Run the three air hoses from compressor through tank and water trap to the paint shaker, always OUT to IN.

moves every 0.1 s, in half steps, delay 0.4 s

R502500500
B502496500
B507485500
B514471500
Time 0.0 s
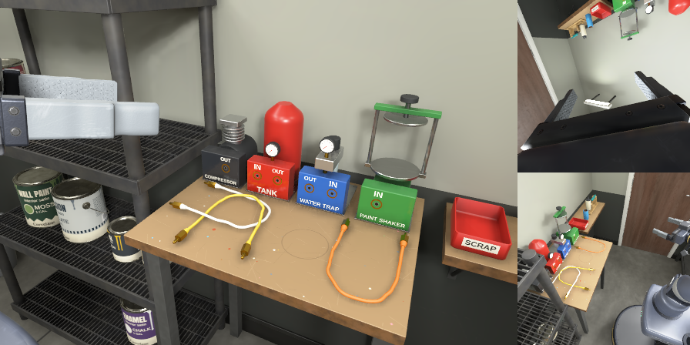C527 R474522320584518551447509584110e369482347

B520459500
B524452500
B524451500
B522455500
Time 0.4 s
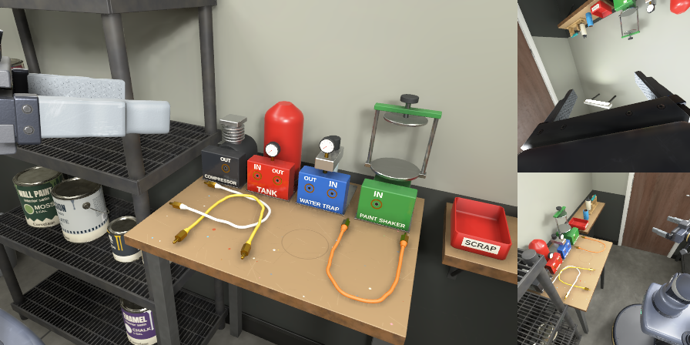C527 R478521320584517551447509584110e372482347

B518463500
B512476500
B505490500
hold
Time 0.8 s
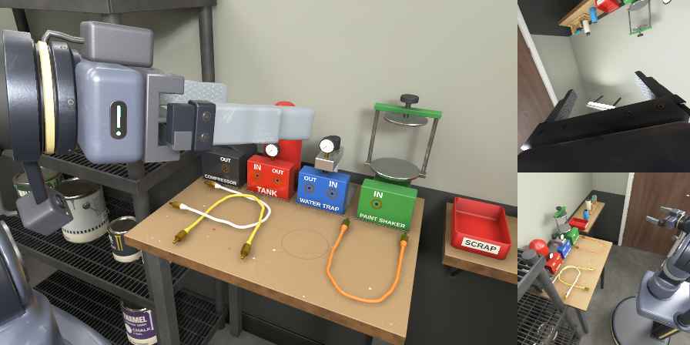C527 R505522319584518551447509584110e399482346

hold
hold
hold
R507508509501494508500
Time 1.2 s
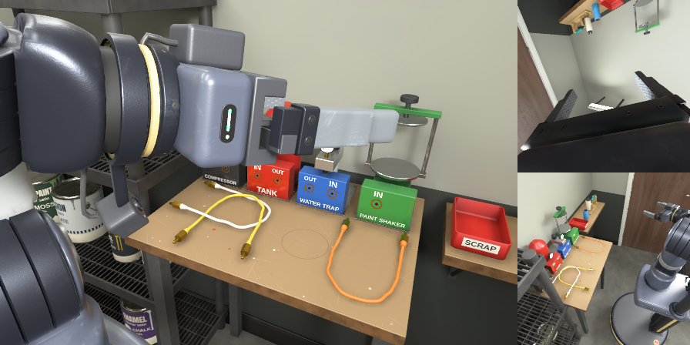C527 R512522319584518551447509584110e406482345

R510516519503486516495
R510522523502480522500
R512526527502478526492
R511530531499476528500
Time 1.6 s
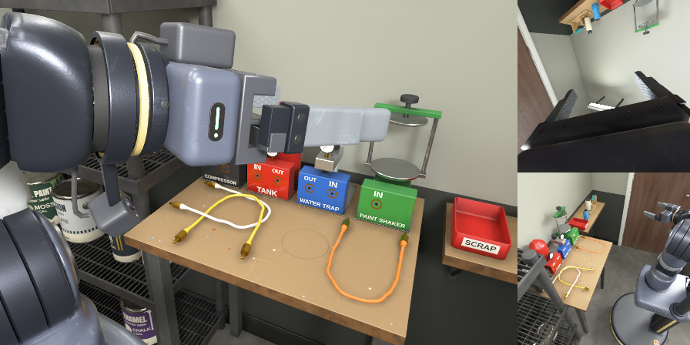C527 R512522319584518552446508584110e406482346

R509532533497476530496
R507532533495476528500
R507532533495476528496
R507534535493478528500
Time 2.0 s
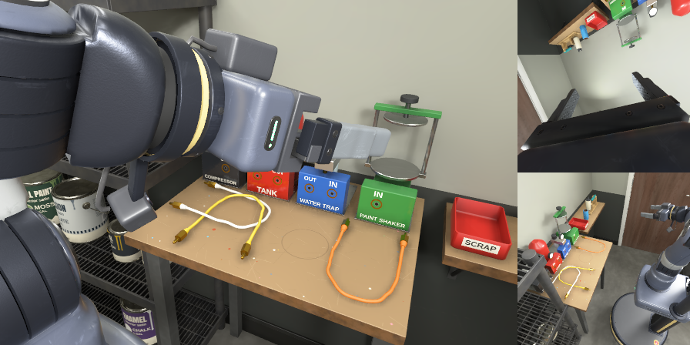C527 R514528326568533566432495573102e409476331

R507536535491478527497
R505538535489478527500
R505540535488478525496
R504542539484478525500
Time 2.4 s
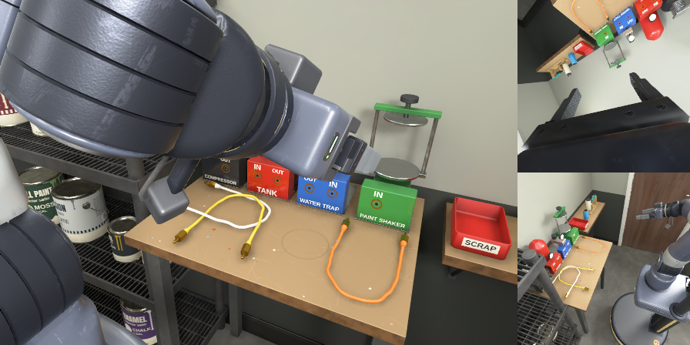C527 R515534333549547574423483562094e415472322

R502542538484478525496
R500544540482478522500
R502544538480478520496
R500546540478478520500
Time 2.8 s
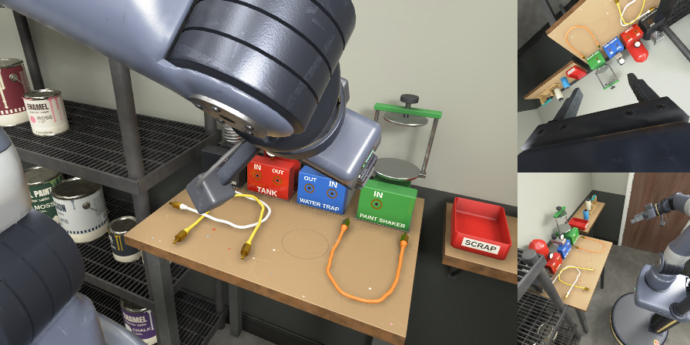C527 R516543341525561575418472550087e426468313

R500548542478478518496
R498548544477478514500
R498550546475478514496
R496552548473478512500
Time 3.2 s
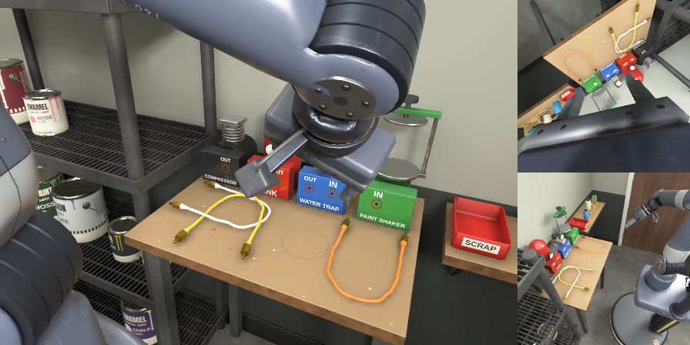C527 R516555351498575566415464539079e444467309

R495554550473478508496
R493554552473478506500
R491554551472478503495
R489556553472478499500
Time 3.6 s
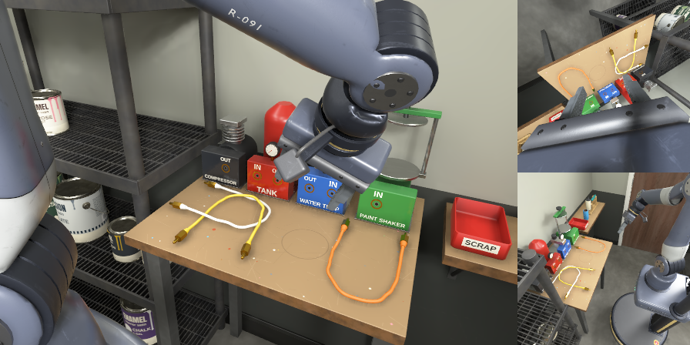C527 R515566361479585548413461531071e459468314

R487558557472478497496
R483558559472478495500
R480558560474478494496
R476560562475476490500
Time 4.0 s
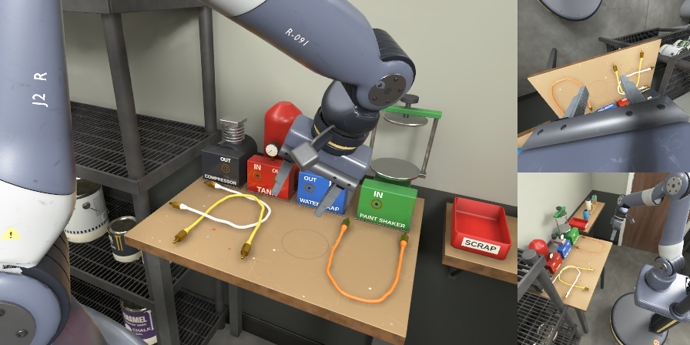C527 R513578372471593524409465524062e471473325

R474560564477476488496
R470560566479476486500
R468560563479476484496
R464556561482476482500
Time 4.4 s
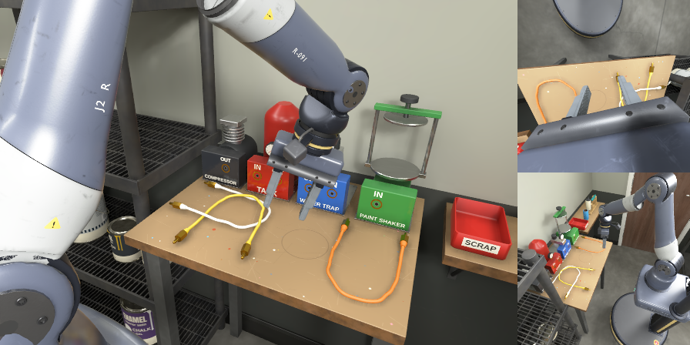C527 R509592385473596499404474514054e477480342

R460556563484476482496
R458554558488478483500
R459550552492480483500
R466536539493484485500
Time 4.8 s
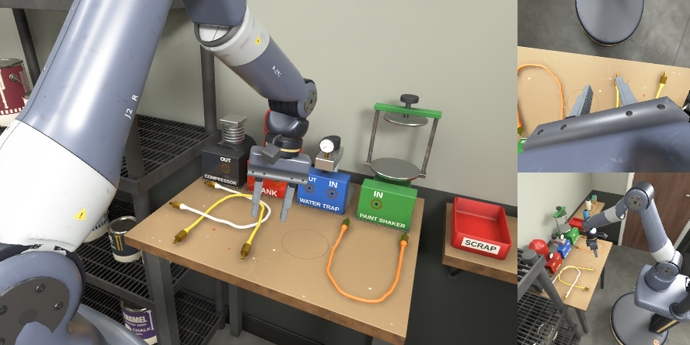C527 R502605399487597479401487498046e475490360

R478522524497490490500
R491508509
hold
R500498498
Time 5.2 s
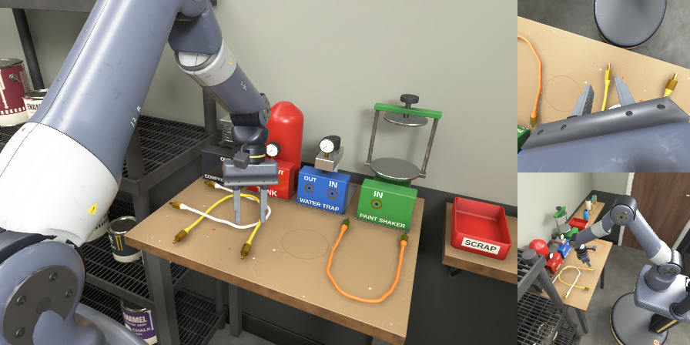C527 R494615410502596470401497485042e470497371

hold
hold
hold
hold
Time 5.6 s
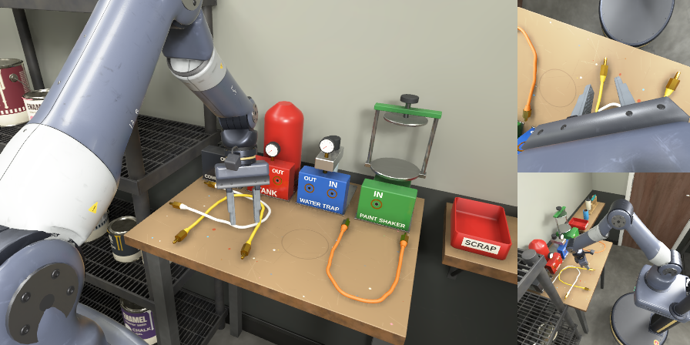C527 R492617412506595470402500482042e468500375

hold
R500498496
hold
R500498496
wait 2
R501508492
R501522486498498500500
R502540480
R502552476498500500500
R504548476
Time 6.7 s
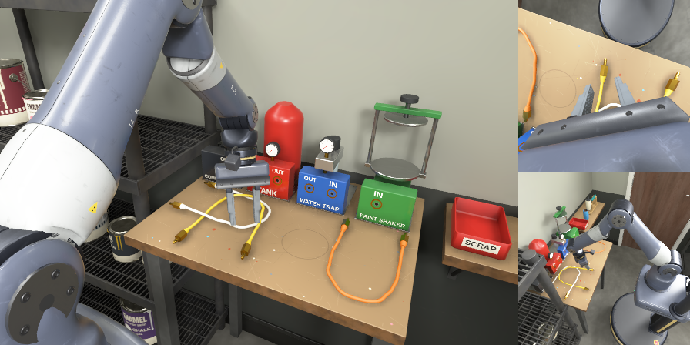C527 R492617412505595470402500482042e468500375

R504540482
R501526488
R501512492
R500504496
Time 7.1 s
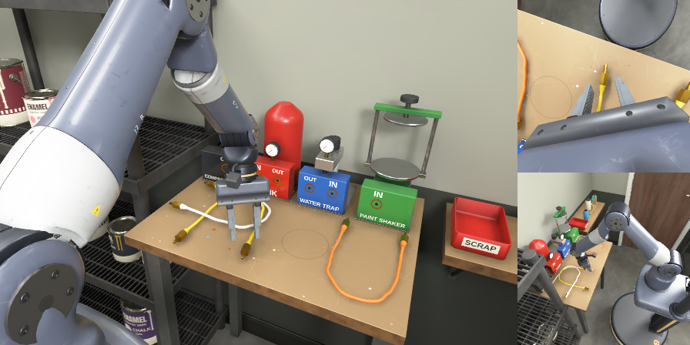C527 R493626408506595468402500482042e469503377

hold
R500498498
R500498498498500500460
hold
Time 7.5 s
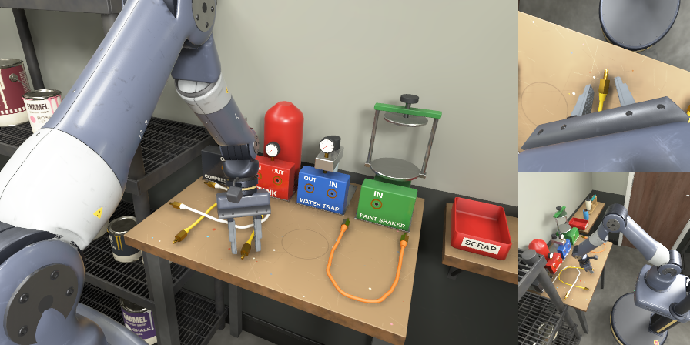C527 R493632406506595468402500482042e471506379

R500500498500500500500
hold
hold
hold
hold
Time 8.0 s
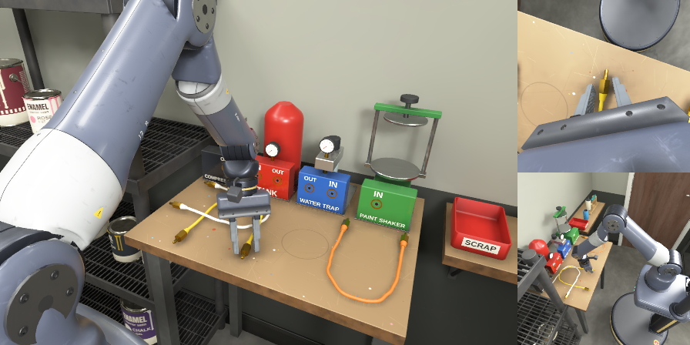C527 R493632406506594467402500482030e471507379

hold
R500486498500490500500
R500474498500478500500
R500466500500470500500
R499462506500466498500
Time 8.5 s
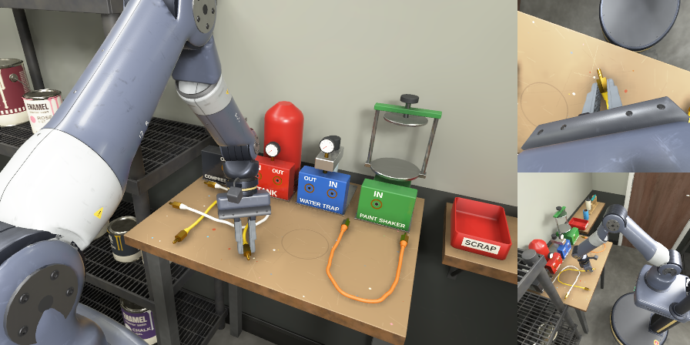C527 R493632406506594467402500482015e471507379

R499458514500464498500
R500456524498464500500
R502454540498462500500
R503454555500462500500
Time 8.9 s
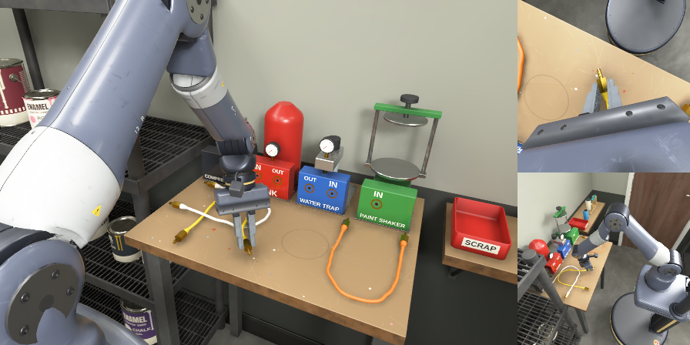C527 R493626406511594469406500465015e468502376

R502454560500464500500
R500454560500464498500
R500452562500462498500
R502452562500462500500
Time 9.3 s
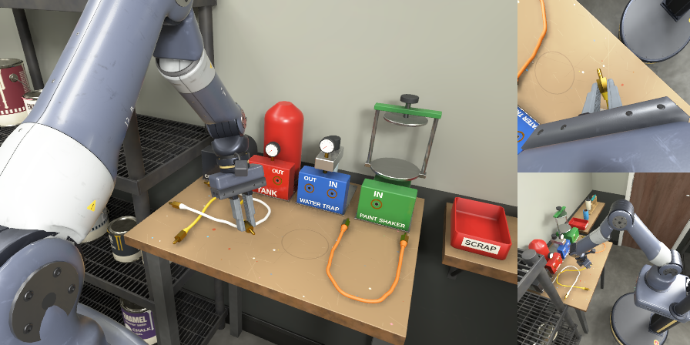C527 R494617414520594473420500440015e463498375

R501456558500464500500
R499462554500464498500
R495472550500464498500
R490484543500464500500
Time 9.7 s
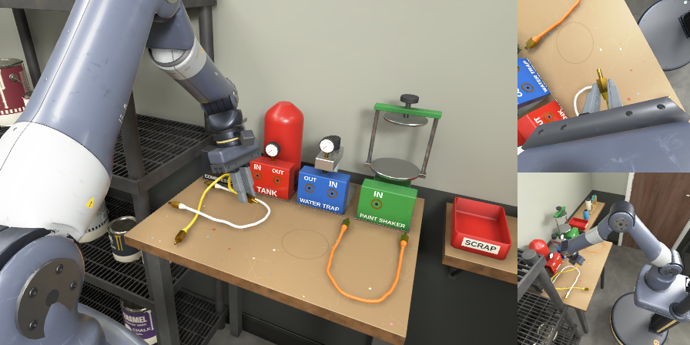C527 R494608426526594478437500423015e461498375

R485494537500464500500
R481500530500464500500
R477506528500462498500
R476512526500462498500
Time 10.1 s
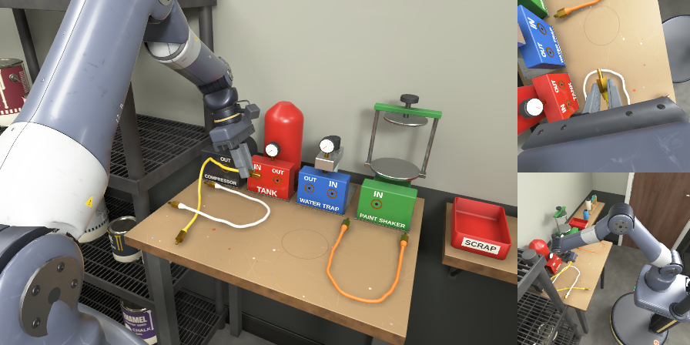C527 R493601439532594486461500408015e458499377

R474516522500464500500
R472518518500464500500
R472520518500464500500
R470520519502462500500
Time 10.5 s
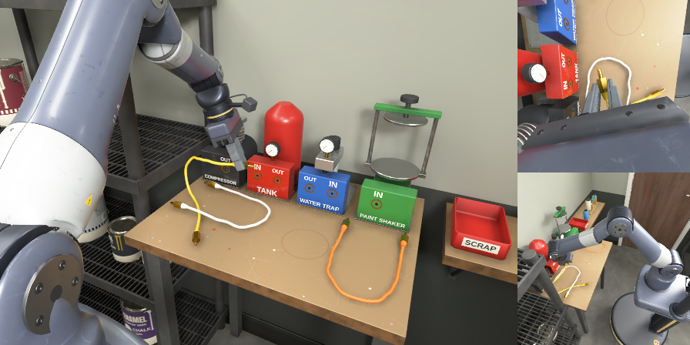C527 R489601447535594497492500400015e455500379

R472522520502462500500
R472522518500462498500
R472520518500464498500
R470520517500464500500
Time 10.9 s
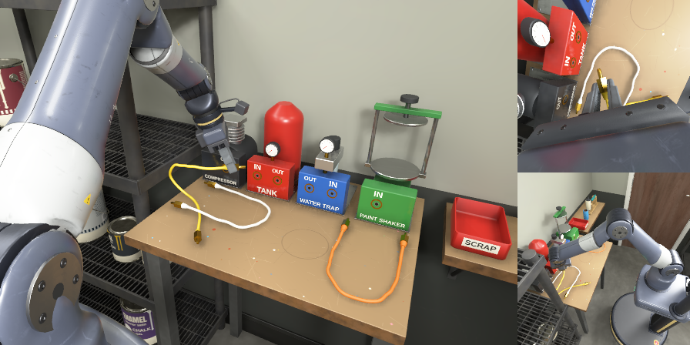C527 R483605451535594505515499401015e453501380

R472522518500464500500
R472522518500462500500
R474520518500464500500
R476518520500464500500
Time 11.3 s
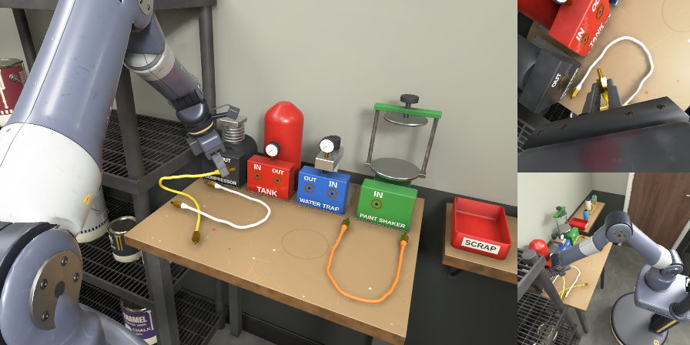C527 R476611457532593516546500411015e450502381

R480516522502464498500
R486514525502464498500
R496510526500464500500
R506508525500468500500
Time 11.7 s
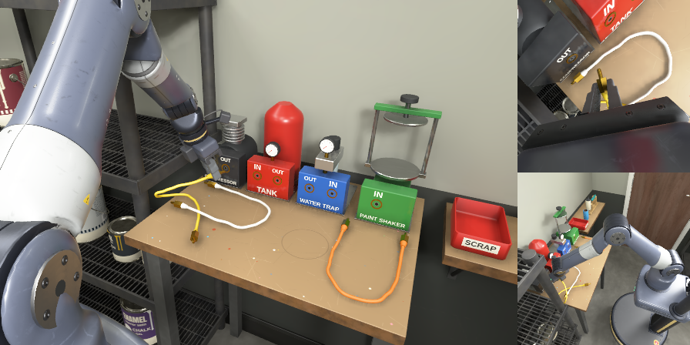C527 R470616461526594524569500427015e449505383

R508502519500476500500
R507500511500486500500
hold
hold
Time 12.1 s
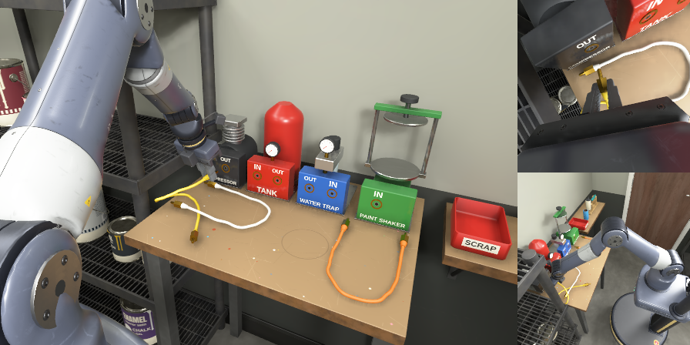C527 R468619466520593530584500446015e450508385

hold
hold
hold
R510498501500498500500
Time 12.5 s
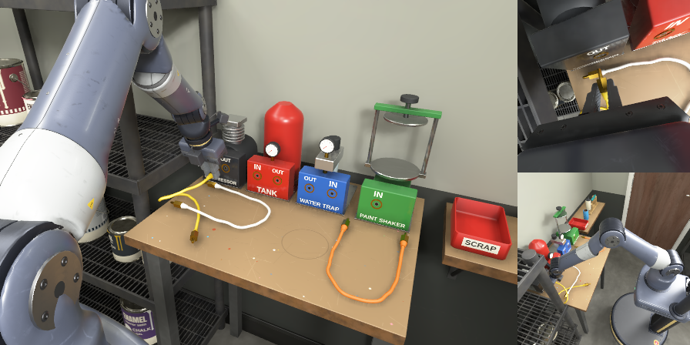C527 R469620470516593532590500456015e452510386

R520500506
R523500512500498500500
R519500514
R515500515
R511498515
R509496515
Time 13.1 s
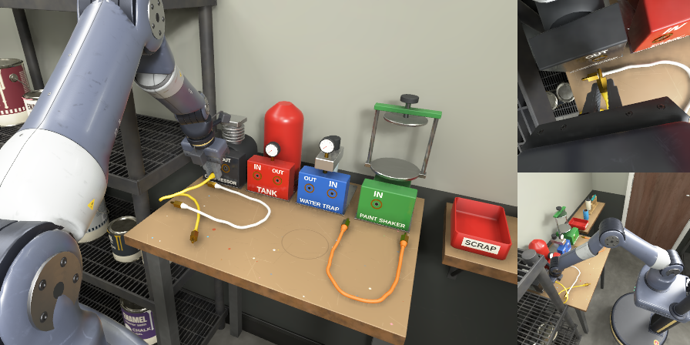C527 R471620470515593532590500457015e453510386

R510496517
R512496521
R512496521
R514496525
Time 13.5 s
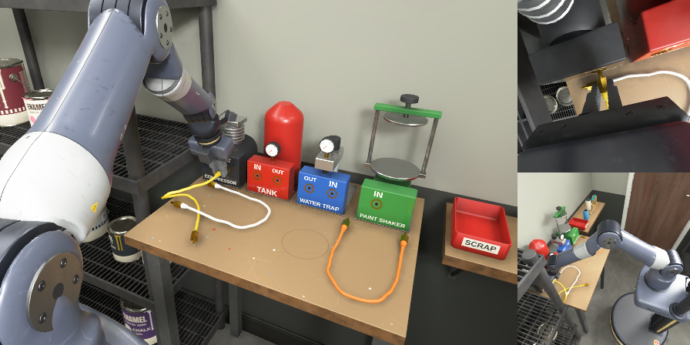C527 R474620474515594532591500458015e455514388

R515496530
R516496528
hold
hold
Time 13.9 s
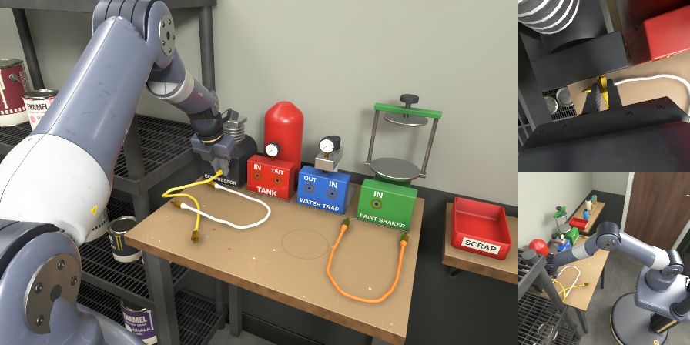C527 R475620476514594530590500457015e455517389

R507496513
R502496502
R500496498
R500496496
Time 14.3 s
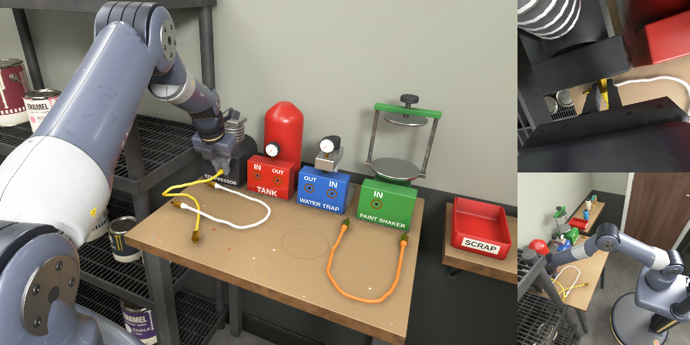C527 R475620477514594530590500457015e456518390

R500496496
hold
hold
R500496496502500498515
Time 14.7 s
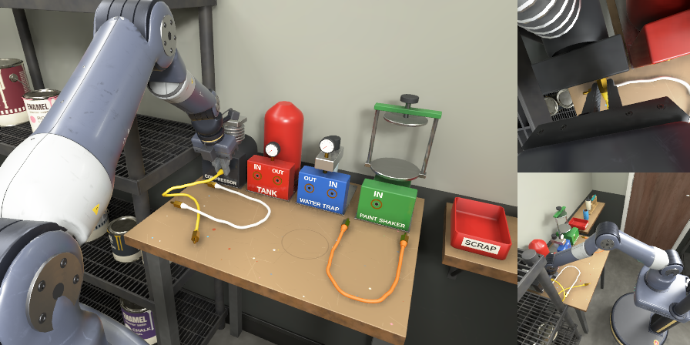C527 R475620477515594532591500458015e455516389

hold
hold
hold
R503492492
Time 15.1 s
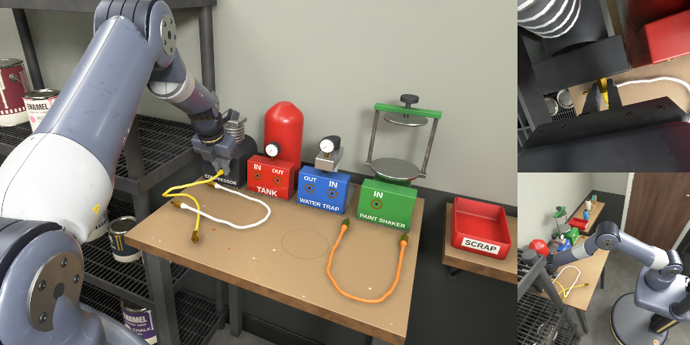C527 R475620477515593533591500458020e455516389

R505482484
R511466473500502500500
R514452457500506500500
R513450451502516500500
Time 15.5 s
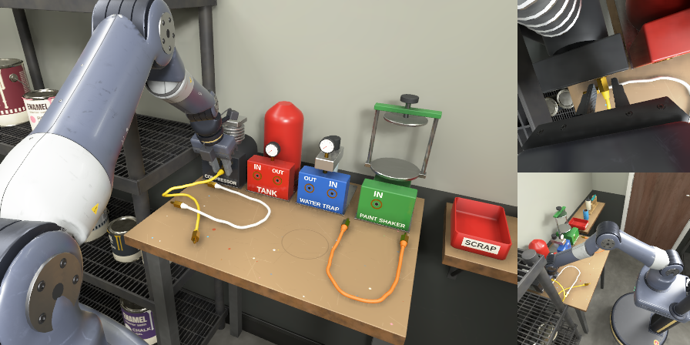C527 R475620477516593533591500458030e455515389

R506466452502526500500
R500484460502534500500
R497494466502538500500
R495496467502538498503
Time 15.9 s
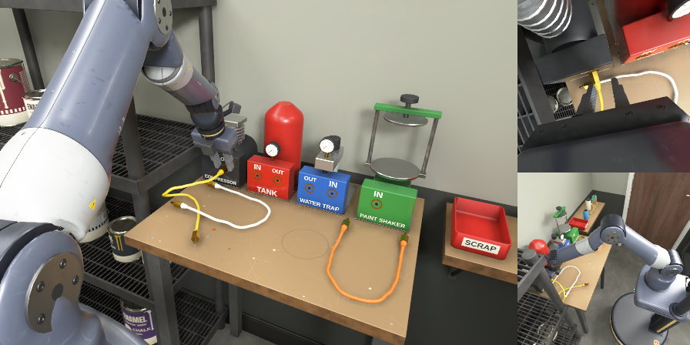C527 R478611469518593533588500452030e455505382

R495498469500536498500
R495498467500536500500
R495498467502536500500
R495498467502536498500
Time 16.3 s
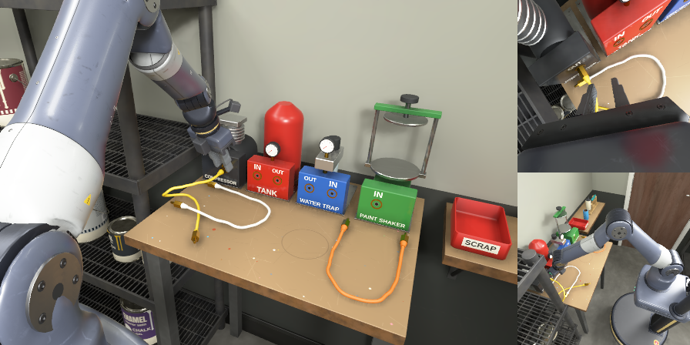C527 R477609461526592528572500431033e452501379

R495498469502538498500
R495498469500538498500
R495498469500536498500
R495500467500536498503
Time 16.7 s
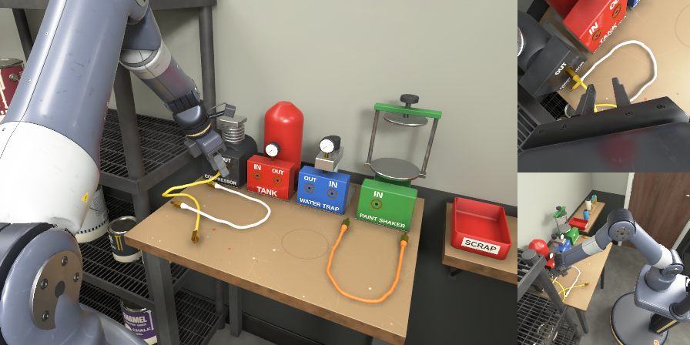C527 R476609455534592520551500414033e449499378

R495500467502536500500
R495498469502536498500
R495498469500536498500
R493498467500536498500
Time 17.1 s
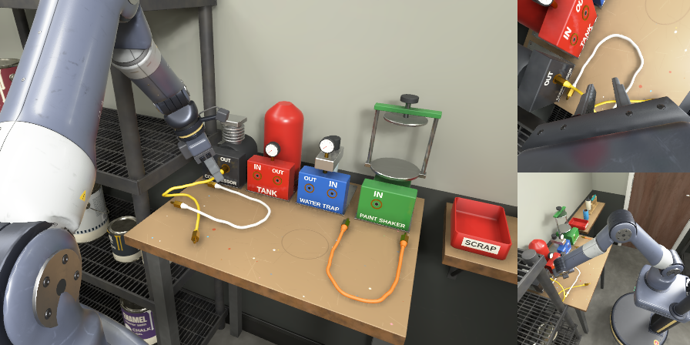C527 R475609448540591510525500403036e447499378

R495498467500536498500
R495498469500536500500
R495500469500536500500
R495500467498536498503
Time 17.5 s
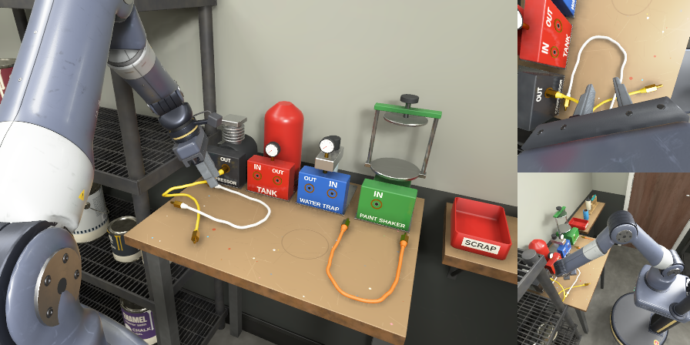C527 R474609443543590500501500400036e446499379

R495498467498536498500
R493500467500536500500
R495500469500536500500
R493502469498536498500
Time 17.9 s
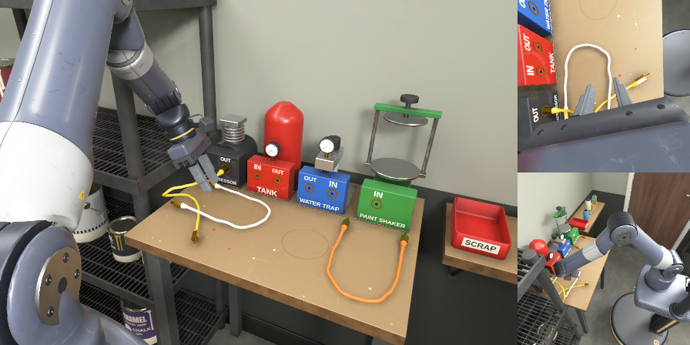C527 R472609435542590487470500405036e445499379

R491504471498536498500
R486508473498536500500
R484512476498536500500
R478522480500536498500
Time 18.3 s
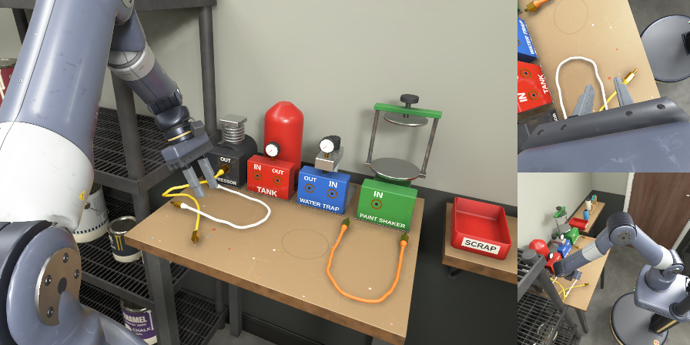C527 R471609429538589475445500416039e445500380

R471532485500536498500
R469534489498532500500
R474528496498522502500
R482520498500514500500
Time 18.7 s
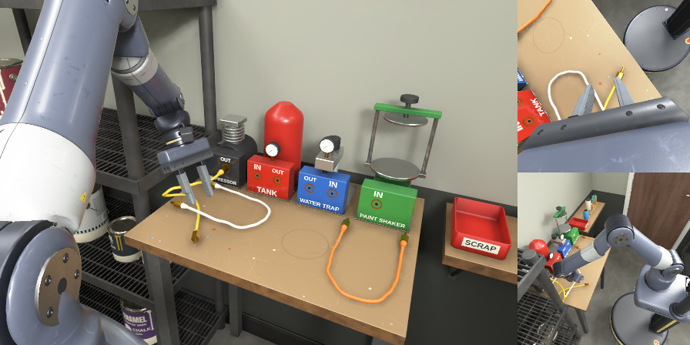C527 R467612424531588464425500434039e445503382

R492506497
hold
R500498498
hold
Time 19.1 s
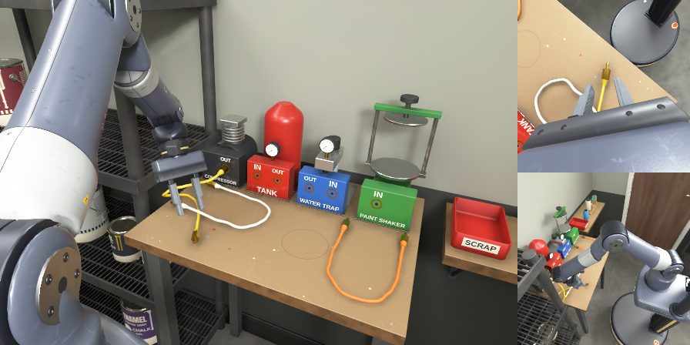C527 R461618423525587458414500449039e445508385

hold
hold
R503506492
R505514488
R509526485498500500500
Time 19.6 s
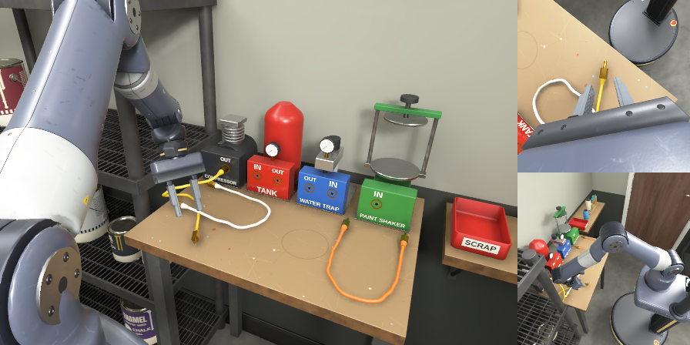C527 R461619423524587458414500450039e444509386

R512532483
R510528483
R507518487
R503508492
hold
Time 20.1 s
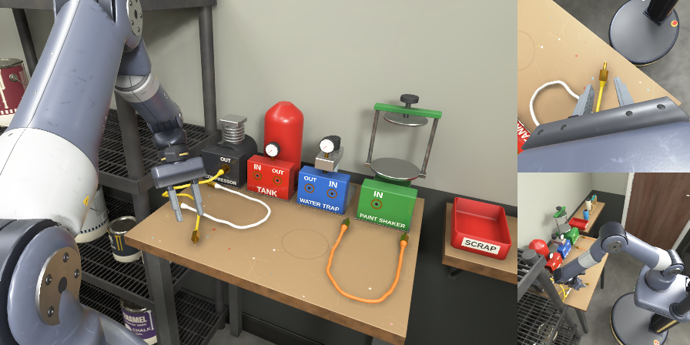C527 R461622422525587458414500450039e445510387

hold
hold
hold
R503506494
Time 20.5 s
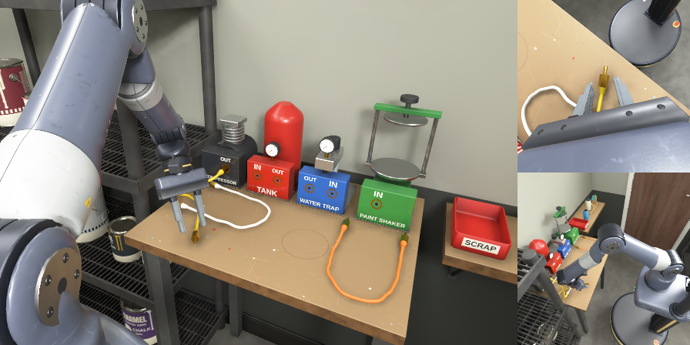C527 R463627419525587457414500450039e446512388

R505512490
R507516489
R507516489
R505512490
R503506494
hold
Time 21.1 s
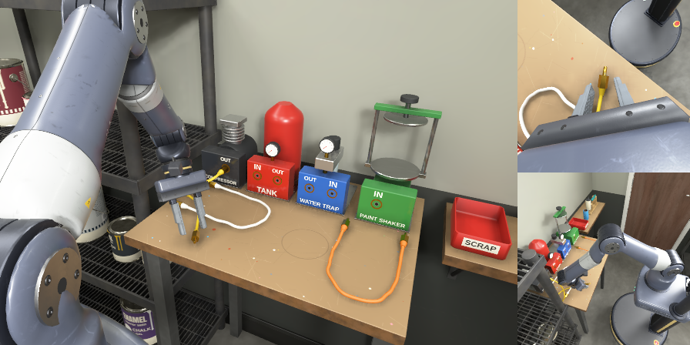C527 R463629418525587457414500450039e446513388

hold
R500500498500500500461
hold
hold
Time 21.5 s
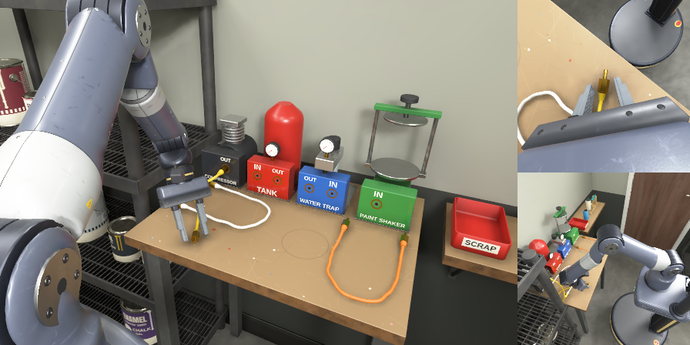C527 R464631417524587457414500450039e447513389

hold
hold
hold
hold
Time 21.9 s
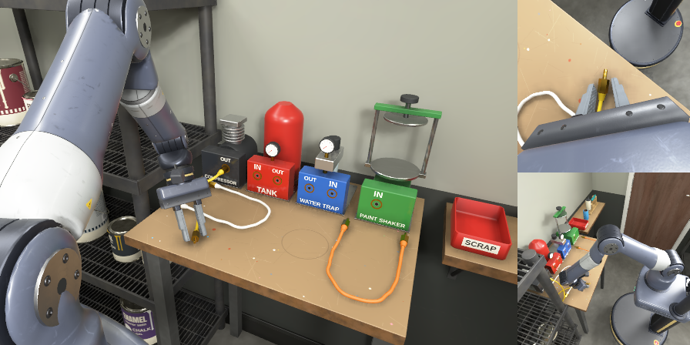C527 R464631417525587457414500450022e447514389

hold
R502486498500490500500
R502474498500480500500
R504462496502472500500
R512454497502466500500
R528448499502464502500
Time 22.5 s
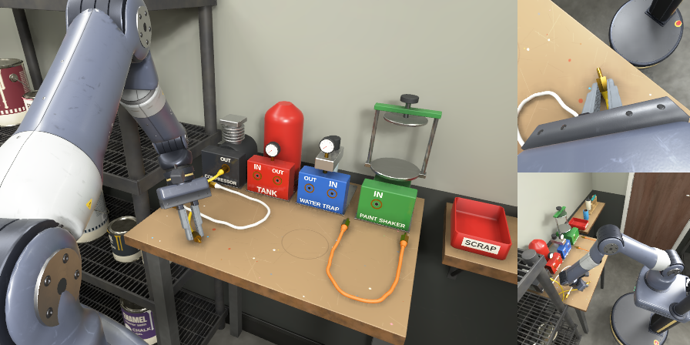C527 R464631417524587457413500450015e447514389

R546446498502464502500
R566442498502466502500
R578438499502464500500
R574446503502464500500
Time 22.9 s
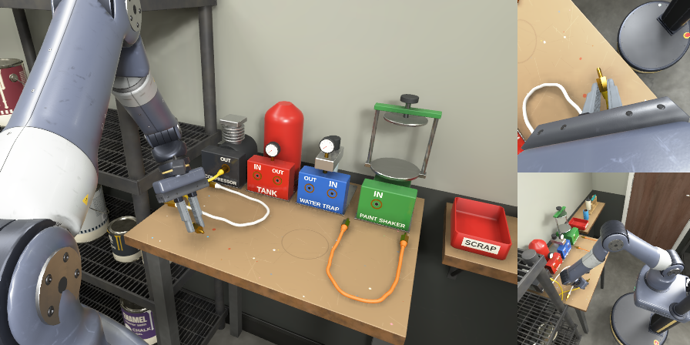C527 R466623417533588465428500431015e445504383

R560458507502466500500
R541474516500466502500
R528486521500464502500
R518496524502464502500
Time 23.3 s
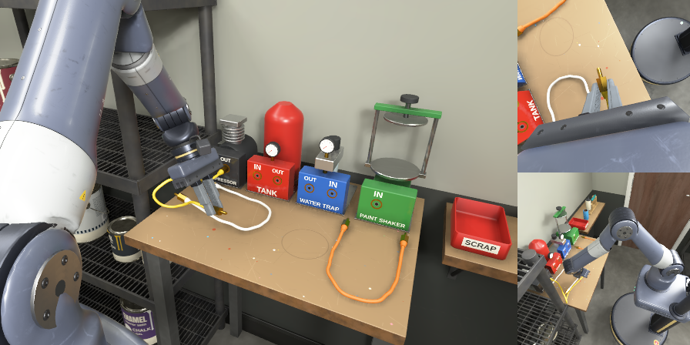C527 R481611418540589476449500414015e451494374

R512500525502464502500
R507504529502464502500
R503508528500464502500
R501512530500464502500
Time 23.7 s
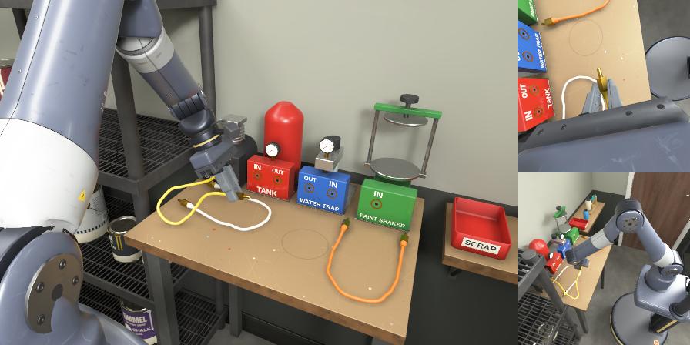C527 R489606422543590487473499404015e453492371

R499514530502464502500
R499514530500462502500
R499514530500464502500
R499514532500464504500
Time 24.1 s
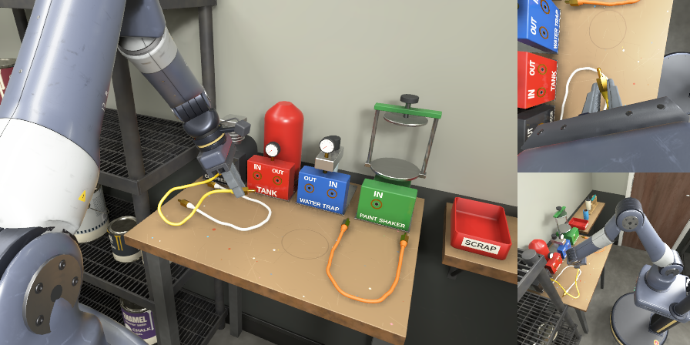C527 R490607427543590498497499400015e454492371

R499512530500464504500
R499512530500464502500
R497512530500464502500
R497514530500464502500
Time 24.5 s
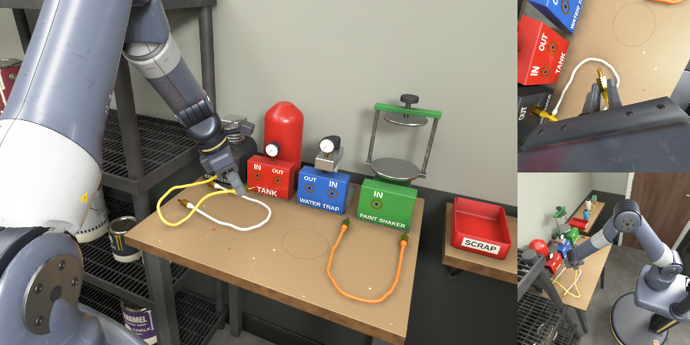C527 R490611436539591511528499404015e456495373

R499512530500464502500
R499514530498464502500
R499512530498464502500
R501510532498462502500
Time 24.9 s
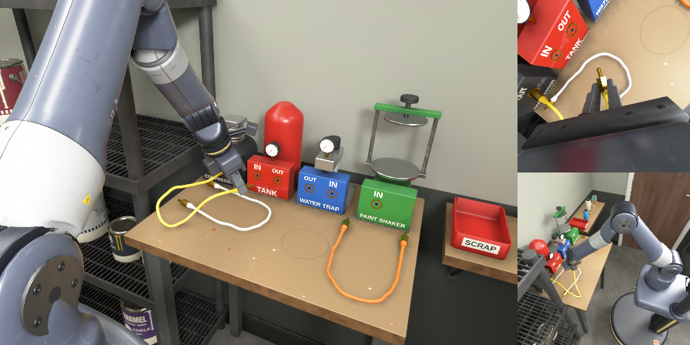C527 R490614442534592519550500414015e457496375

R503510532498464502500
R507508531498466502500
R511506529498468502500
R510502521500476500500
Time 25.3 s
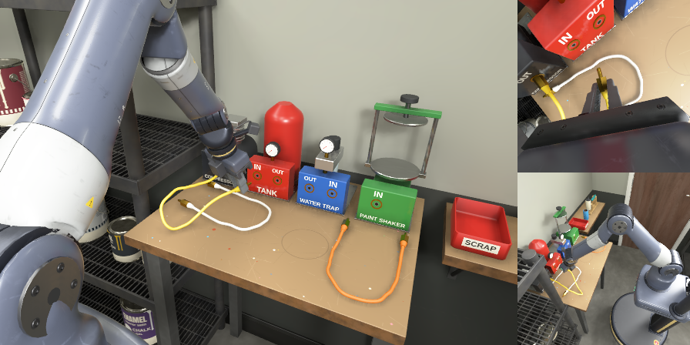C527 R489618449526593526572500430015e460500377

R507500513500486500500
hold
hold
hold
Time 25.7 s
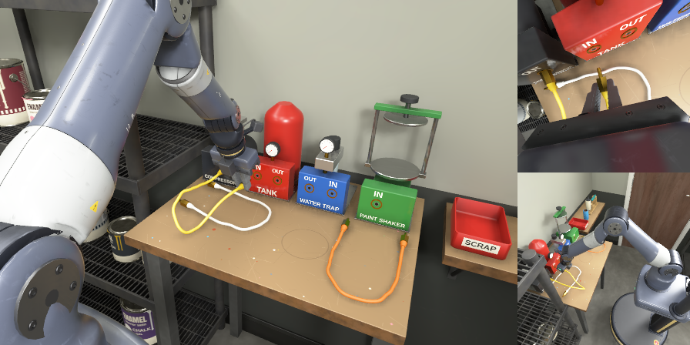C527 R491620457517594531588500453015e464506381

hold
hold
R510498503500498500500
R517498508
R519498510500498502500
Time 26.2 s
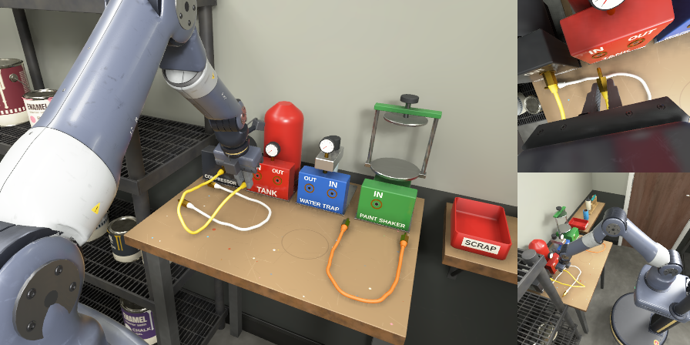C527 R492620459515594532590500456015e464506381

R515496513
R511496515
R509498515
R509498515
R510496517
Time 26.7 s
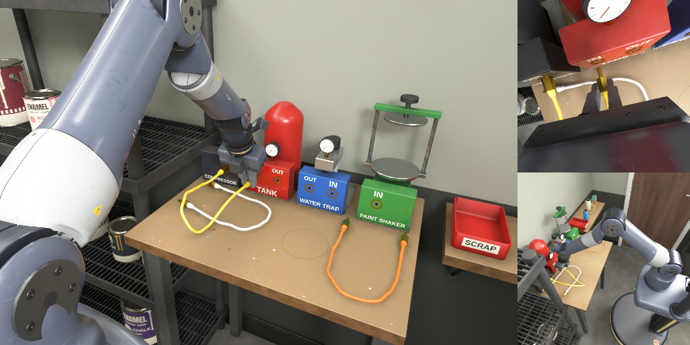C527 R495620461514594532591500458015e467509382

R512496523
R514496523
R514498527
R515498532
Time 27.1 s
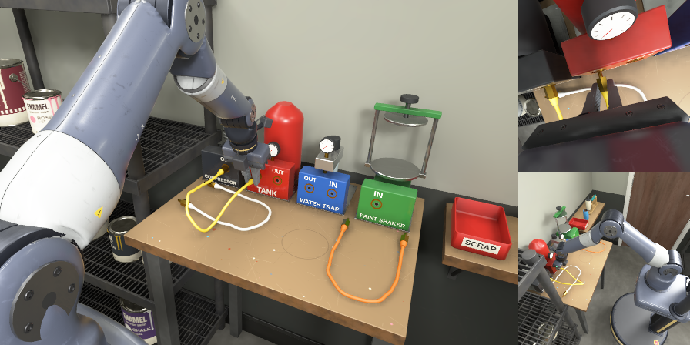C527 R496620464514594531591500458015e467511383

R515498532
R515498530
hold
hold
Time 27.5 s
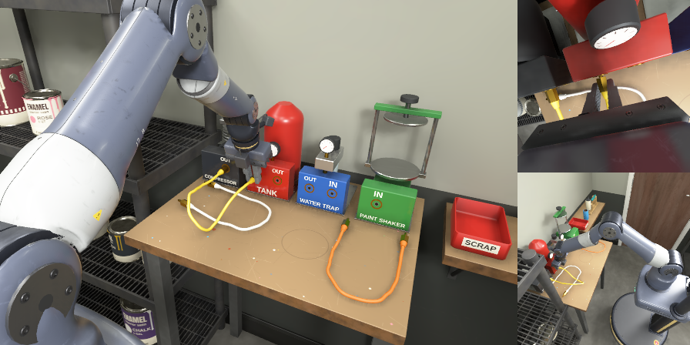C527 R497620465513595529591500458015e468513384

R507496513
R502496502
R500496498
R500496496
R500496496
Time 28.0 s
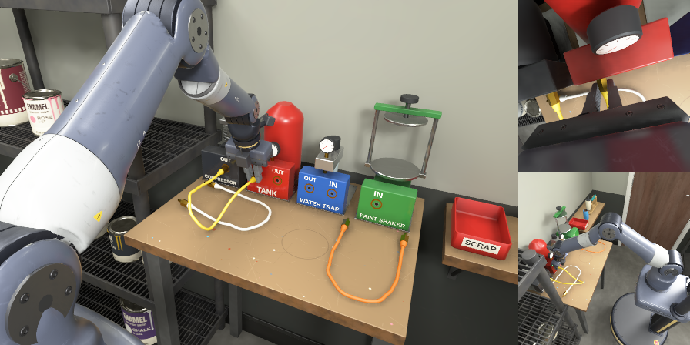C527 R498620466513595529591500458015e468514385

hold
R498496496502500498500
hold
hold
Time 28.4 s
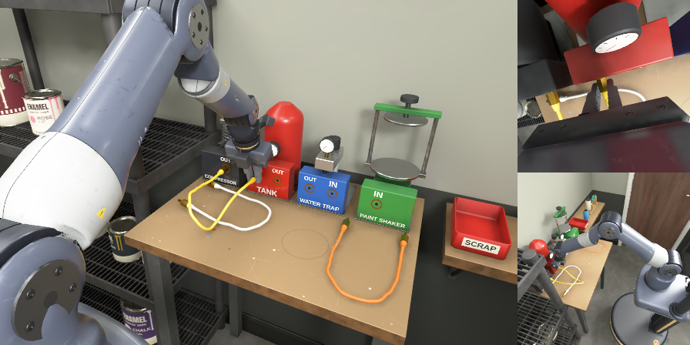C527 R498620466514594531591501458015e468512384

R500498496500500500500
hold
hold
hold
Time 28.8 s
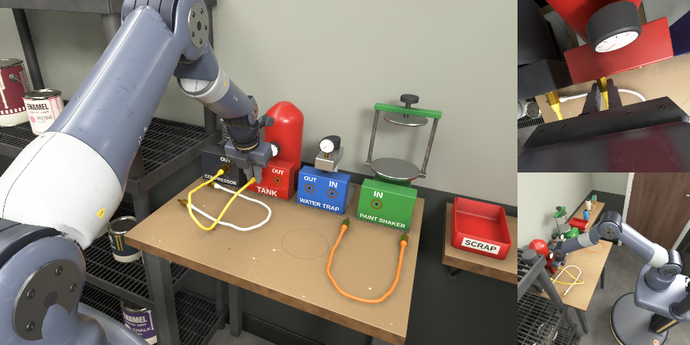C527 R498620466514594531591500458015e467512384

R500498498
hold
hold
hold
R500498498500500500515
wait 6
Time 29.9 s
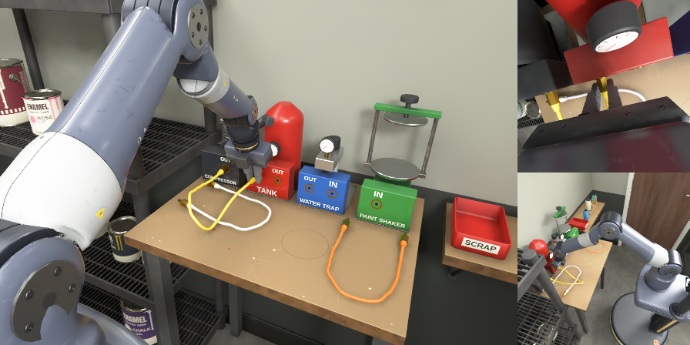C527 R498620466515594531591500458015e467512384

R499490494
R495476488502500500500
R486460479502494500500
R473448471502486498500
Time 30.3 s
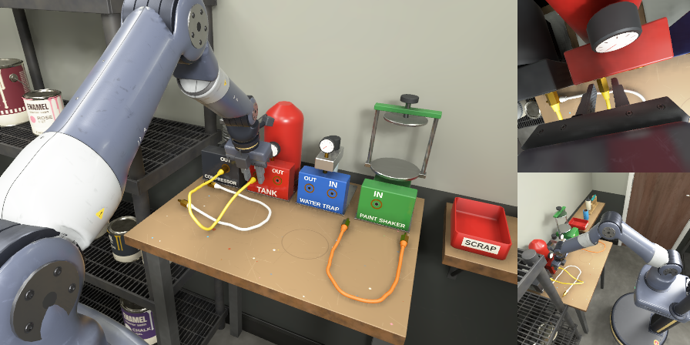C527 R498620466515594531591500458030e468512384

R461454470502478498503
R452476472502470500504
R450492475502466500500
R450498477502464498500
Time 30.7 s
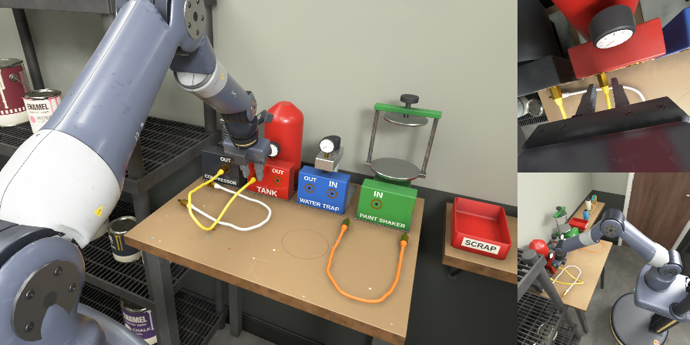C527 R496616464514594532591500459030e467508381

R448498477502464498500
R450498477502466500503
R448500475502464500500
R448500475502464500500
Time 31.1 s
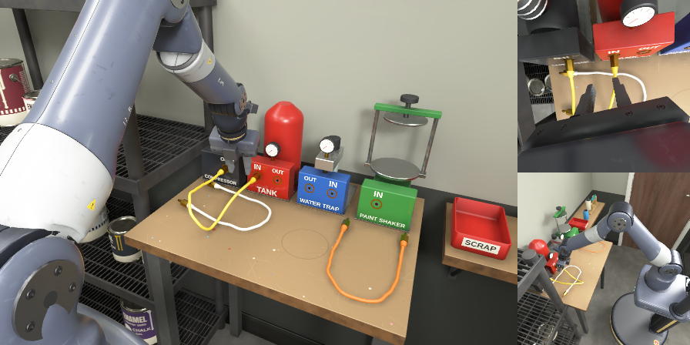C527 R485610458506593537598500482034e462498375

R448500475502464500500
R448500477502464502500
R448504477502464502500
R448510475502464500503
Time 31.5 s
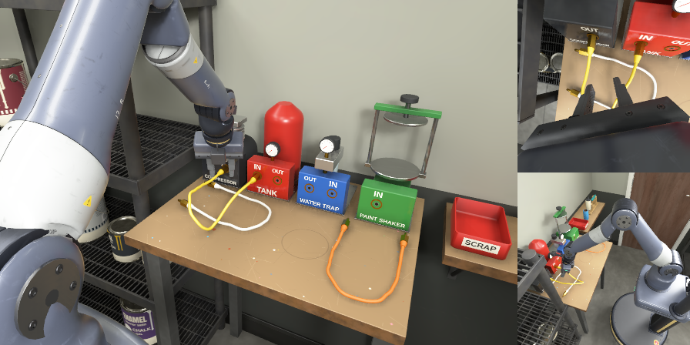C527 R474610453497592539600500509037e459494372

R454514478502470500500
R467516485502478502500
R481512490500488502500
R492506495500496500500
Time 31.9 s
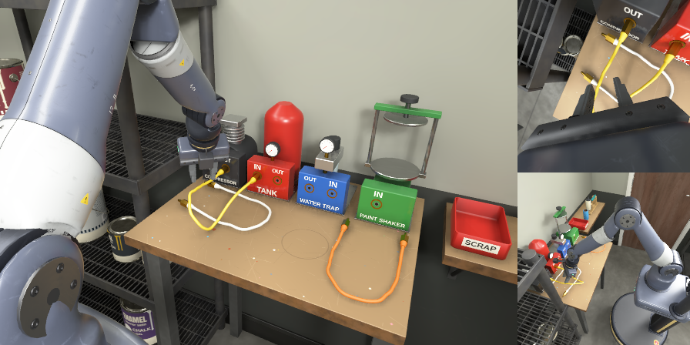C527 R462611448485591538593500536037e457493371

R498500496
hold
hold
R500498498
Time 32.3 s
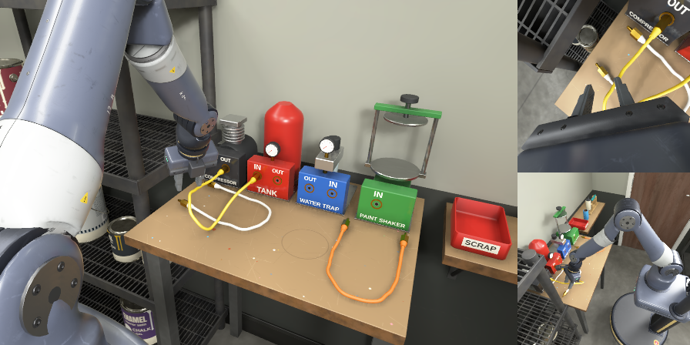C527 R456613445480591536588501548040e456493372

R490500497
R476502494500502500497
R459508490500506500500
R451516487500508500500
R465532491502506500500
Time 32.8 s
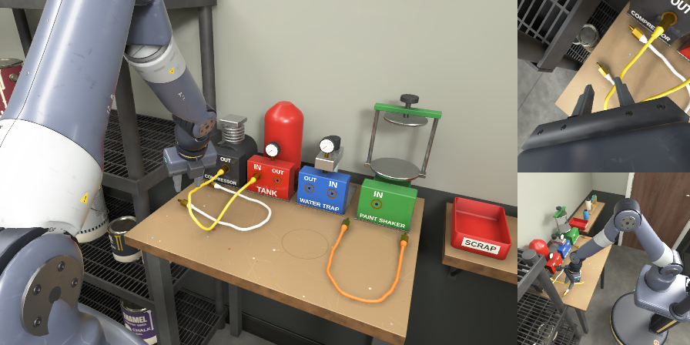C527 R456614445480591536588500548040e456493372

R488548495
R504550504
R513540515
R522520524
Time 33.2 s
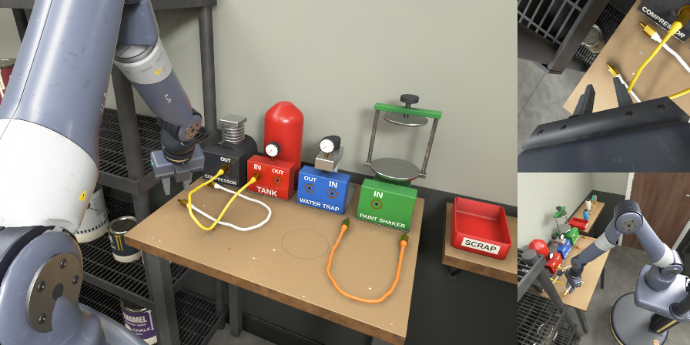C527 R447617443482591537590500544037e451494374

R527506531
R524500528
R518500520
R511498509
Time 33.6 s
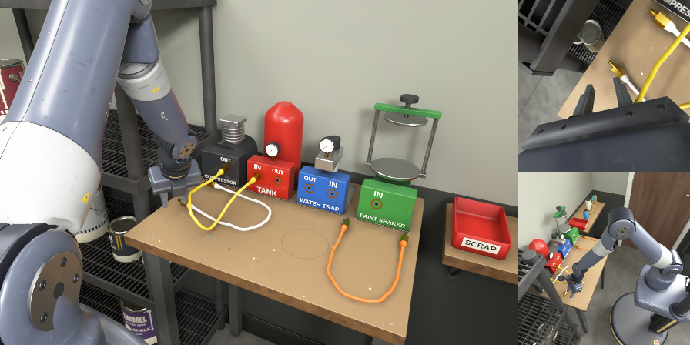C527 R447626445482591537590500544037e452500379

hold
hold
R500498498
hold
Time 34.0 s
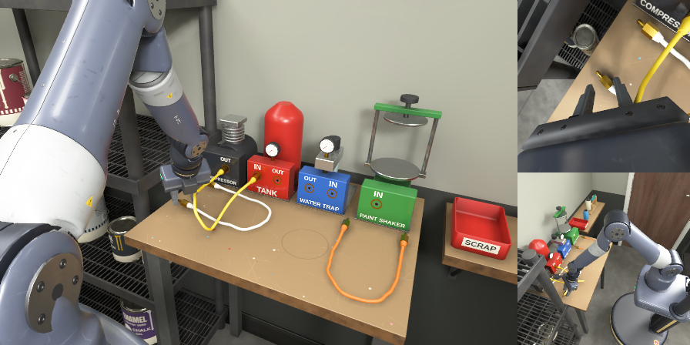C527 R452627451482591537590500544037e455504381

hold
R503504494
R505510490
R503516494
R498518502
R498514504
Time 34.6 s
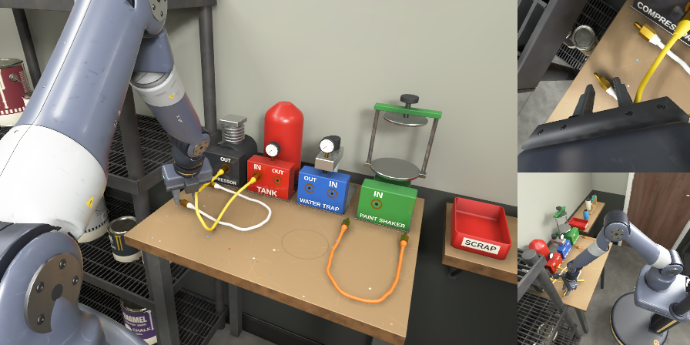C527 R453628451482591538590500544037e455504382

R500506502
R500502500
hold
hold
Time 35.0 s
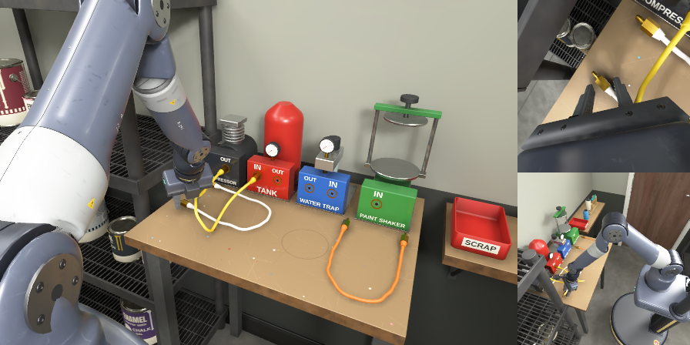C527 R453631451482591537590500544037e455506383

R502498498500500500463
hold
hold
hold
hold
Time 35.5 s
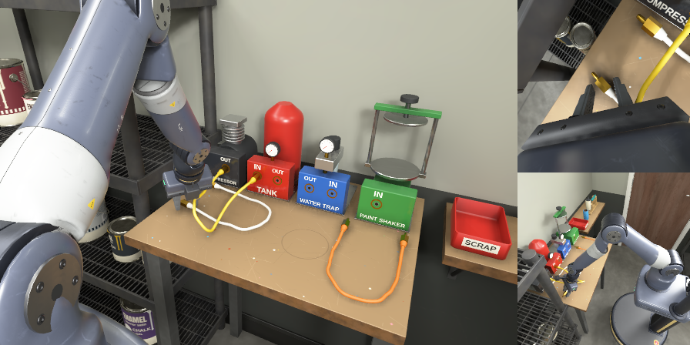C527 R453632452482591537590500544037e455507384

hold
hold
hold
R500482498500506502500
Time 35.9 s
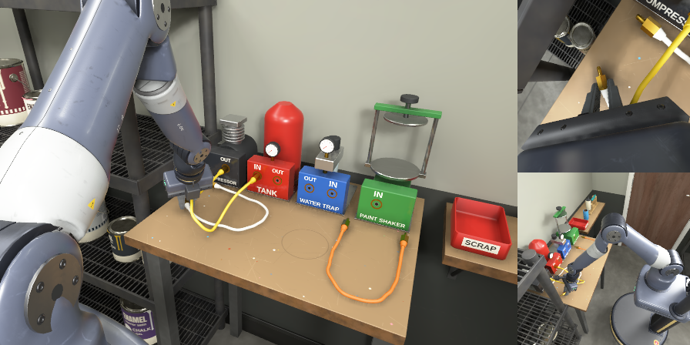C527 R453632452482591537590500544015e455507384

R499466492500510502500
R499454466500512500500
R500450438500510500500
R502464412500502500500
R504484396500496500500
R512488391500496500500
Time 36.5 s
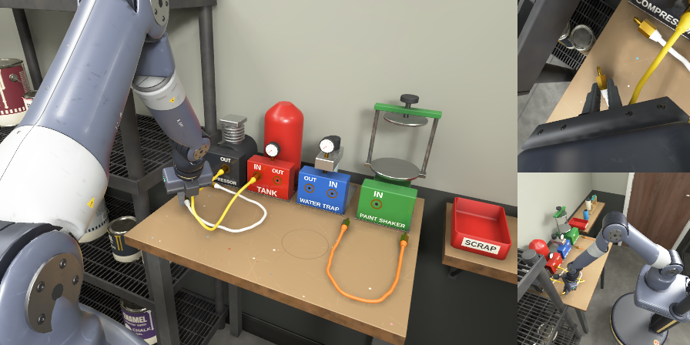C527 R453627451483591538592500540015e454501380

R526482394
R549474408498504500500
R571466424498510500500
R586460440500514500500
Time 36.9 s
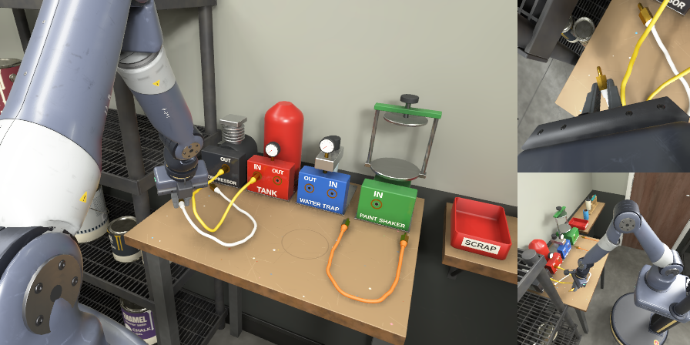C527 R453621434484591539592500538015e455493372

R591456448500516500500
R595454450498518498500
R595454452498518498500
R593456454500518500500
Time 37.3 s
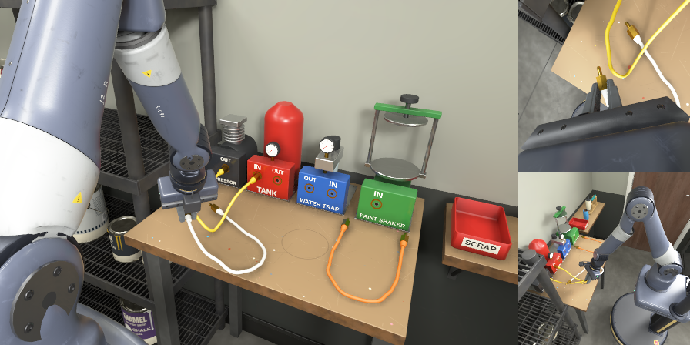C527 R465614413485591539594501534015e462482356

R593456452500518500500
R595454450498518498500
R593454452498518498500
R595454452498518498500
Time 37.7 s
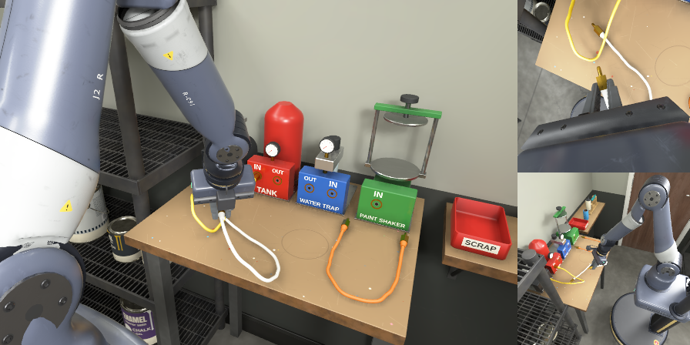C527 R485604403491591541598500521015e467477342

R593456454500518500500
R592458458500520500500
R587464472498522498500
R549494519498522498500
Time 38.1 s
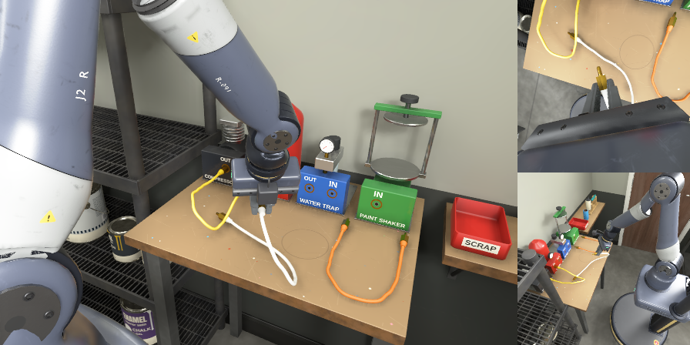C527 R506594392496591542600500508015e469474332

R504526567500520500500
R473546592502516500500
R463548593502512500500
R459550593502512500500
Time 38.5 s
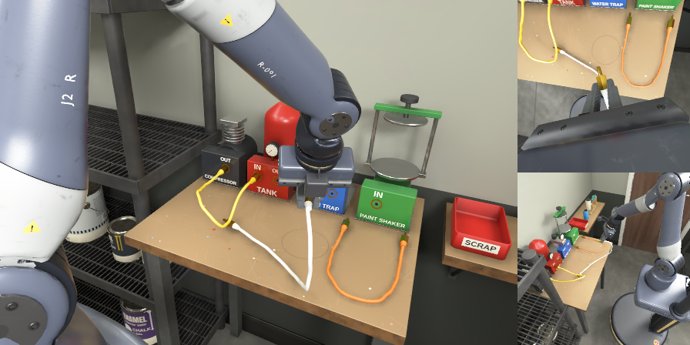C527 R525586386503591541600500493015e472474329

R459548593502512500500
R457548592500510500500
R457548592500510500500
R460550591502510500500
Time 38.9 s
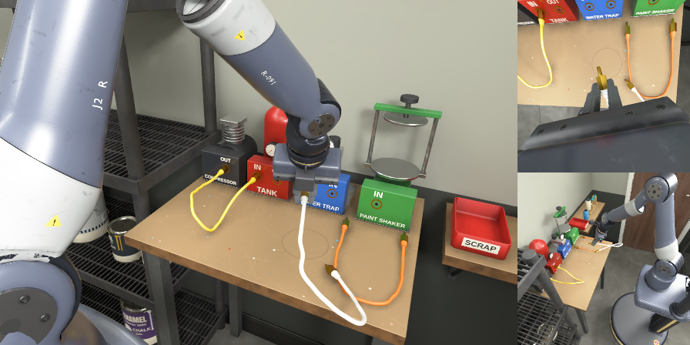C527 R521595402507591541598501482015e475478339

R462548589502512500500
R462546589502512500500
R468542585502512500500
R483532573502514500500
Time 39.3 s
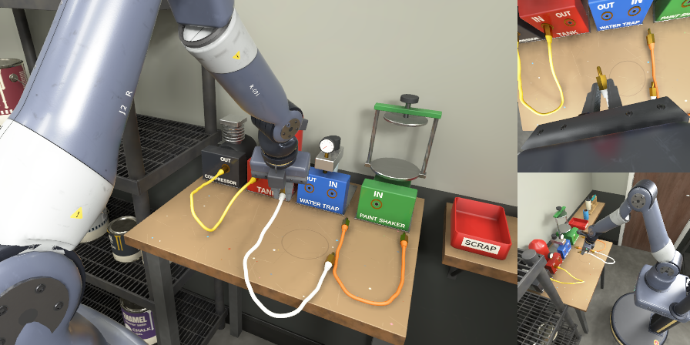C527 R511607425511591539596500473015e474489359

R499518556502514500500
R507506537500510500500
R508500517500506500500
hold
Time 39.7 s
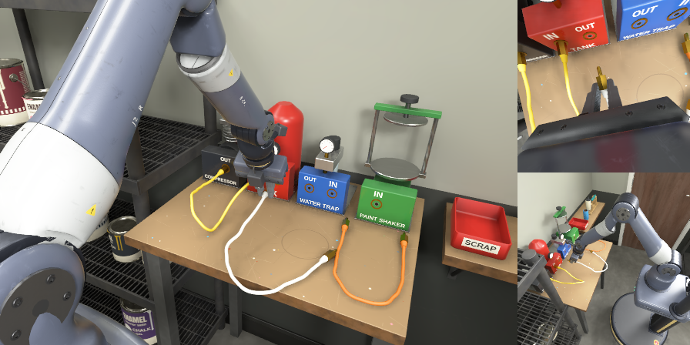C527 R504618444515591538593500464015e472500373

hold
R500498498
hold
hold
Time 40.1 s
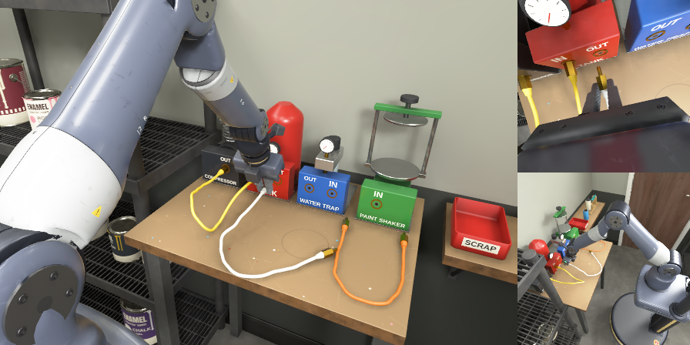C527 R505620451517591537591500458015e471503376

hold
R508498503
R517498508500502500500
R519498512
R517498516
R513496515
R511496515
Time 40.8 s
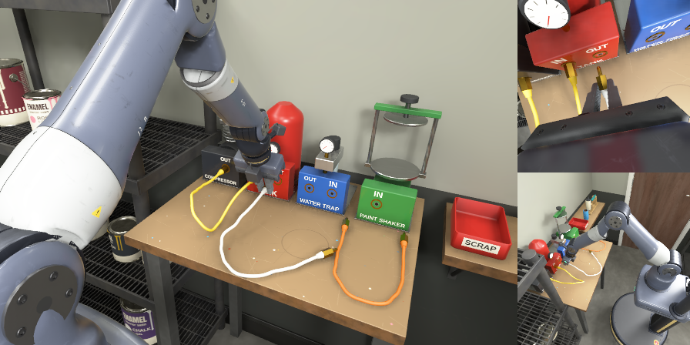C527 R506620452517591538591500458015e472504377

R509498515
R510498519
R512498523
R514498525
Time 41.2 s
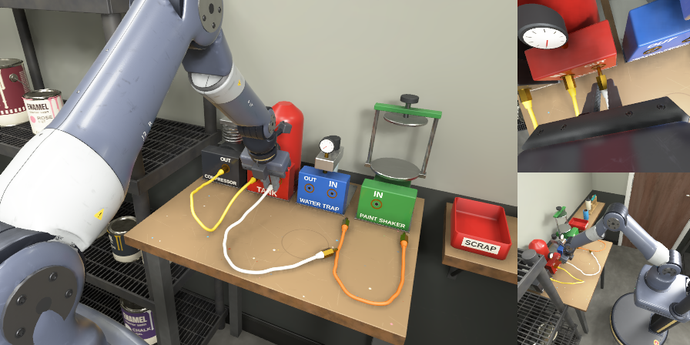C527 R509620456518591537590500457015e474507378

R515498530
R517498532
R517498532
hold
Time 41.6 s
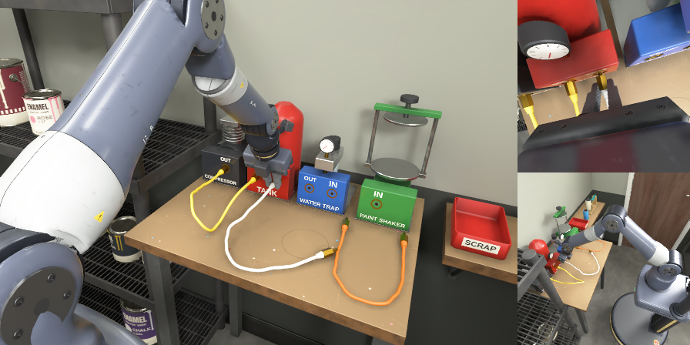C527 R510620458517592536590500457015e474509379

hold
hold
R507498513
R502498504
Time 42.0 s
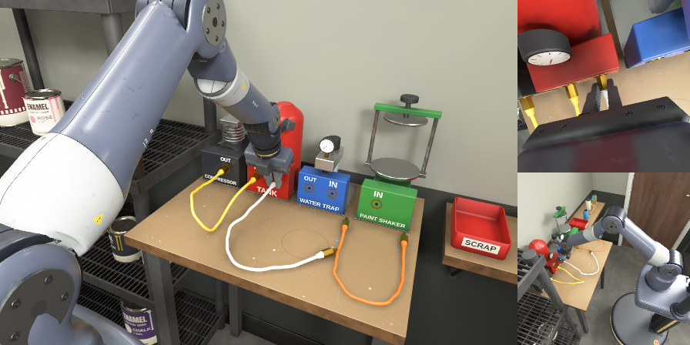C527 R511620459516592534590500457015e475511380

R500496498
R498496496
hold
hold
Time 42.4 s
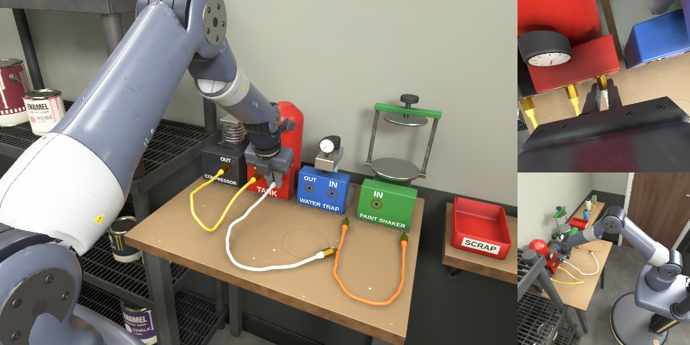C527 R511620459517592535590500457015e474510380

R498496496502500498515
hold
hold
hold
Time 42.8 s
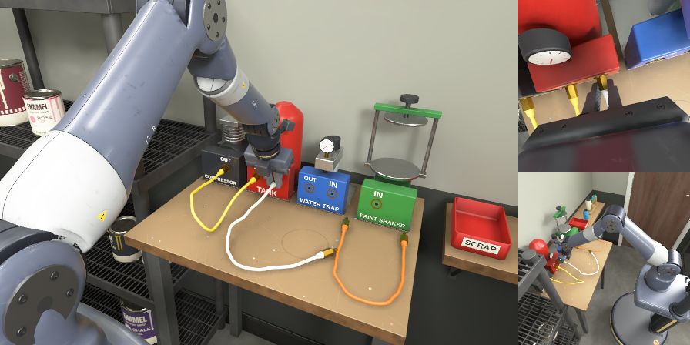C527 R511620459517591537590500457015e474509379

R500498498
R499488494
R497474486
R497456468500504500500
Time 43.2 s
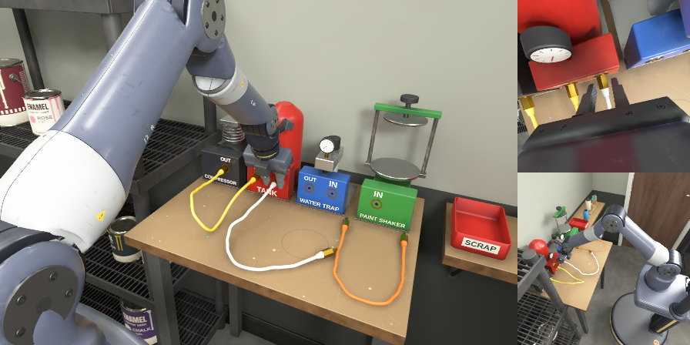C527 R511620459518591537590500457030e474509379

R503448448500510500500
R517462427500520502500
R532486411500528502500
R541498403500532500500
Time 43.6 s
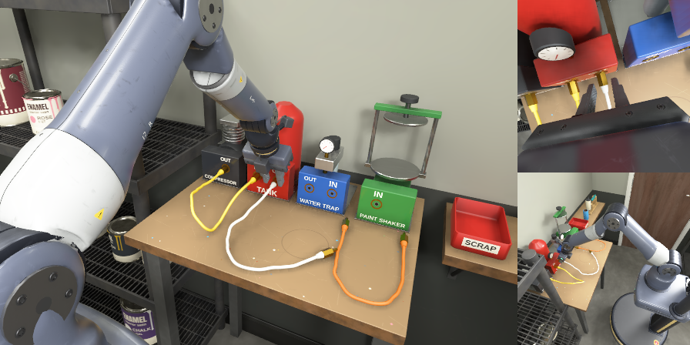C527 R510615455518591537590500456030e473504376

R543498402500534500500
R543500402500534500500
R543500404498534500500
R543502402498534502500
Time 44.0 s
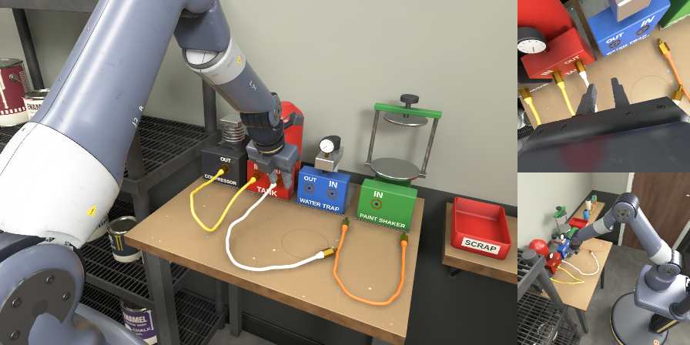C527 R516610438525591533580500440030e473494367

R541508407500532502500
R536526419500526500500
R528540434500520500500
R518538455498514500500
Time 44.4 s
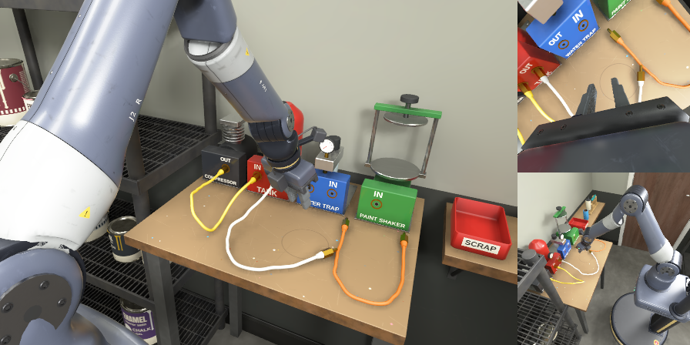C527 R525610417532591525562500421030e477489358

R510528475498508500500
R505512490
hold
hold
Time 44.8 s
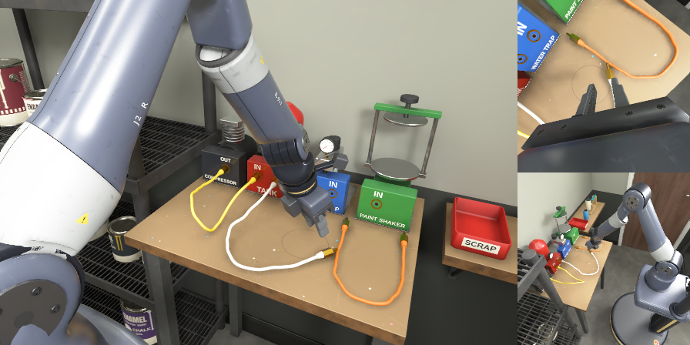C527 R531616403535592520549501413030e481490356

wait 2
R510500503500494498500
R519502508500488498500
R523506510500488500500
R523508512500488500500
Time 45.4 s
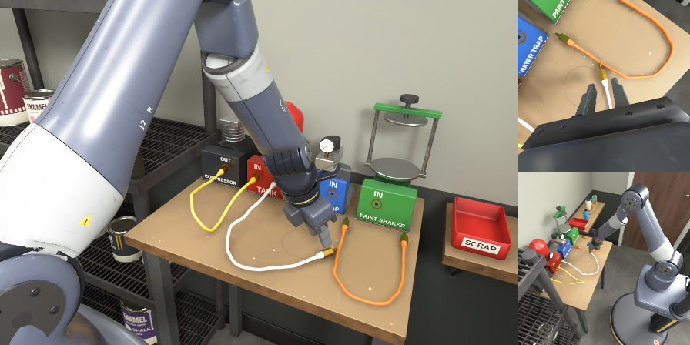C527 R532619401535592519547500412030e483492357

R523510510500486500500
R521514508500486500500
R514532505
R502548502
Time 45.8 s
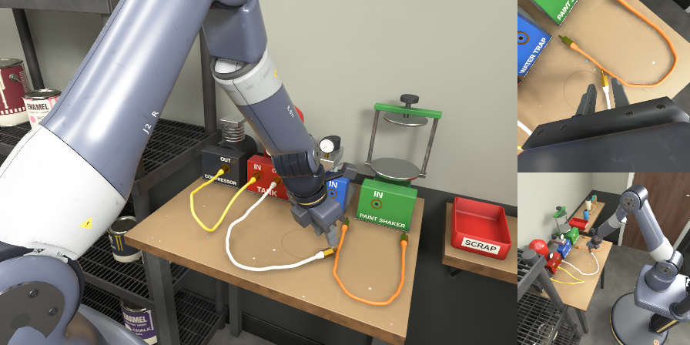C527 R537620404534591522555500416030e486494357

R490544495
R485530491502498500500
R485516491
R489508491500500500500
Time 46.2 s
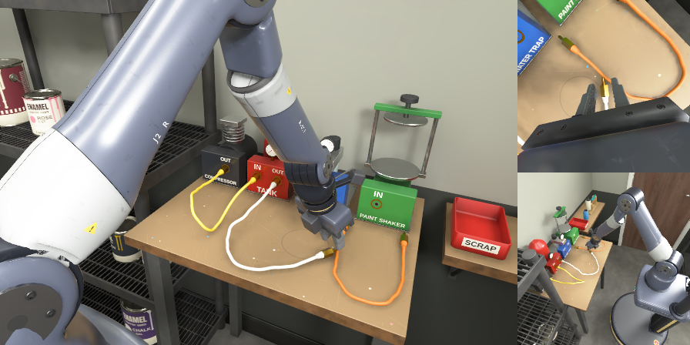C527 R540626405532592524560500420030e490498359

R489508493498502502470
R491508493
hold
hold
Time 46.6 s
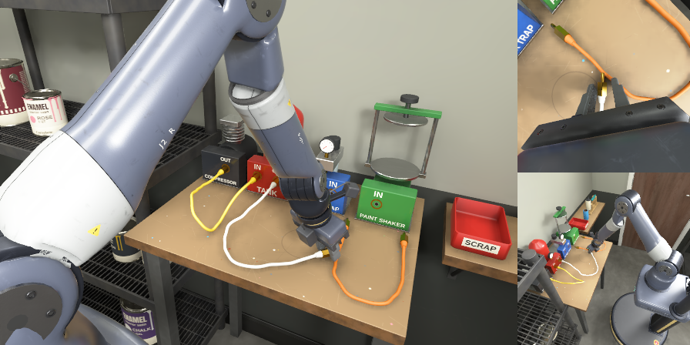C527 R538631404533591525561500421030e492501361

hold
R494508501502500502500
hold
hold
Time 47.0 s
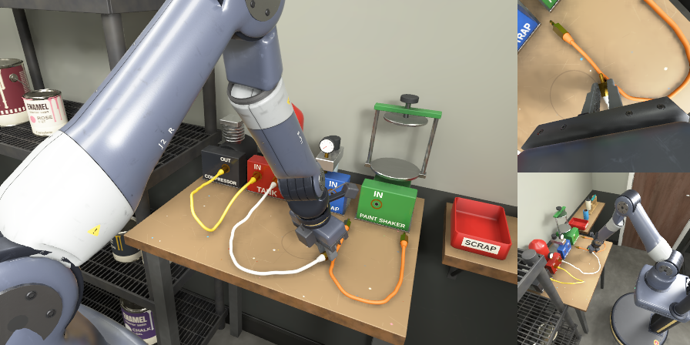C527 R538631403533591524560499420015e491501361

R492494501500498502500
R492478501500494502500
R497466512502490500500
R500464520500486500500
R500466524500484500500
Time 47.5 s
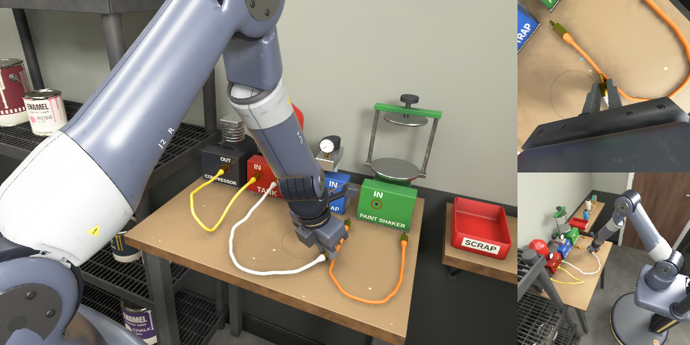C527 R537630403532591524561499421015e491501361

R499468530500484500500
R501474556500476500500
R500480584500466500500
R501486597500462502500
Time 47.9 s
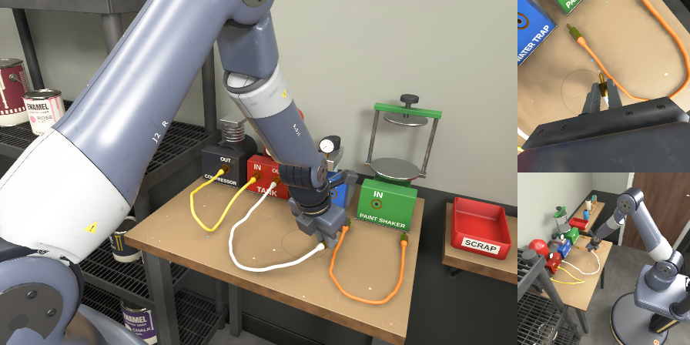C527 R537623407530591527568500427015e489497359

R503488595500464500500
R509494579500474500500
R513498557500482500500
R511498533500490500500
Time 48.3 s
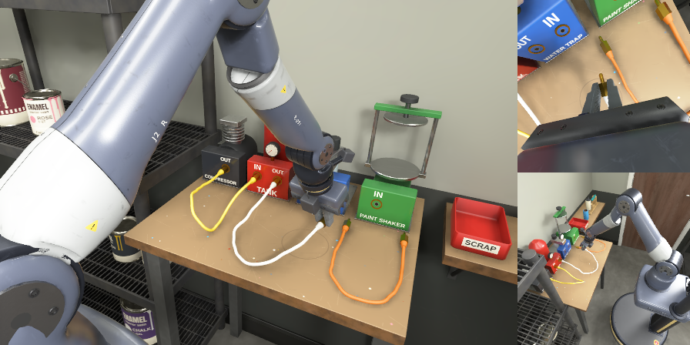C527 R537619424522592533582500443015e488500363

R507498517
R504500504
hold
R500498498
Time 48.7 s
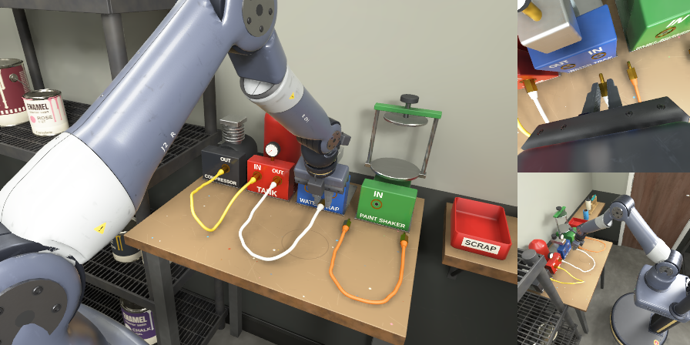C527 R539619437517592536590500456015e490506367

hold
hold
R508498503
R517498508500498500500
R519498512
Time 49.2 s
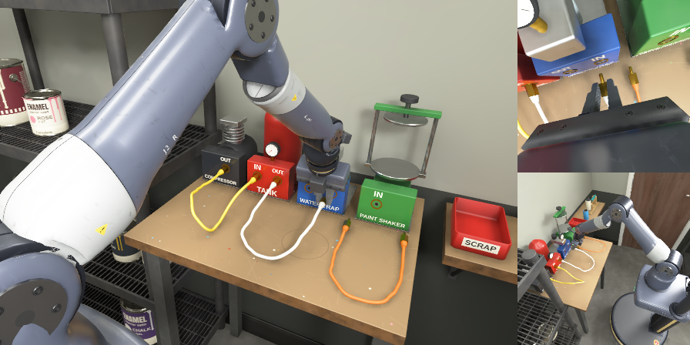C527 R540619438517592536590500456015e490508368

R515498515
R510496517
R508498517
R508498517
R510498517
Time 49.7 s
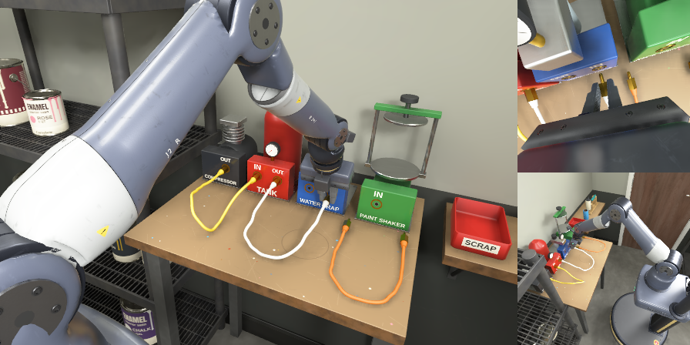C527 R543619440516592536590500457015e492510369

R512498521
R512498523
R514498527
R515498530
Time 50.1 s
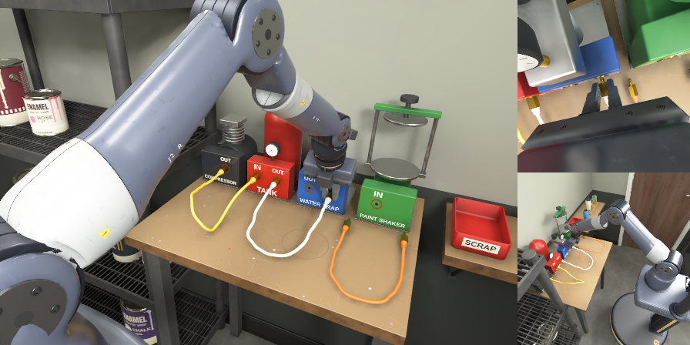C527 R545619444516592535590501457015e493514371

R517498532
hold
hold
R511498515
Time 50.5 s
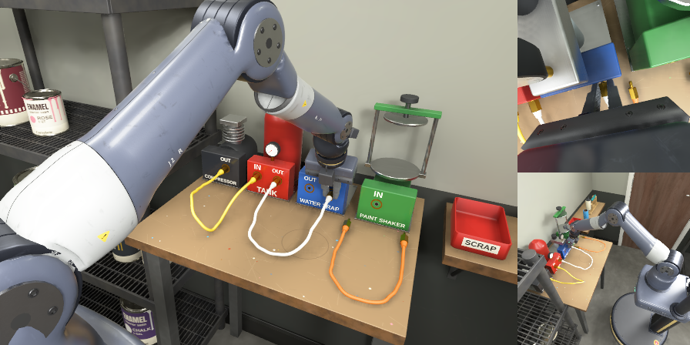C527 R545619445515593533591501458015e493516372

R506498501
R504498498
R504498498504502496510
R504496500502502498505
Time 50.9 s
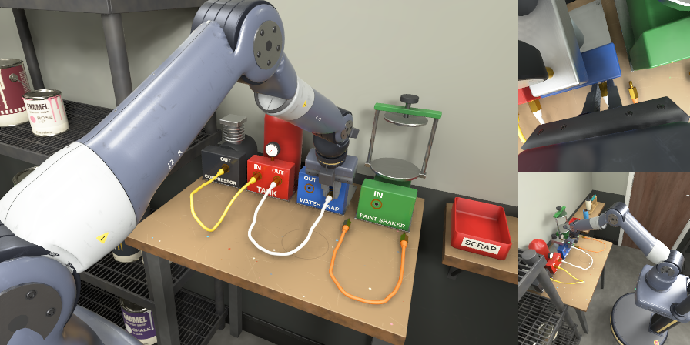C527 R545619445515593533591501458015e493515372

hold
hold
R500498500502500498500
hold
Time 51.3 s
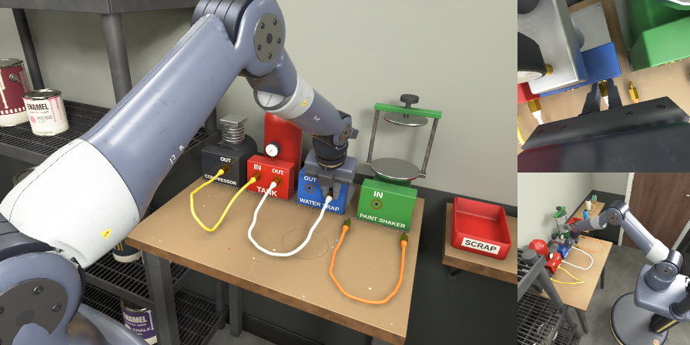C527 R546619444517592535590500457024e493514371

hold
R495498489
R492498479
R492498481
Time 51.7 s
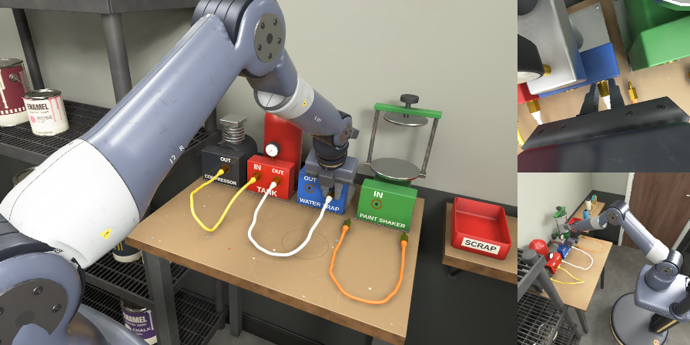C527 R546619445517592535590500457020e493514371

hold
hold
R500498498500500500480
hold
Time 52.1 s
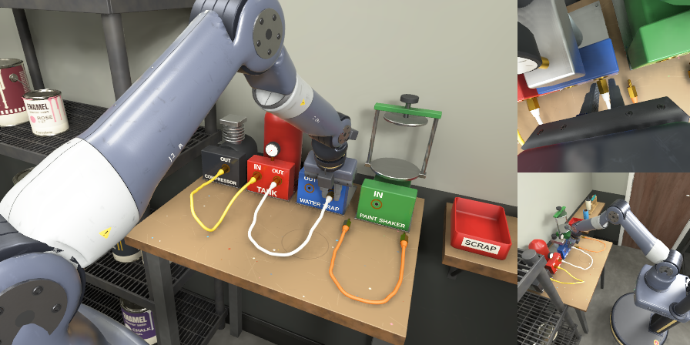C527 R545619443517592536590500457020e492512370

hold
hold
hold
hold
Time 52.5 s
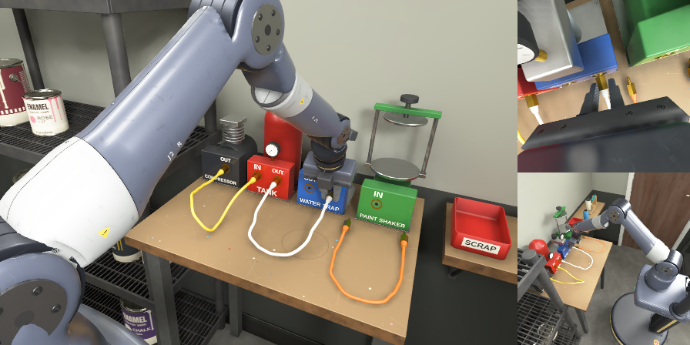C527 R544619442517592536590500457017e492511370

R506498503
R507498509
R511498513
R514498519
R516498524
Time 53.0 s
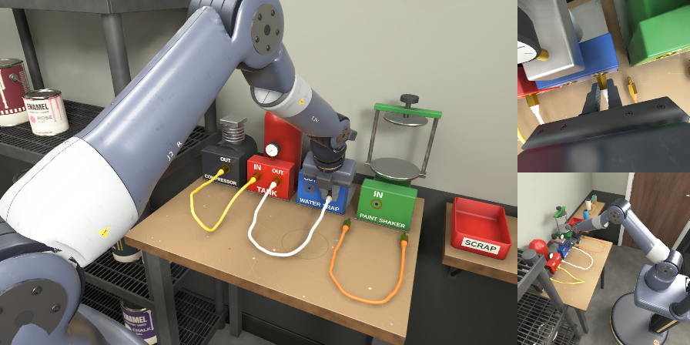C527 R544619442516592536591500457015e492511370

R518498526
R516498524
hold
hold
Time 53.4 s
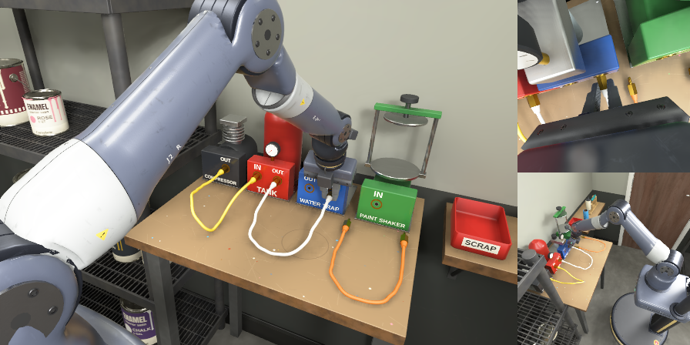C527 R544619443515593535591501458015e493513370

R511498511
R506498501
R502498496
R503496494
R503496494
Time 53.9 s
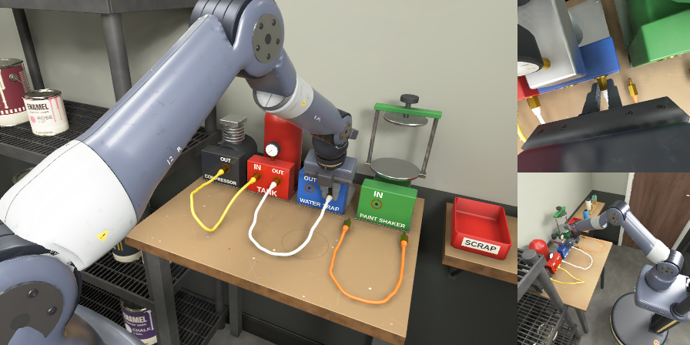C527 R545619443515593533590501457015e493514371

hold
hold
R500498496500500500500
hold
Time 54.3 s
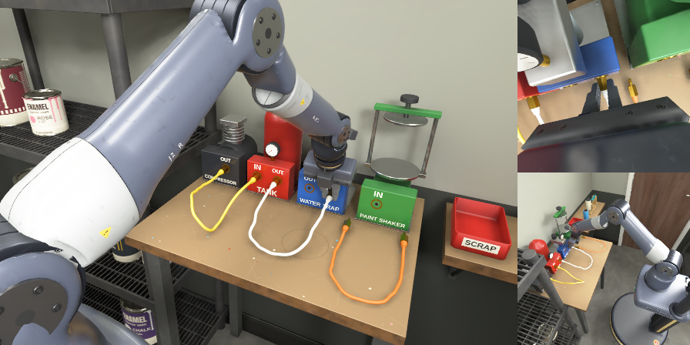C527 R545619443516592536591501458015e492512370

hold
hold
R498498496500500500515
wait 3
R500494496
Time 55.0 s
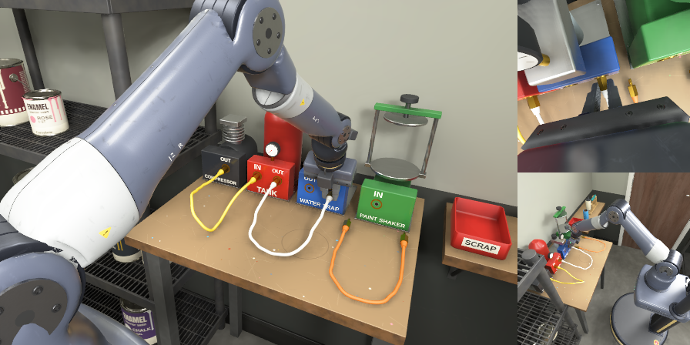C527 R545619443516592536591501458015e492512370

R499486492500502498500
R498472482
R499458468
R508456453502498498500
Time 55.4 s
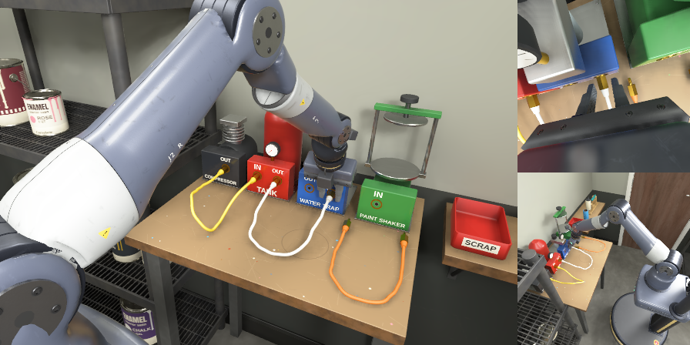C527 R544619443516592536591501458030e492512370

R522474436504498498500
R530502431504498498500
R529530442504498498500
R520542462
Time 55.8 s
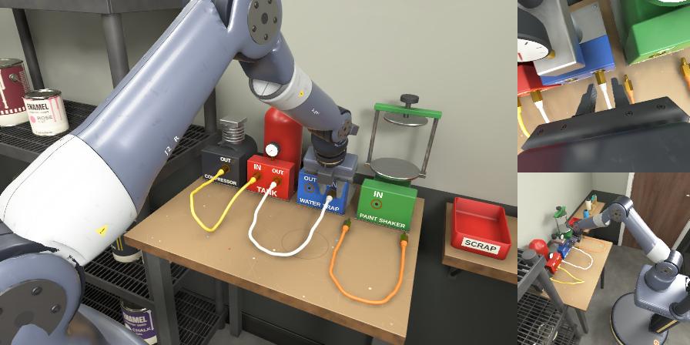C527 R544613439517592536590500457030e491507367

R510538479
R503522492
hold
R500500498
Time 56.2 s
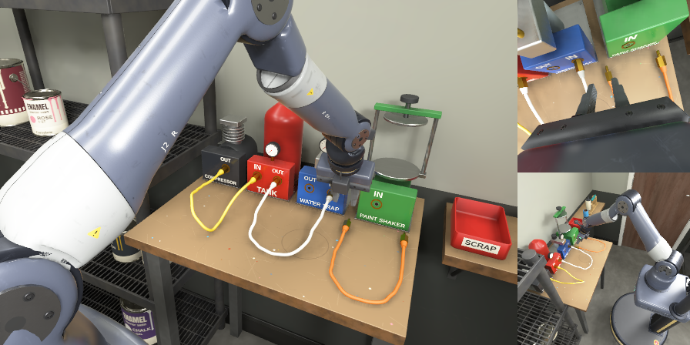C527 R550613426518590539591500459030e494502359

hold
hold
hold
hold
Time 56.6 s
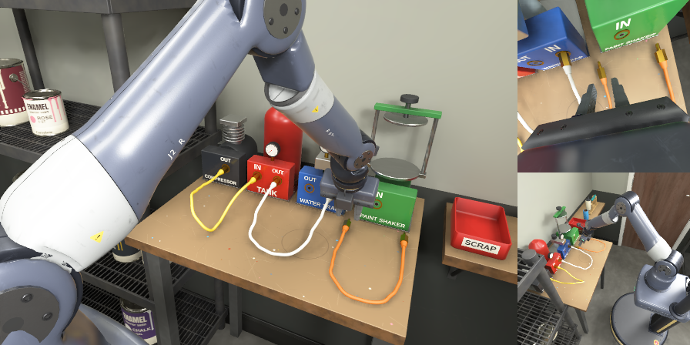C527 R551619423518590539591500459030e497505360

hold
R498498500
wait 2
R502508504
R503518508
R505534516
R506546521
R506544521
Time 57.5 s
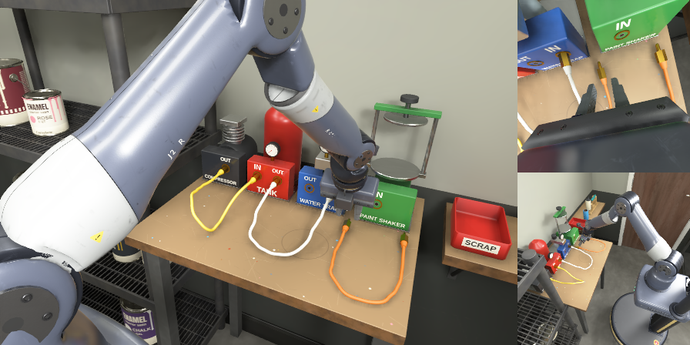C527 R551619424518590539591500459030e497506360

R505534514
R503520508
R502510504
R500504500
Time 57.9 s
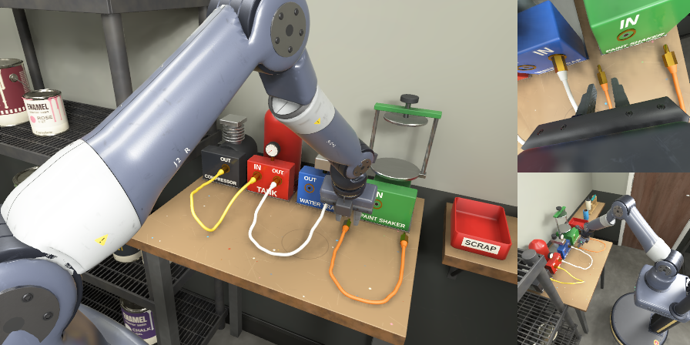C527 R553626427518590539591500459030e499512363

hold
hold
R498498498502500500470
hold
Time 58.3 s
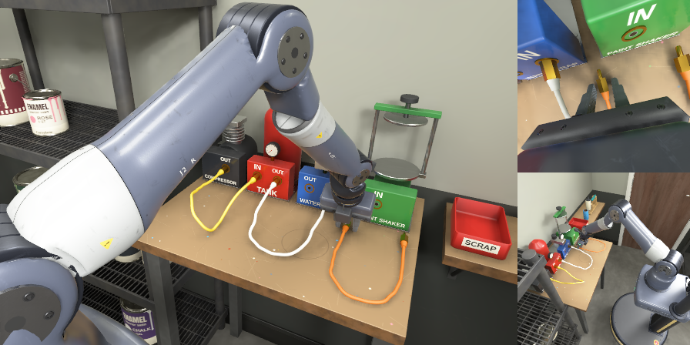C527 R553632430518590539591500459030e501517366

hold
hold
hold
hold
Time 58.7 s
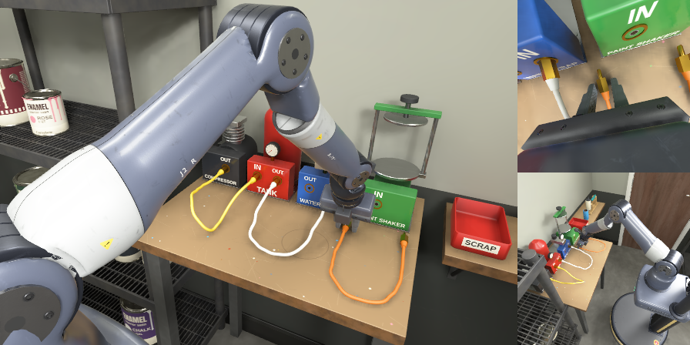C527 R553632430518590540591500459024e501517366

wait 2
R500484498
R498468496
R497446494
R495428491
R485420491
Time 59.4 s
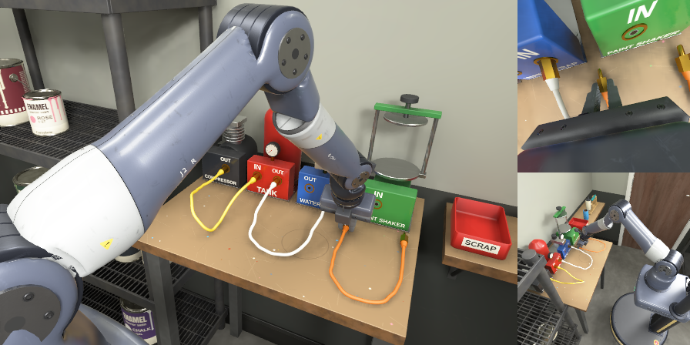C527 R553632430518590540591501459015e501516365

R467426489
R439444488
R415470486
R403482487
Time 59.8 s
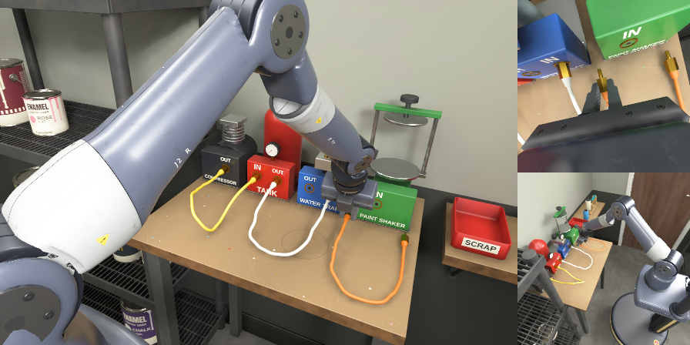C527 R553621429518590540591500459015e498509363

R402486493500502500500
R422496523
R447508555
R481522573500502500500
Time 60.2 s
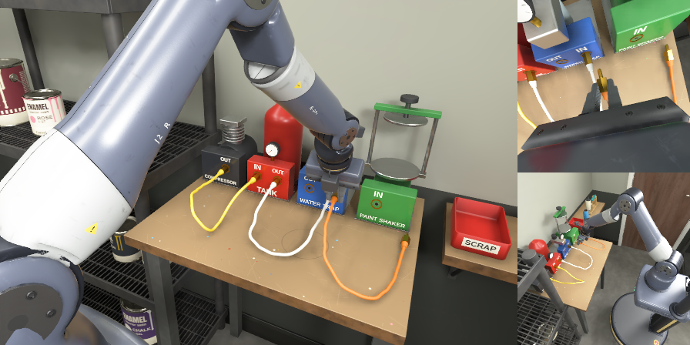C527 R541610426518590540591500459015e489497359

R507534573
R514540549502500500500
R508540523
R503526506
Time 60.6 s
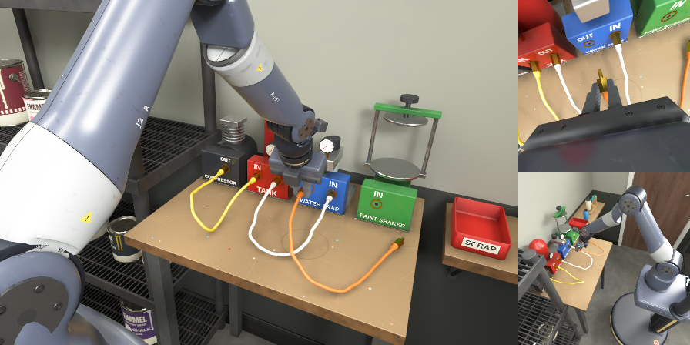C527 R524609431519590539591500458015e480493361

R500514500
hold
hold
hold
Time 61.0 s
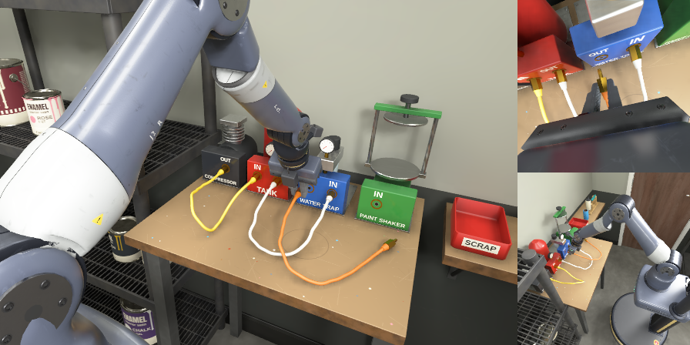C527 R526618443519590540590500457015e482504371

hold
hold
R510500503
R517500508
R519498512
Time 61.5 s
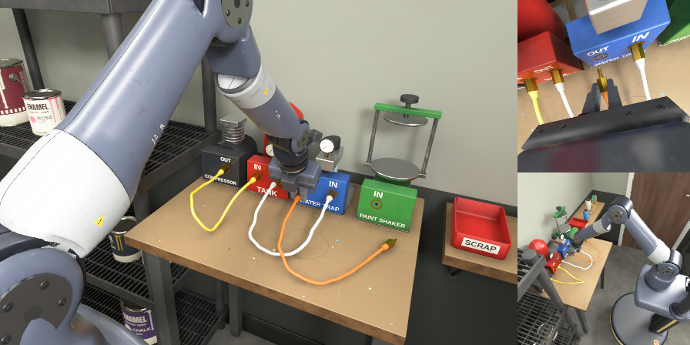C527 R525619443519590540590500457015e483504371

R517496514
R513498515
R508498517
R508496517
R510496517
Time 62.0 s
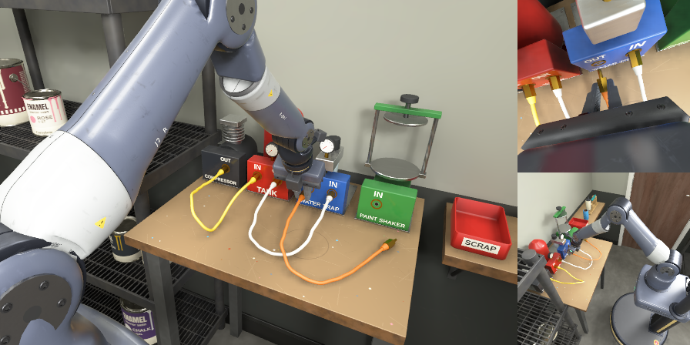C527 R529620445519590540590500457015e484507372

R512498521
R514498523502502498500
R516498528
R517498530
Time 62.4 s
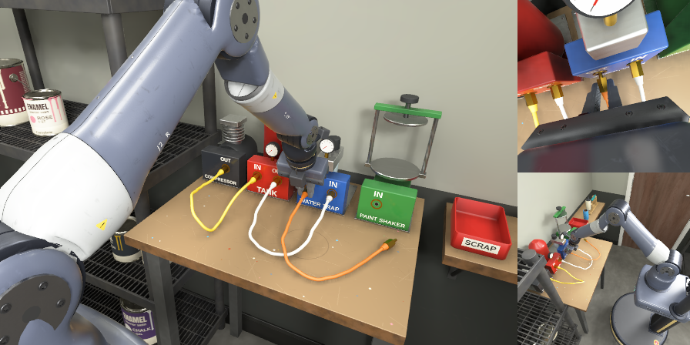C527 R530620448518590539590500457015e485509373

R516498526
hold
hold
R509498513
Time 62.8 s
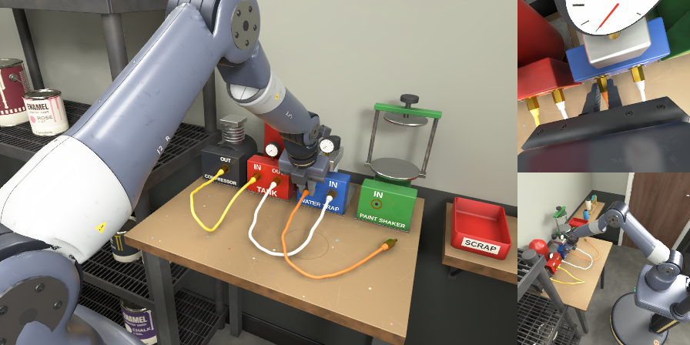C527 R531620450518591538590501457015e485511374

R504498502
R502498498
R500498496
R500498496
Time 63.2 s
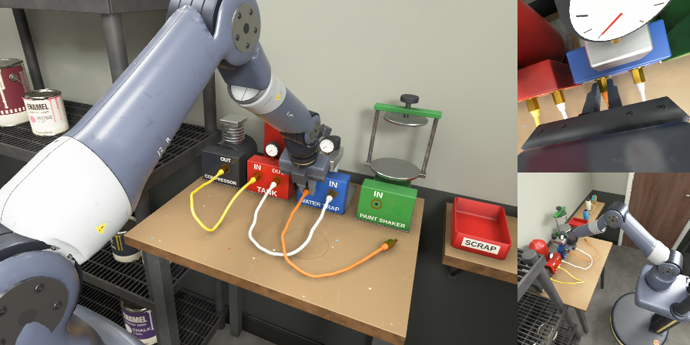C527 R531620450518591538590500457015e485511374

hold
hold
R500498496500500500515
hold
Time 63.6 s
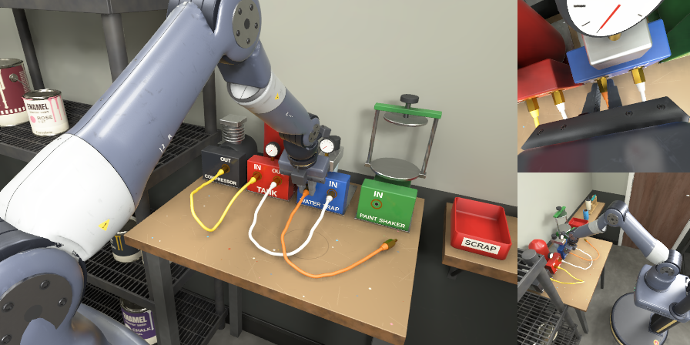C527 R531620450519590540590500457015e485510374

hold
hold
R498492496
R495482491
R496466480500502500500
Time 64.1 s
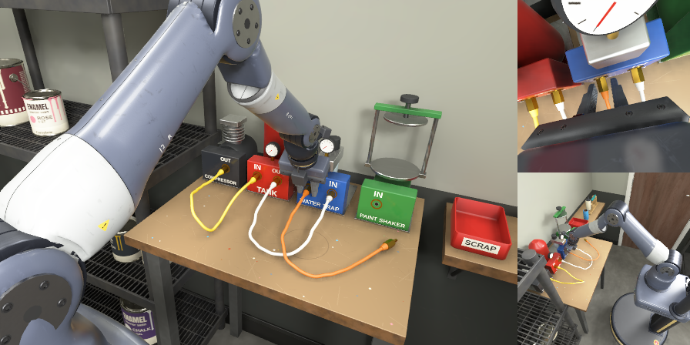C527 R532620450518590539590500457030e485510374

R501450464500504500500
R521452448500508500500
R546474436500514500500
R567492430500518500500
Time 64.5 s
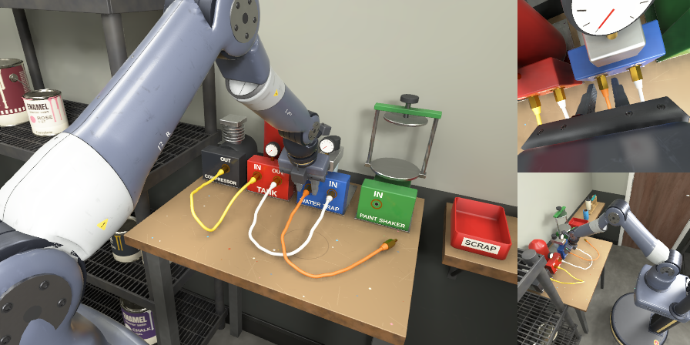C527 R531616448519590539590500457030e484507372

R575496429500518500500
R573498428500518500503
R573500428500518500500
R573502428500518498500
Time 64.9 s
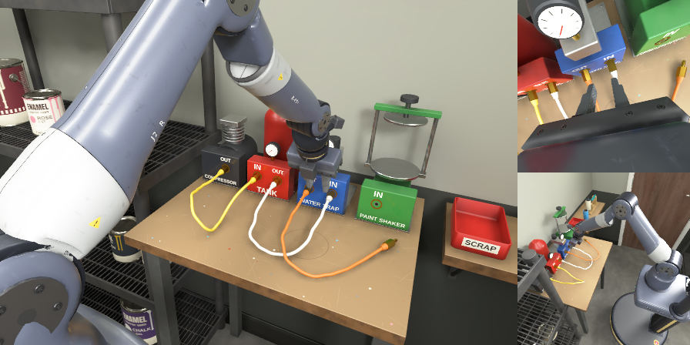C527 R540610435522590537586500448030e487500364

R571506428500518498500
R564518436500518500500
R553534447500514500500
R538538461500510500500
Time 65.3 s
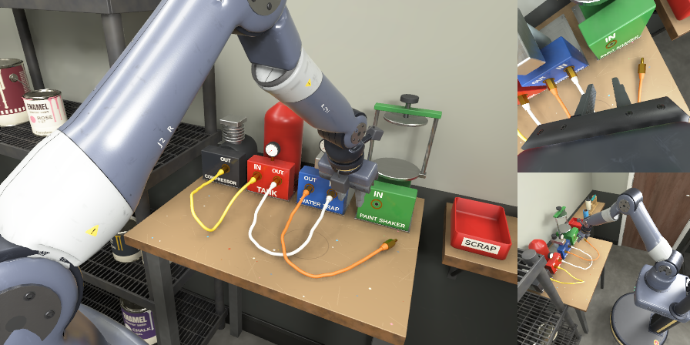C527 R556610420527590534578500437033e494500357

R522530476
R511518487
hold
hold
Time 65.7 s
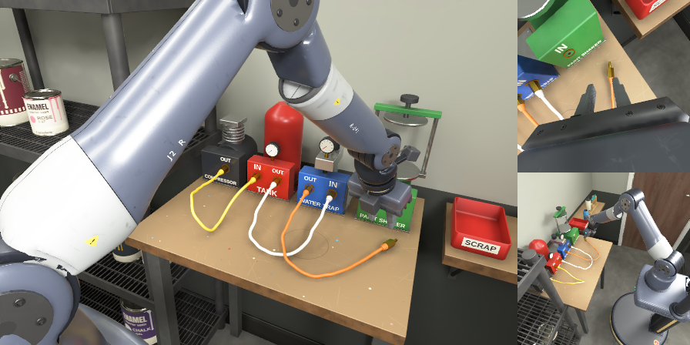C527 R568616409531590531571501429033e501504354

R498498500
hold
hold
R502508502
R505520507
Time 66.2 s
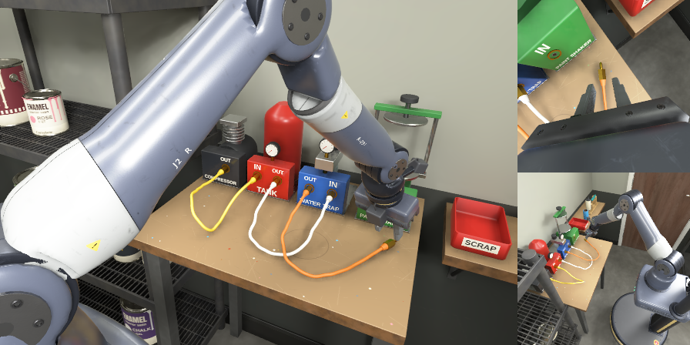C527 R569619407531590531570500429033e503506353

R509536513
R513546515
R513544513
R511532511
R507520507
R504510502
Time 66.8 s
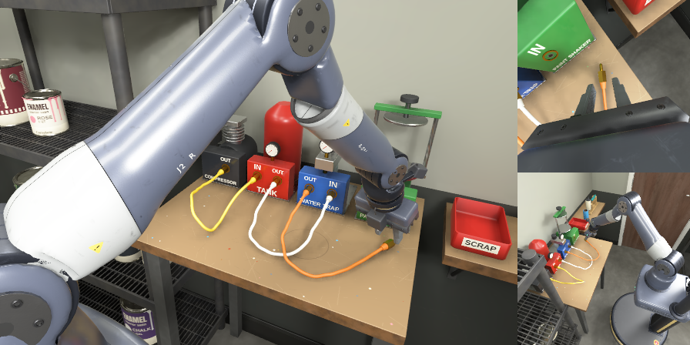C527 R571625409531590531570500429033e506512356

hold
hold
R498498500500502500467
hold
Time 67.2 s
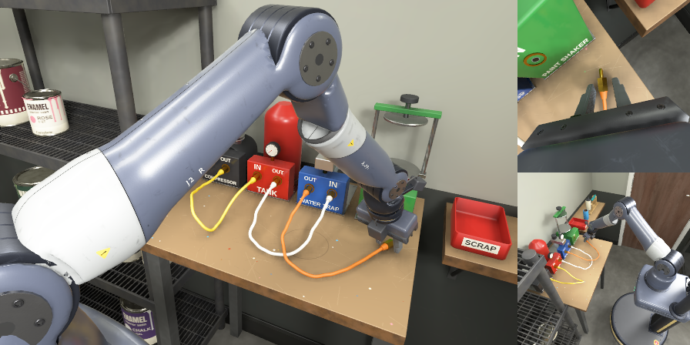C527 R573631412531590531570500429033e508517358

hold
hold
hold
hold
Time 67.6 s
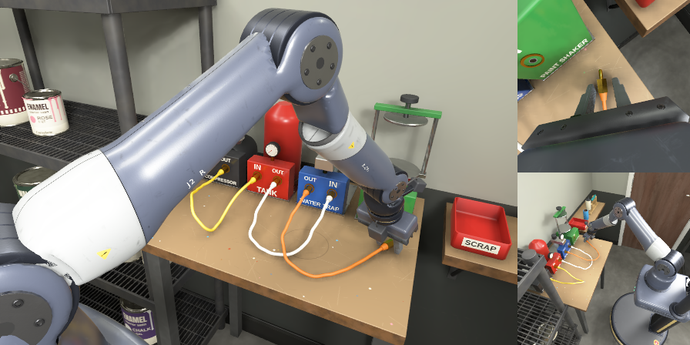C527 R573632412531590531570500428027e508518358

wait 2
R500484498500498500500
R496466500500494498500
R483450507500484498500
R468446515500472500500
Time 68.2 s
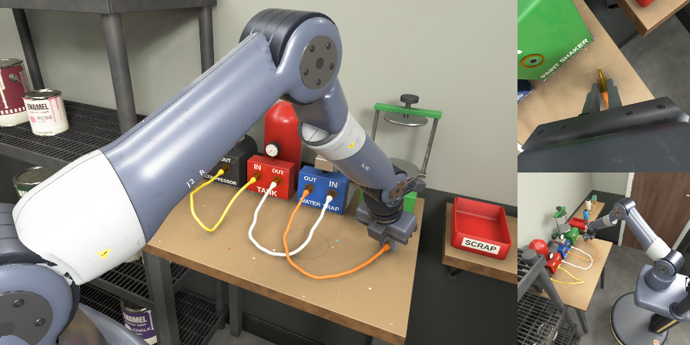C527 R573632412531590531570500428015e508518358

R458456524500466500500
R453474532500466500500
R466488541500470500500
R484494545502476500500
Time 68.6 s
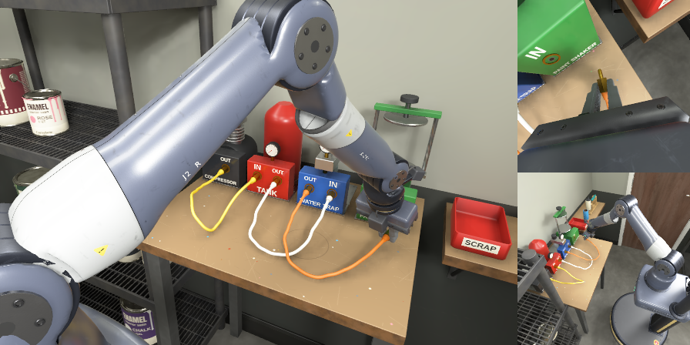C527 R570623414528590534578500437015e505511356

R499498532502486500500
R505498516
hold
hold
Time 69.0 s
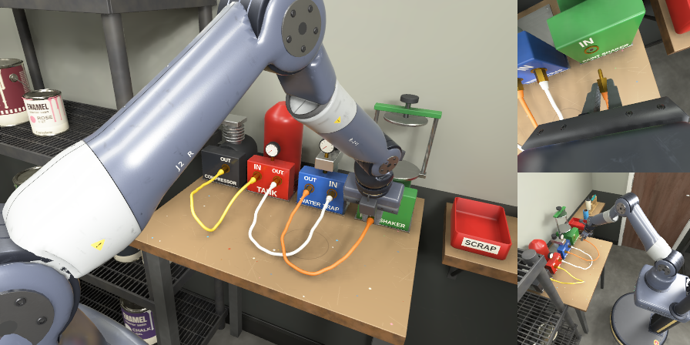C527 R563620423519589540590500456015e502510358

hold
hold
hold
R508498505
R515498509
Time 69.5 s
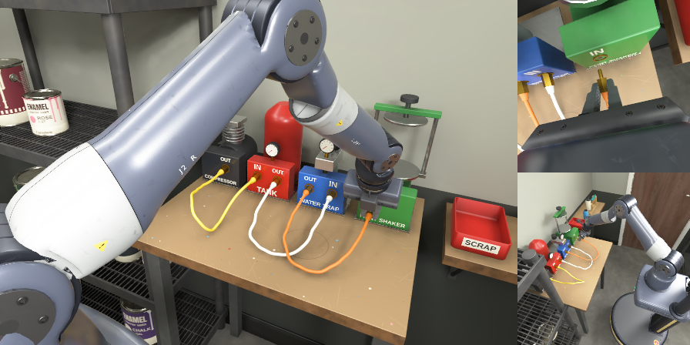C527 R564620425519589541591500458015e503512359

R517498514
R513498515
R508498517
R508498517
R507498515
R508498517
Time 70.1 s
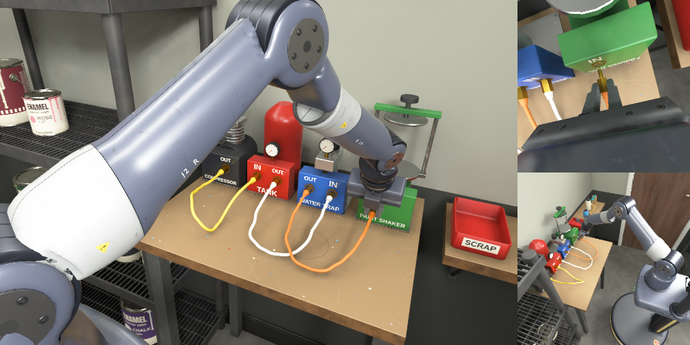C527 R567620427518589541591500458015e504514360

R512498523
R512498525
R514498527
R515498532
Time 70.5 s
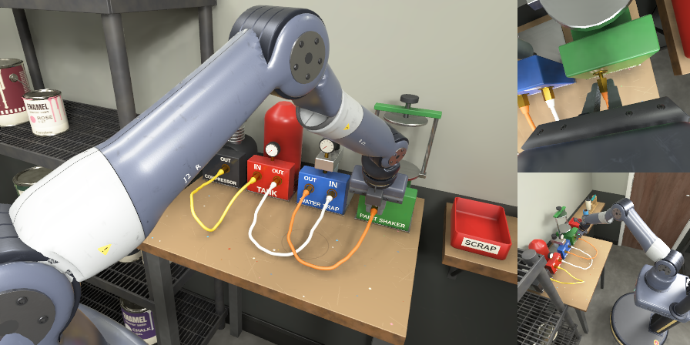C527 R568620430518590540591501458015e505517362

R515498530
hold
hold
R507498513
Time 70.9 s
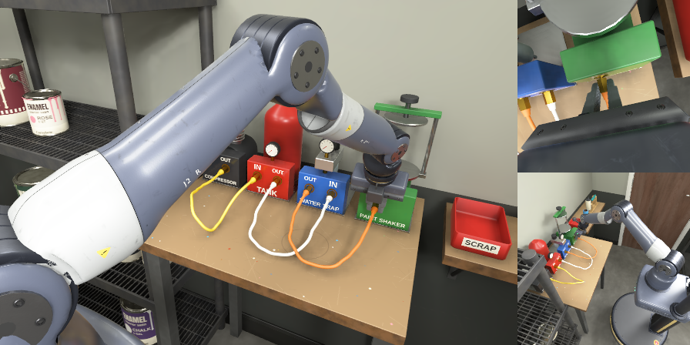C527 R569620432517590539591501458015e505520363

R502498502
R498498498
R496498496
hold
hold
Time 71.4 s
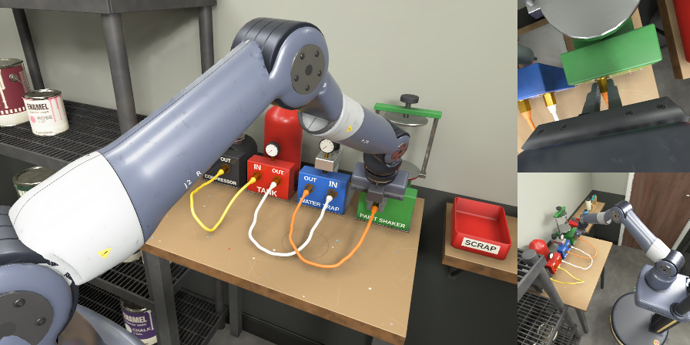C527 R570620432517590540591501458015e505520363

R496496496500498500515
hold
R496496496500500500500
hold
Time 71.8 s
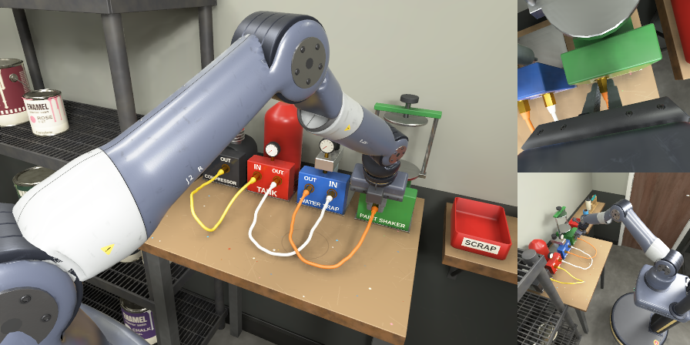C527 R570620432519589541591500458015e505519363

hold
R497490494
R495476488
R490456477
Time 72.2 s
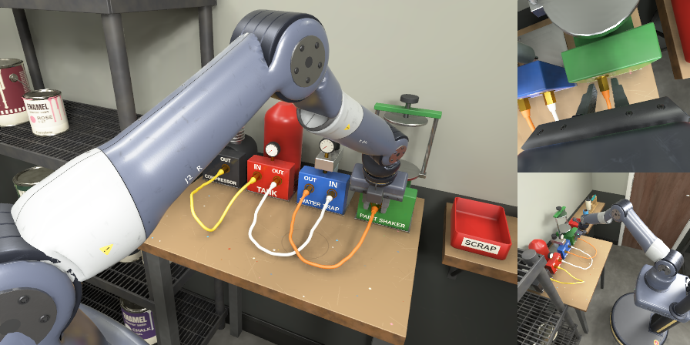C527 R569620432519589541591500458030e505518362

R483444466500500500509
R478434454
R473434445500500500517
R470434437
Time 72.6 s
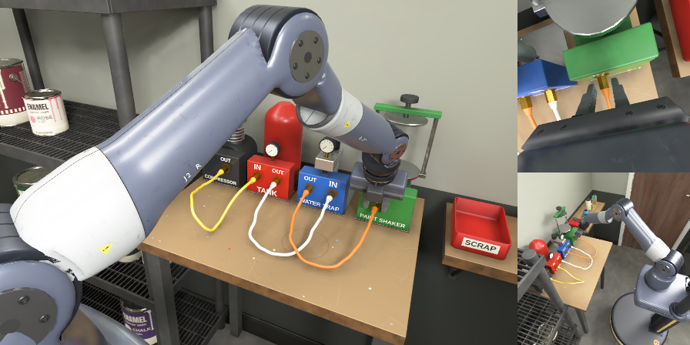C527 R569616430519589541591500458030e503514360

R470438437500500500509
R471440439
R473448445500500500503
R480462460
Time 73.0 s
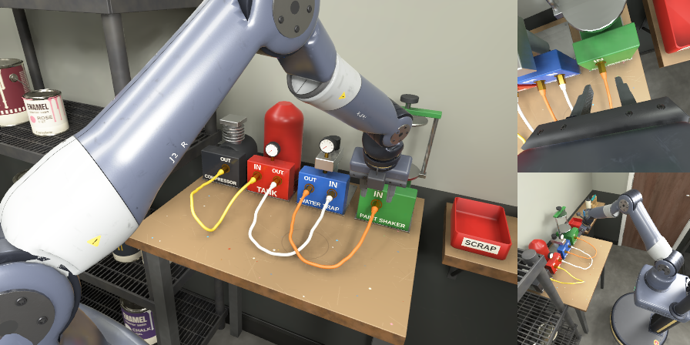C527 R564602420519589541591500458050e497498352

R488476477
R495488489498500502500
hold
hold
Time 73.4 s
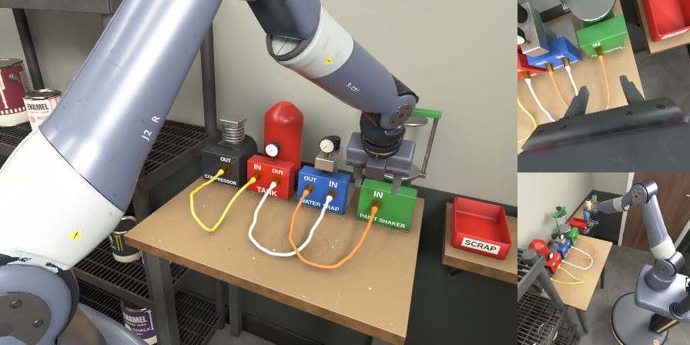C527 R558590408519589541591500458060e490488343

hold
hold
hold
hold
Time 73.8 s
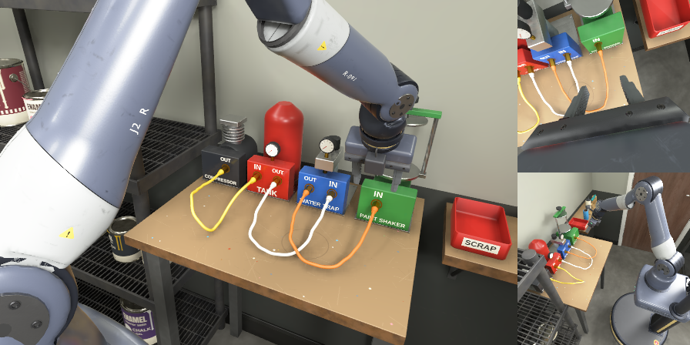C527 R557588406519589541591500458060e489487342

hold
hold
hold
hold
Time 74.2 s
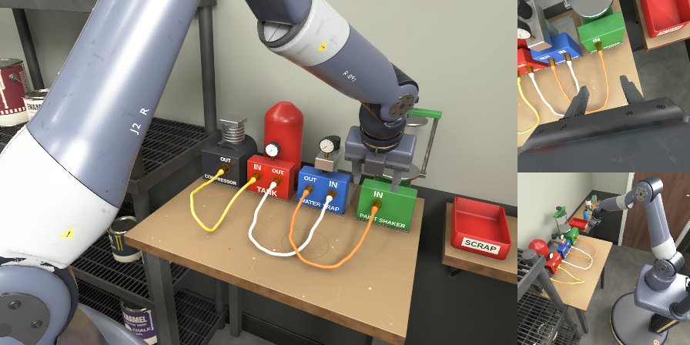C527 R557588406519590541591500458060e489487342

hold
hold
hold
hold
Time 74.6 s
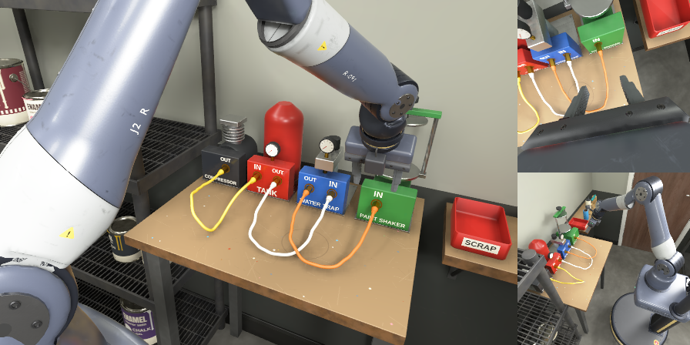C527 R557588406519590541591500458060e489487342

done
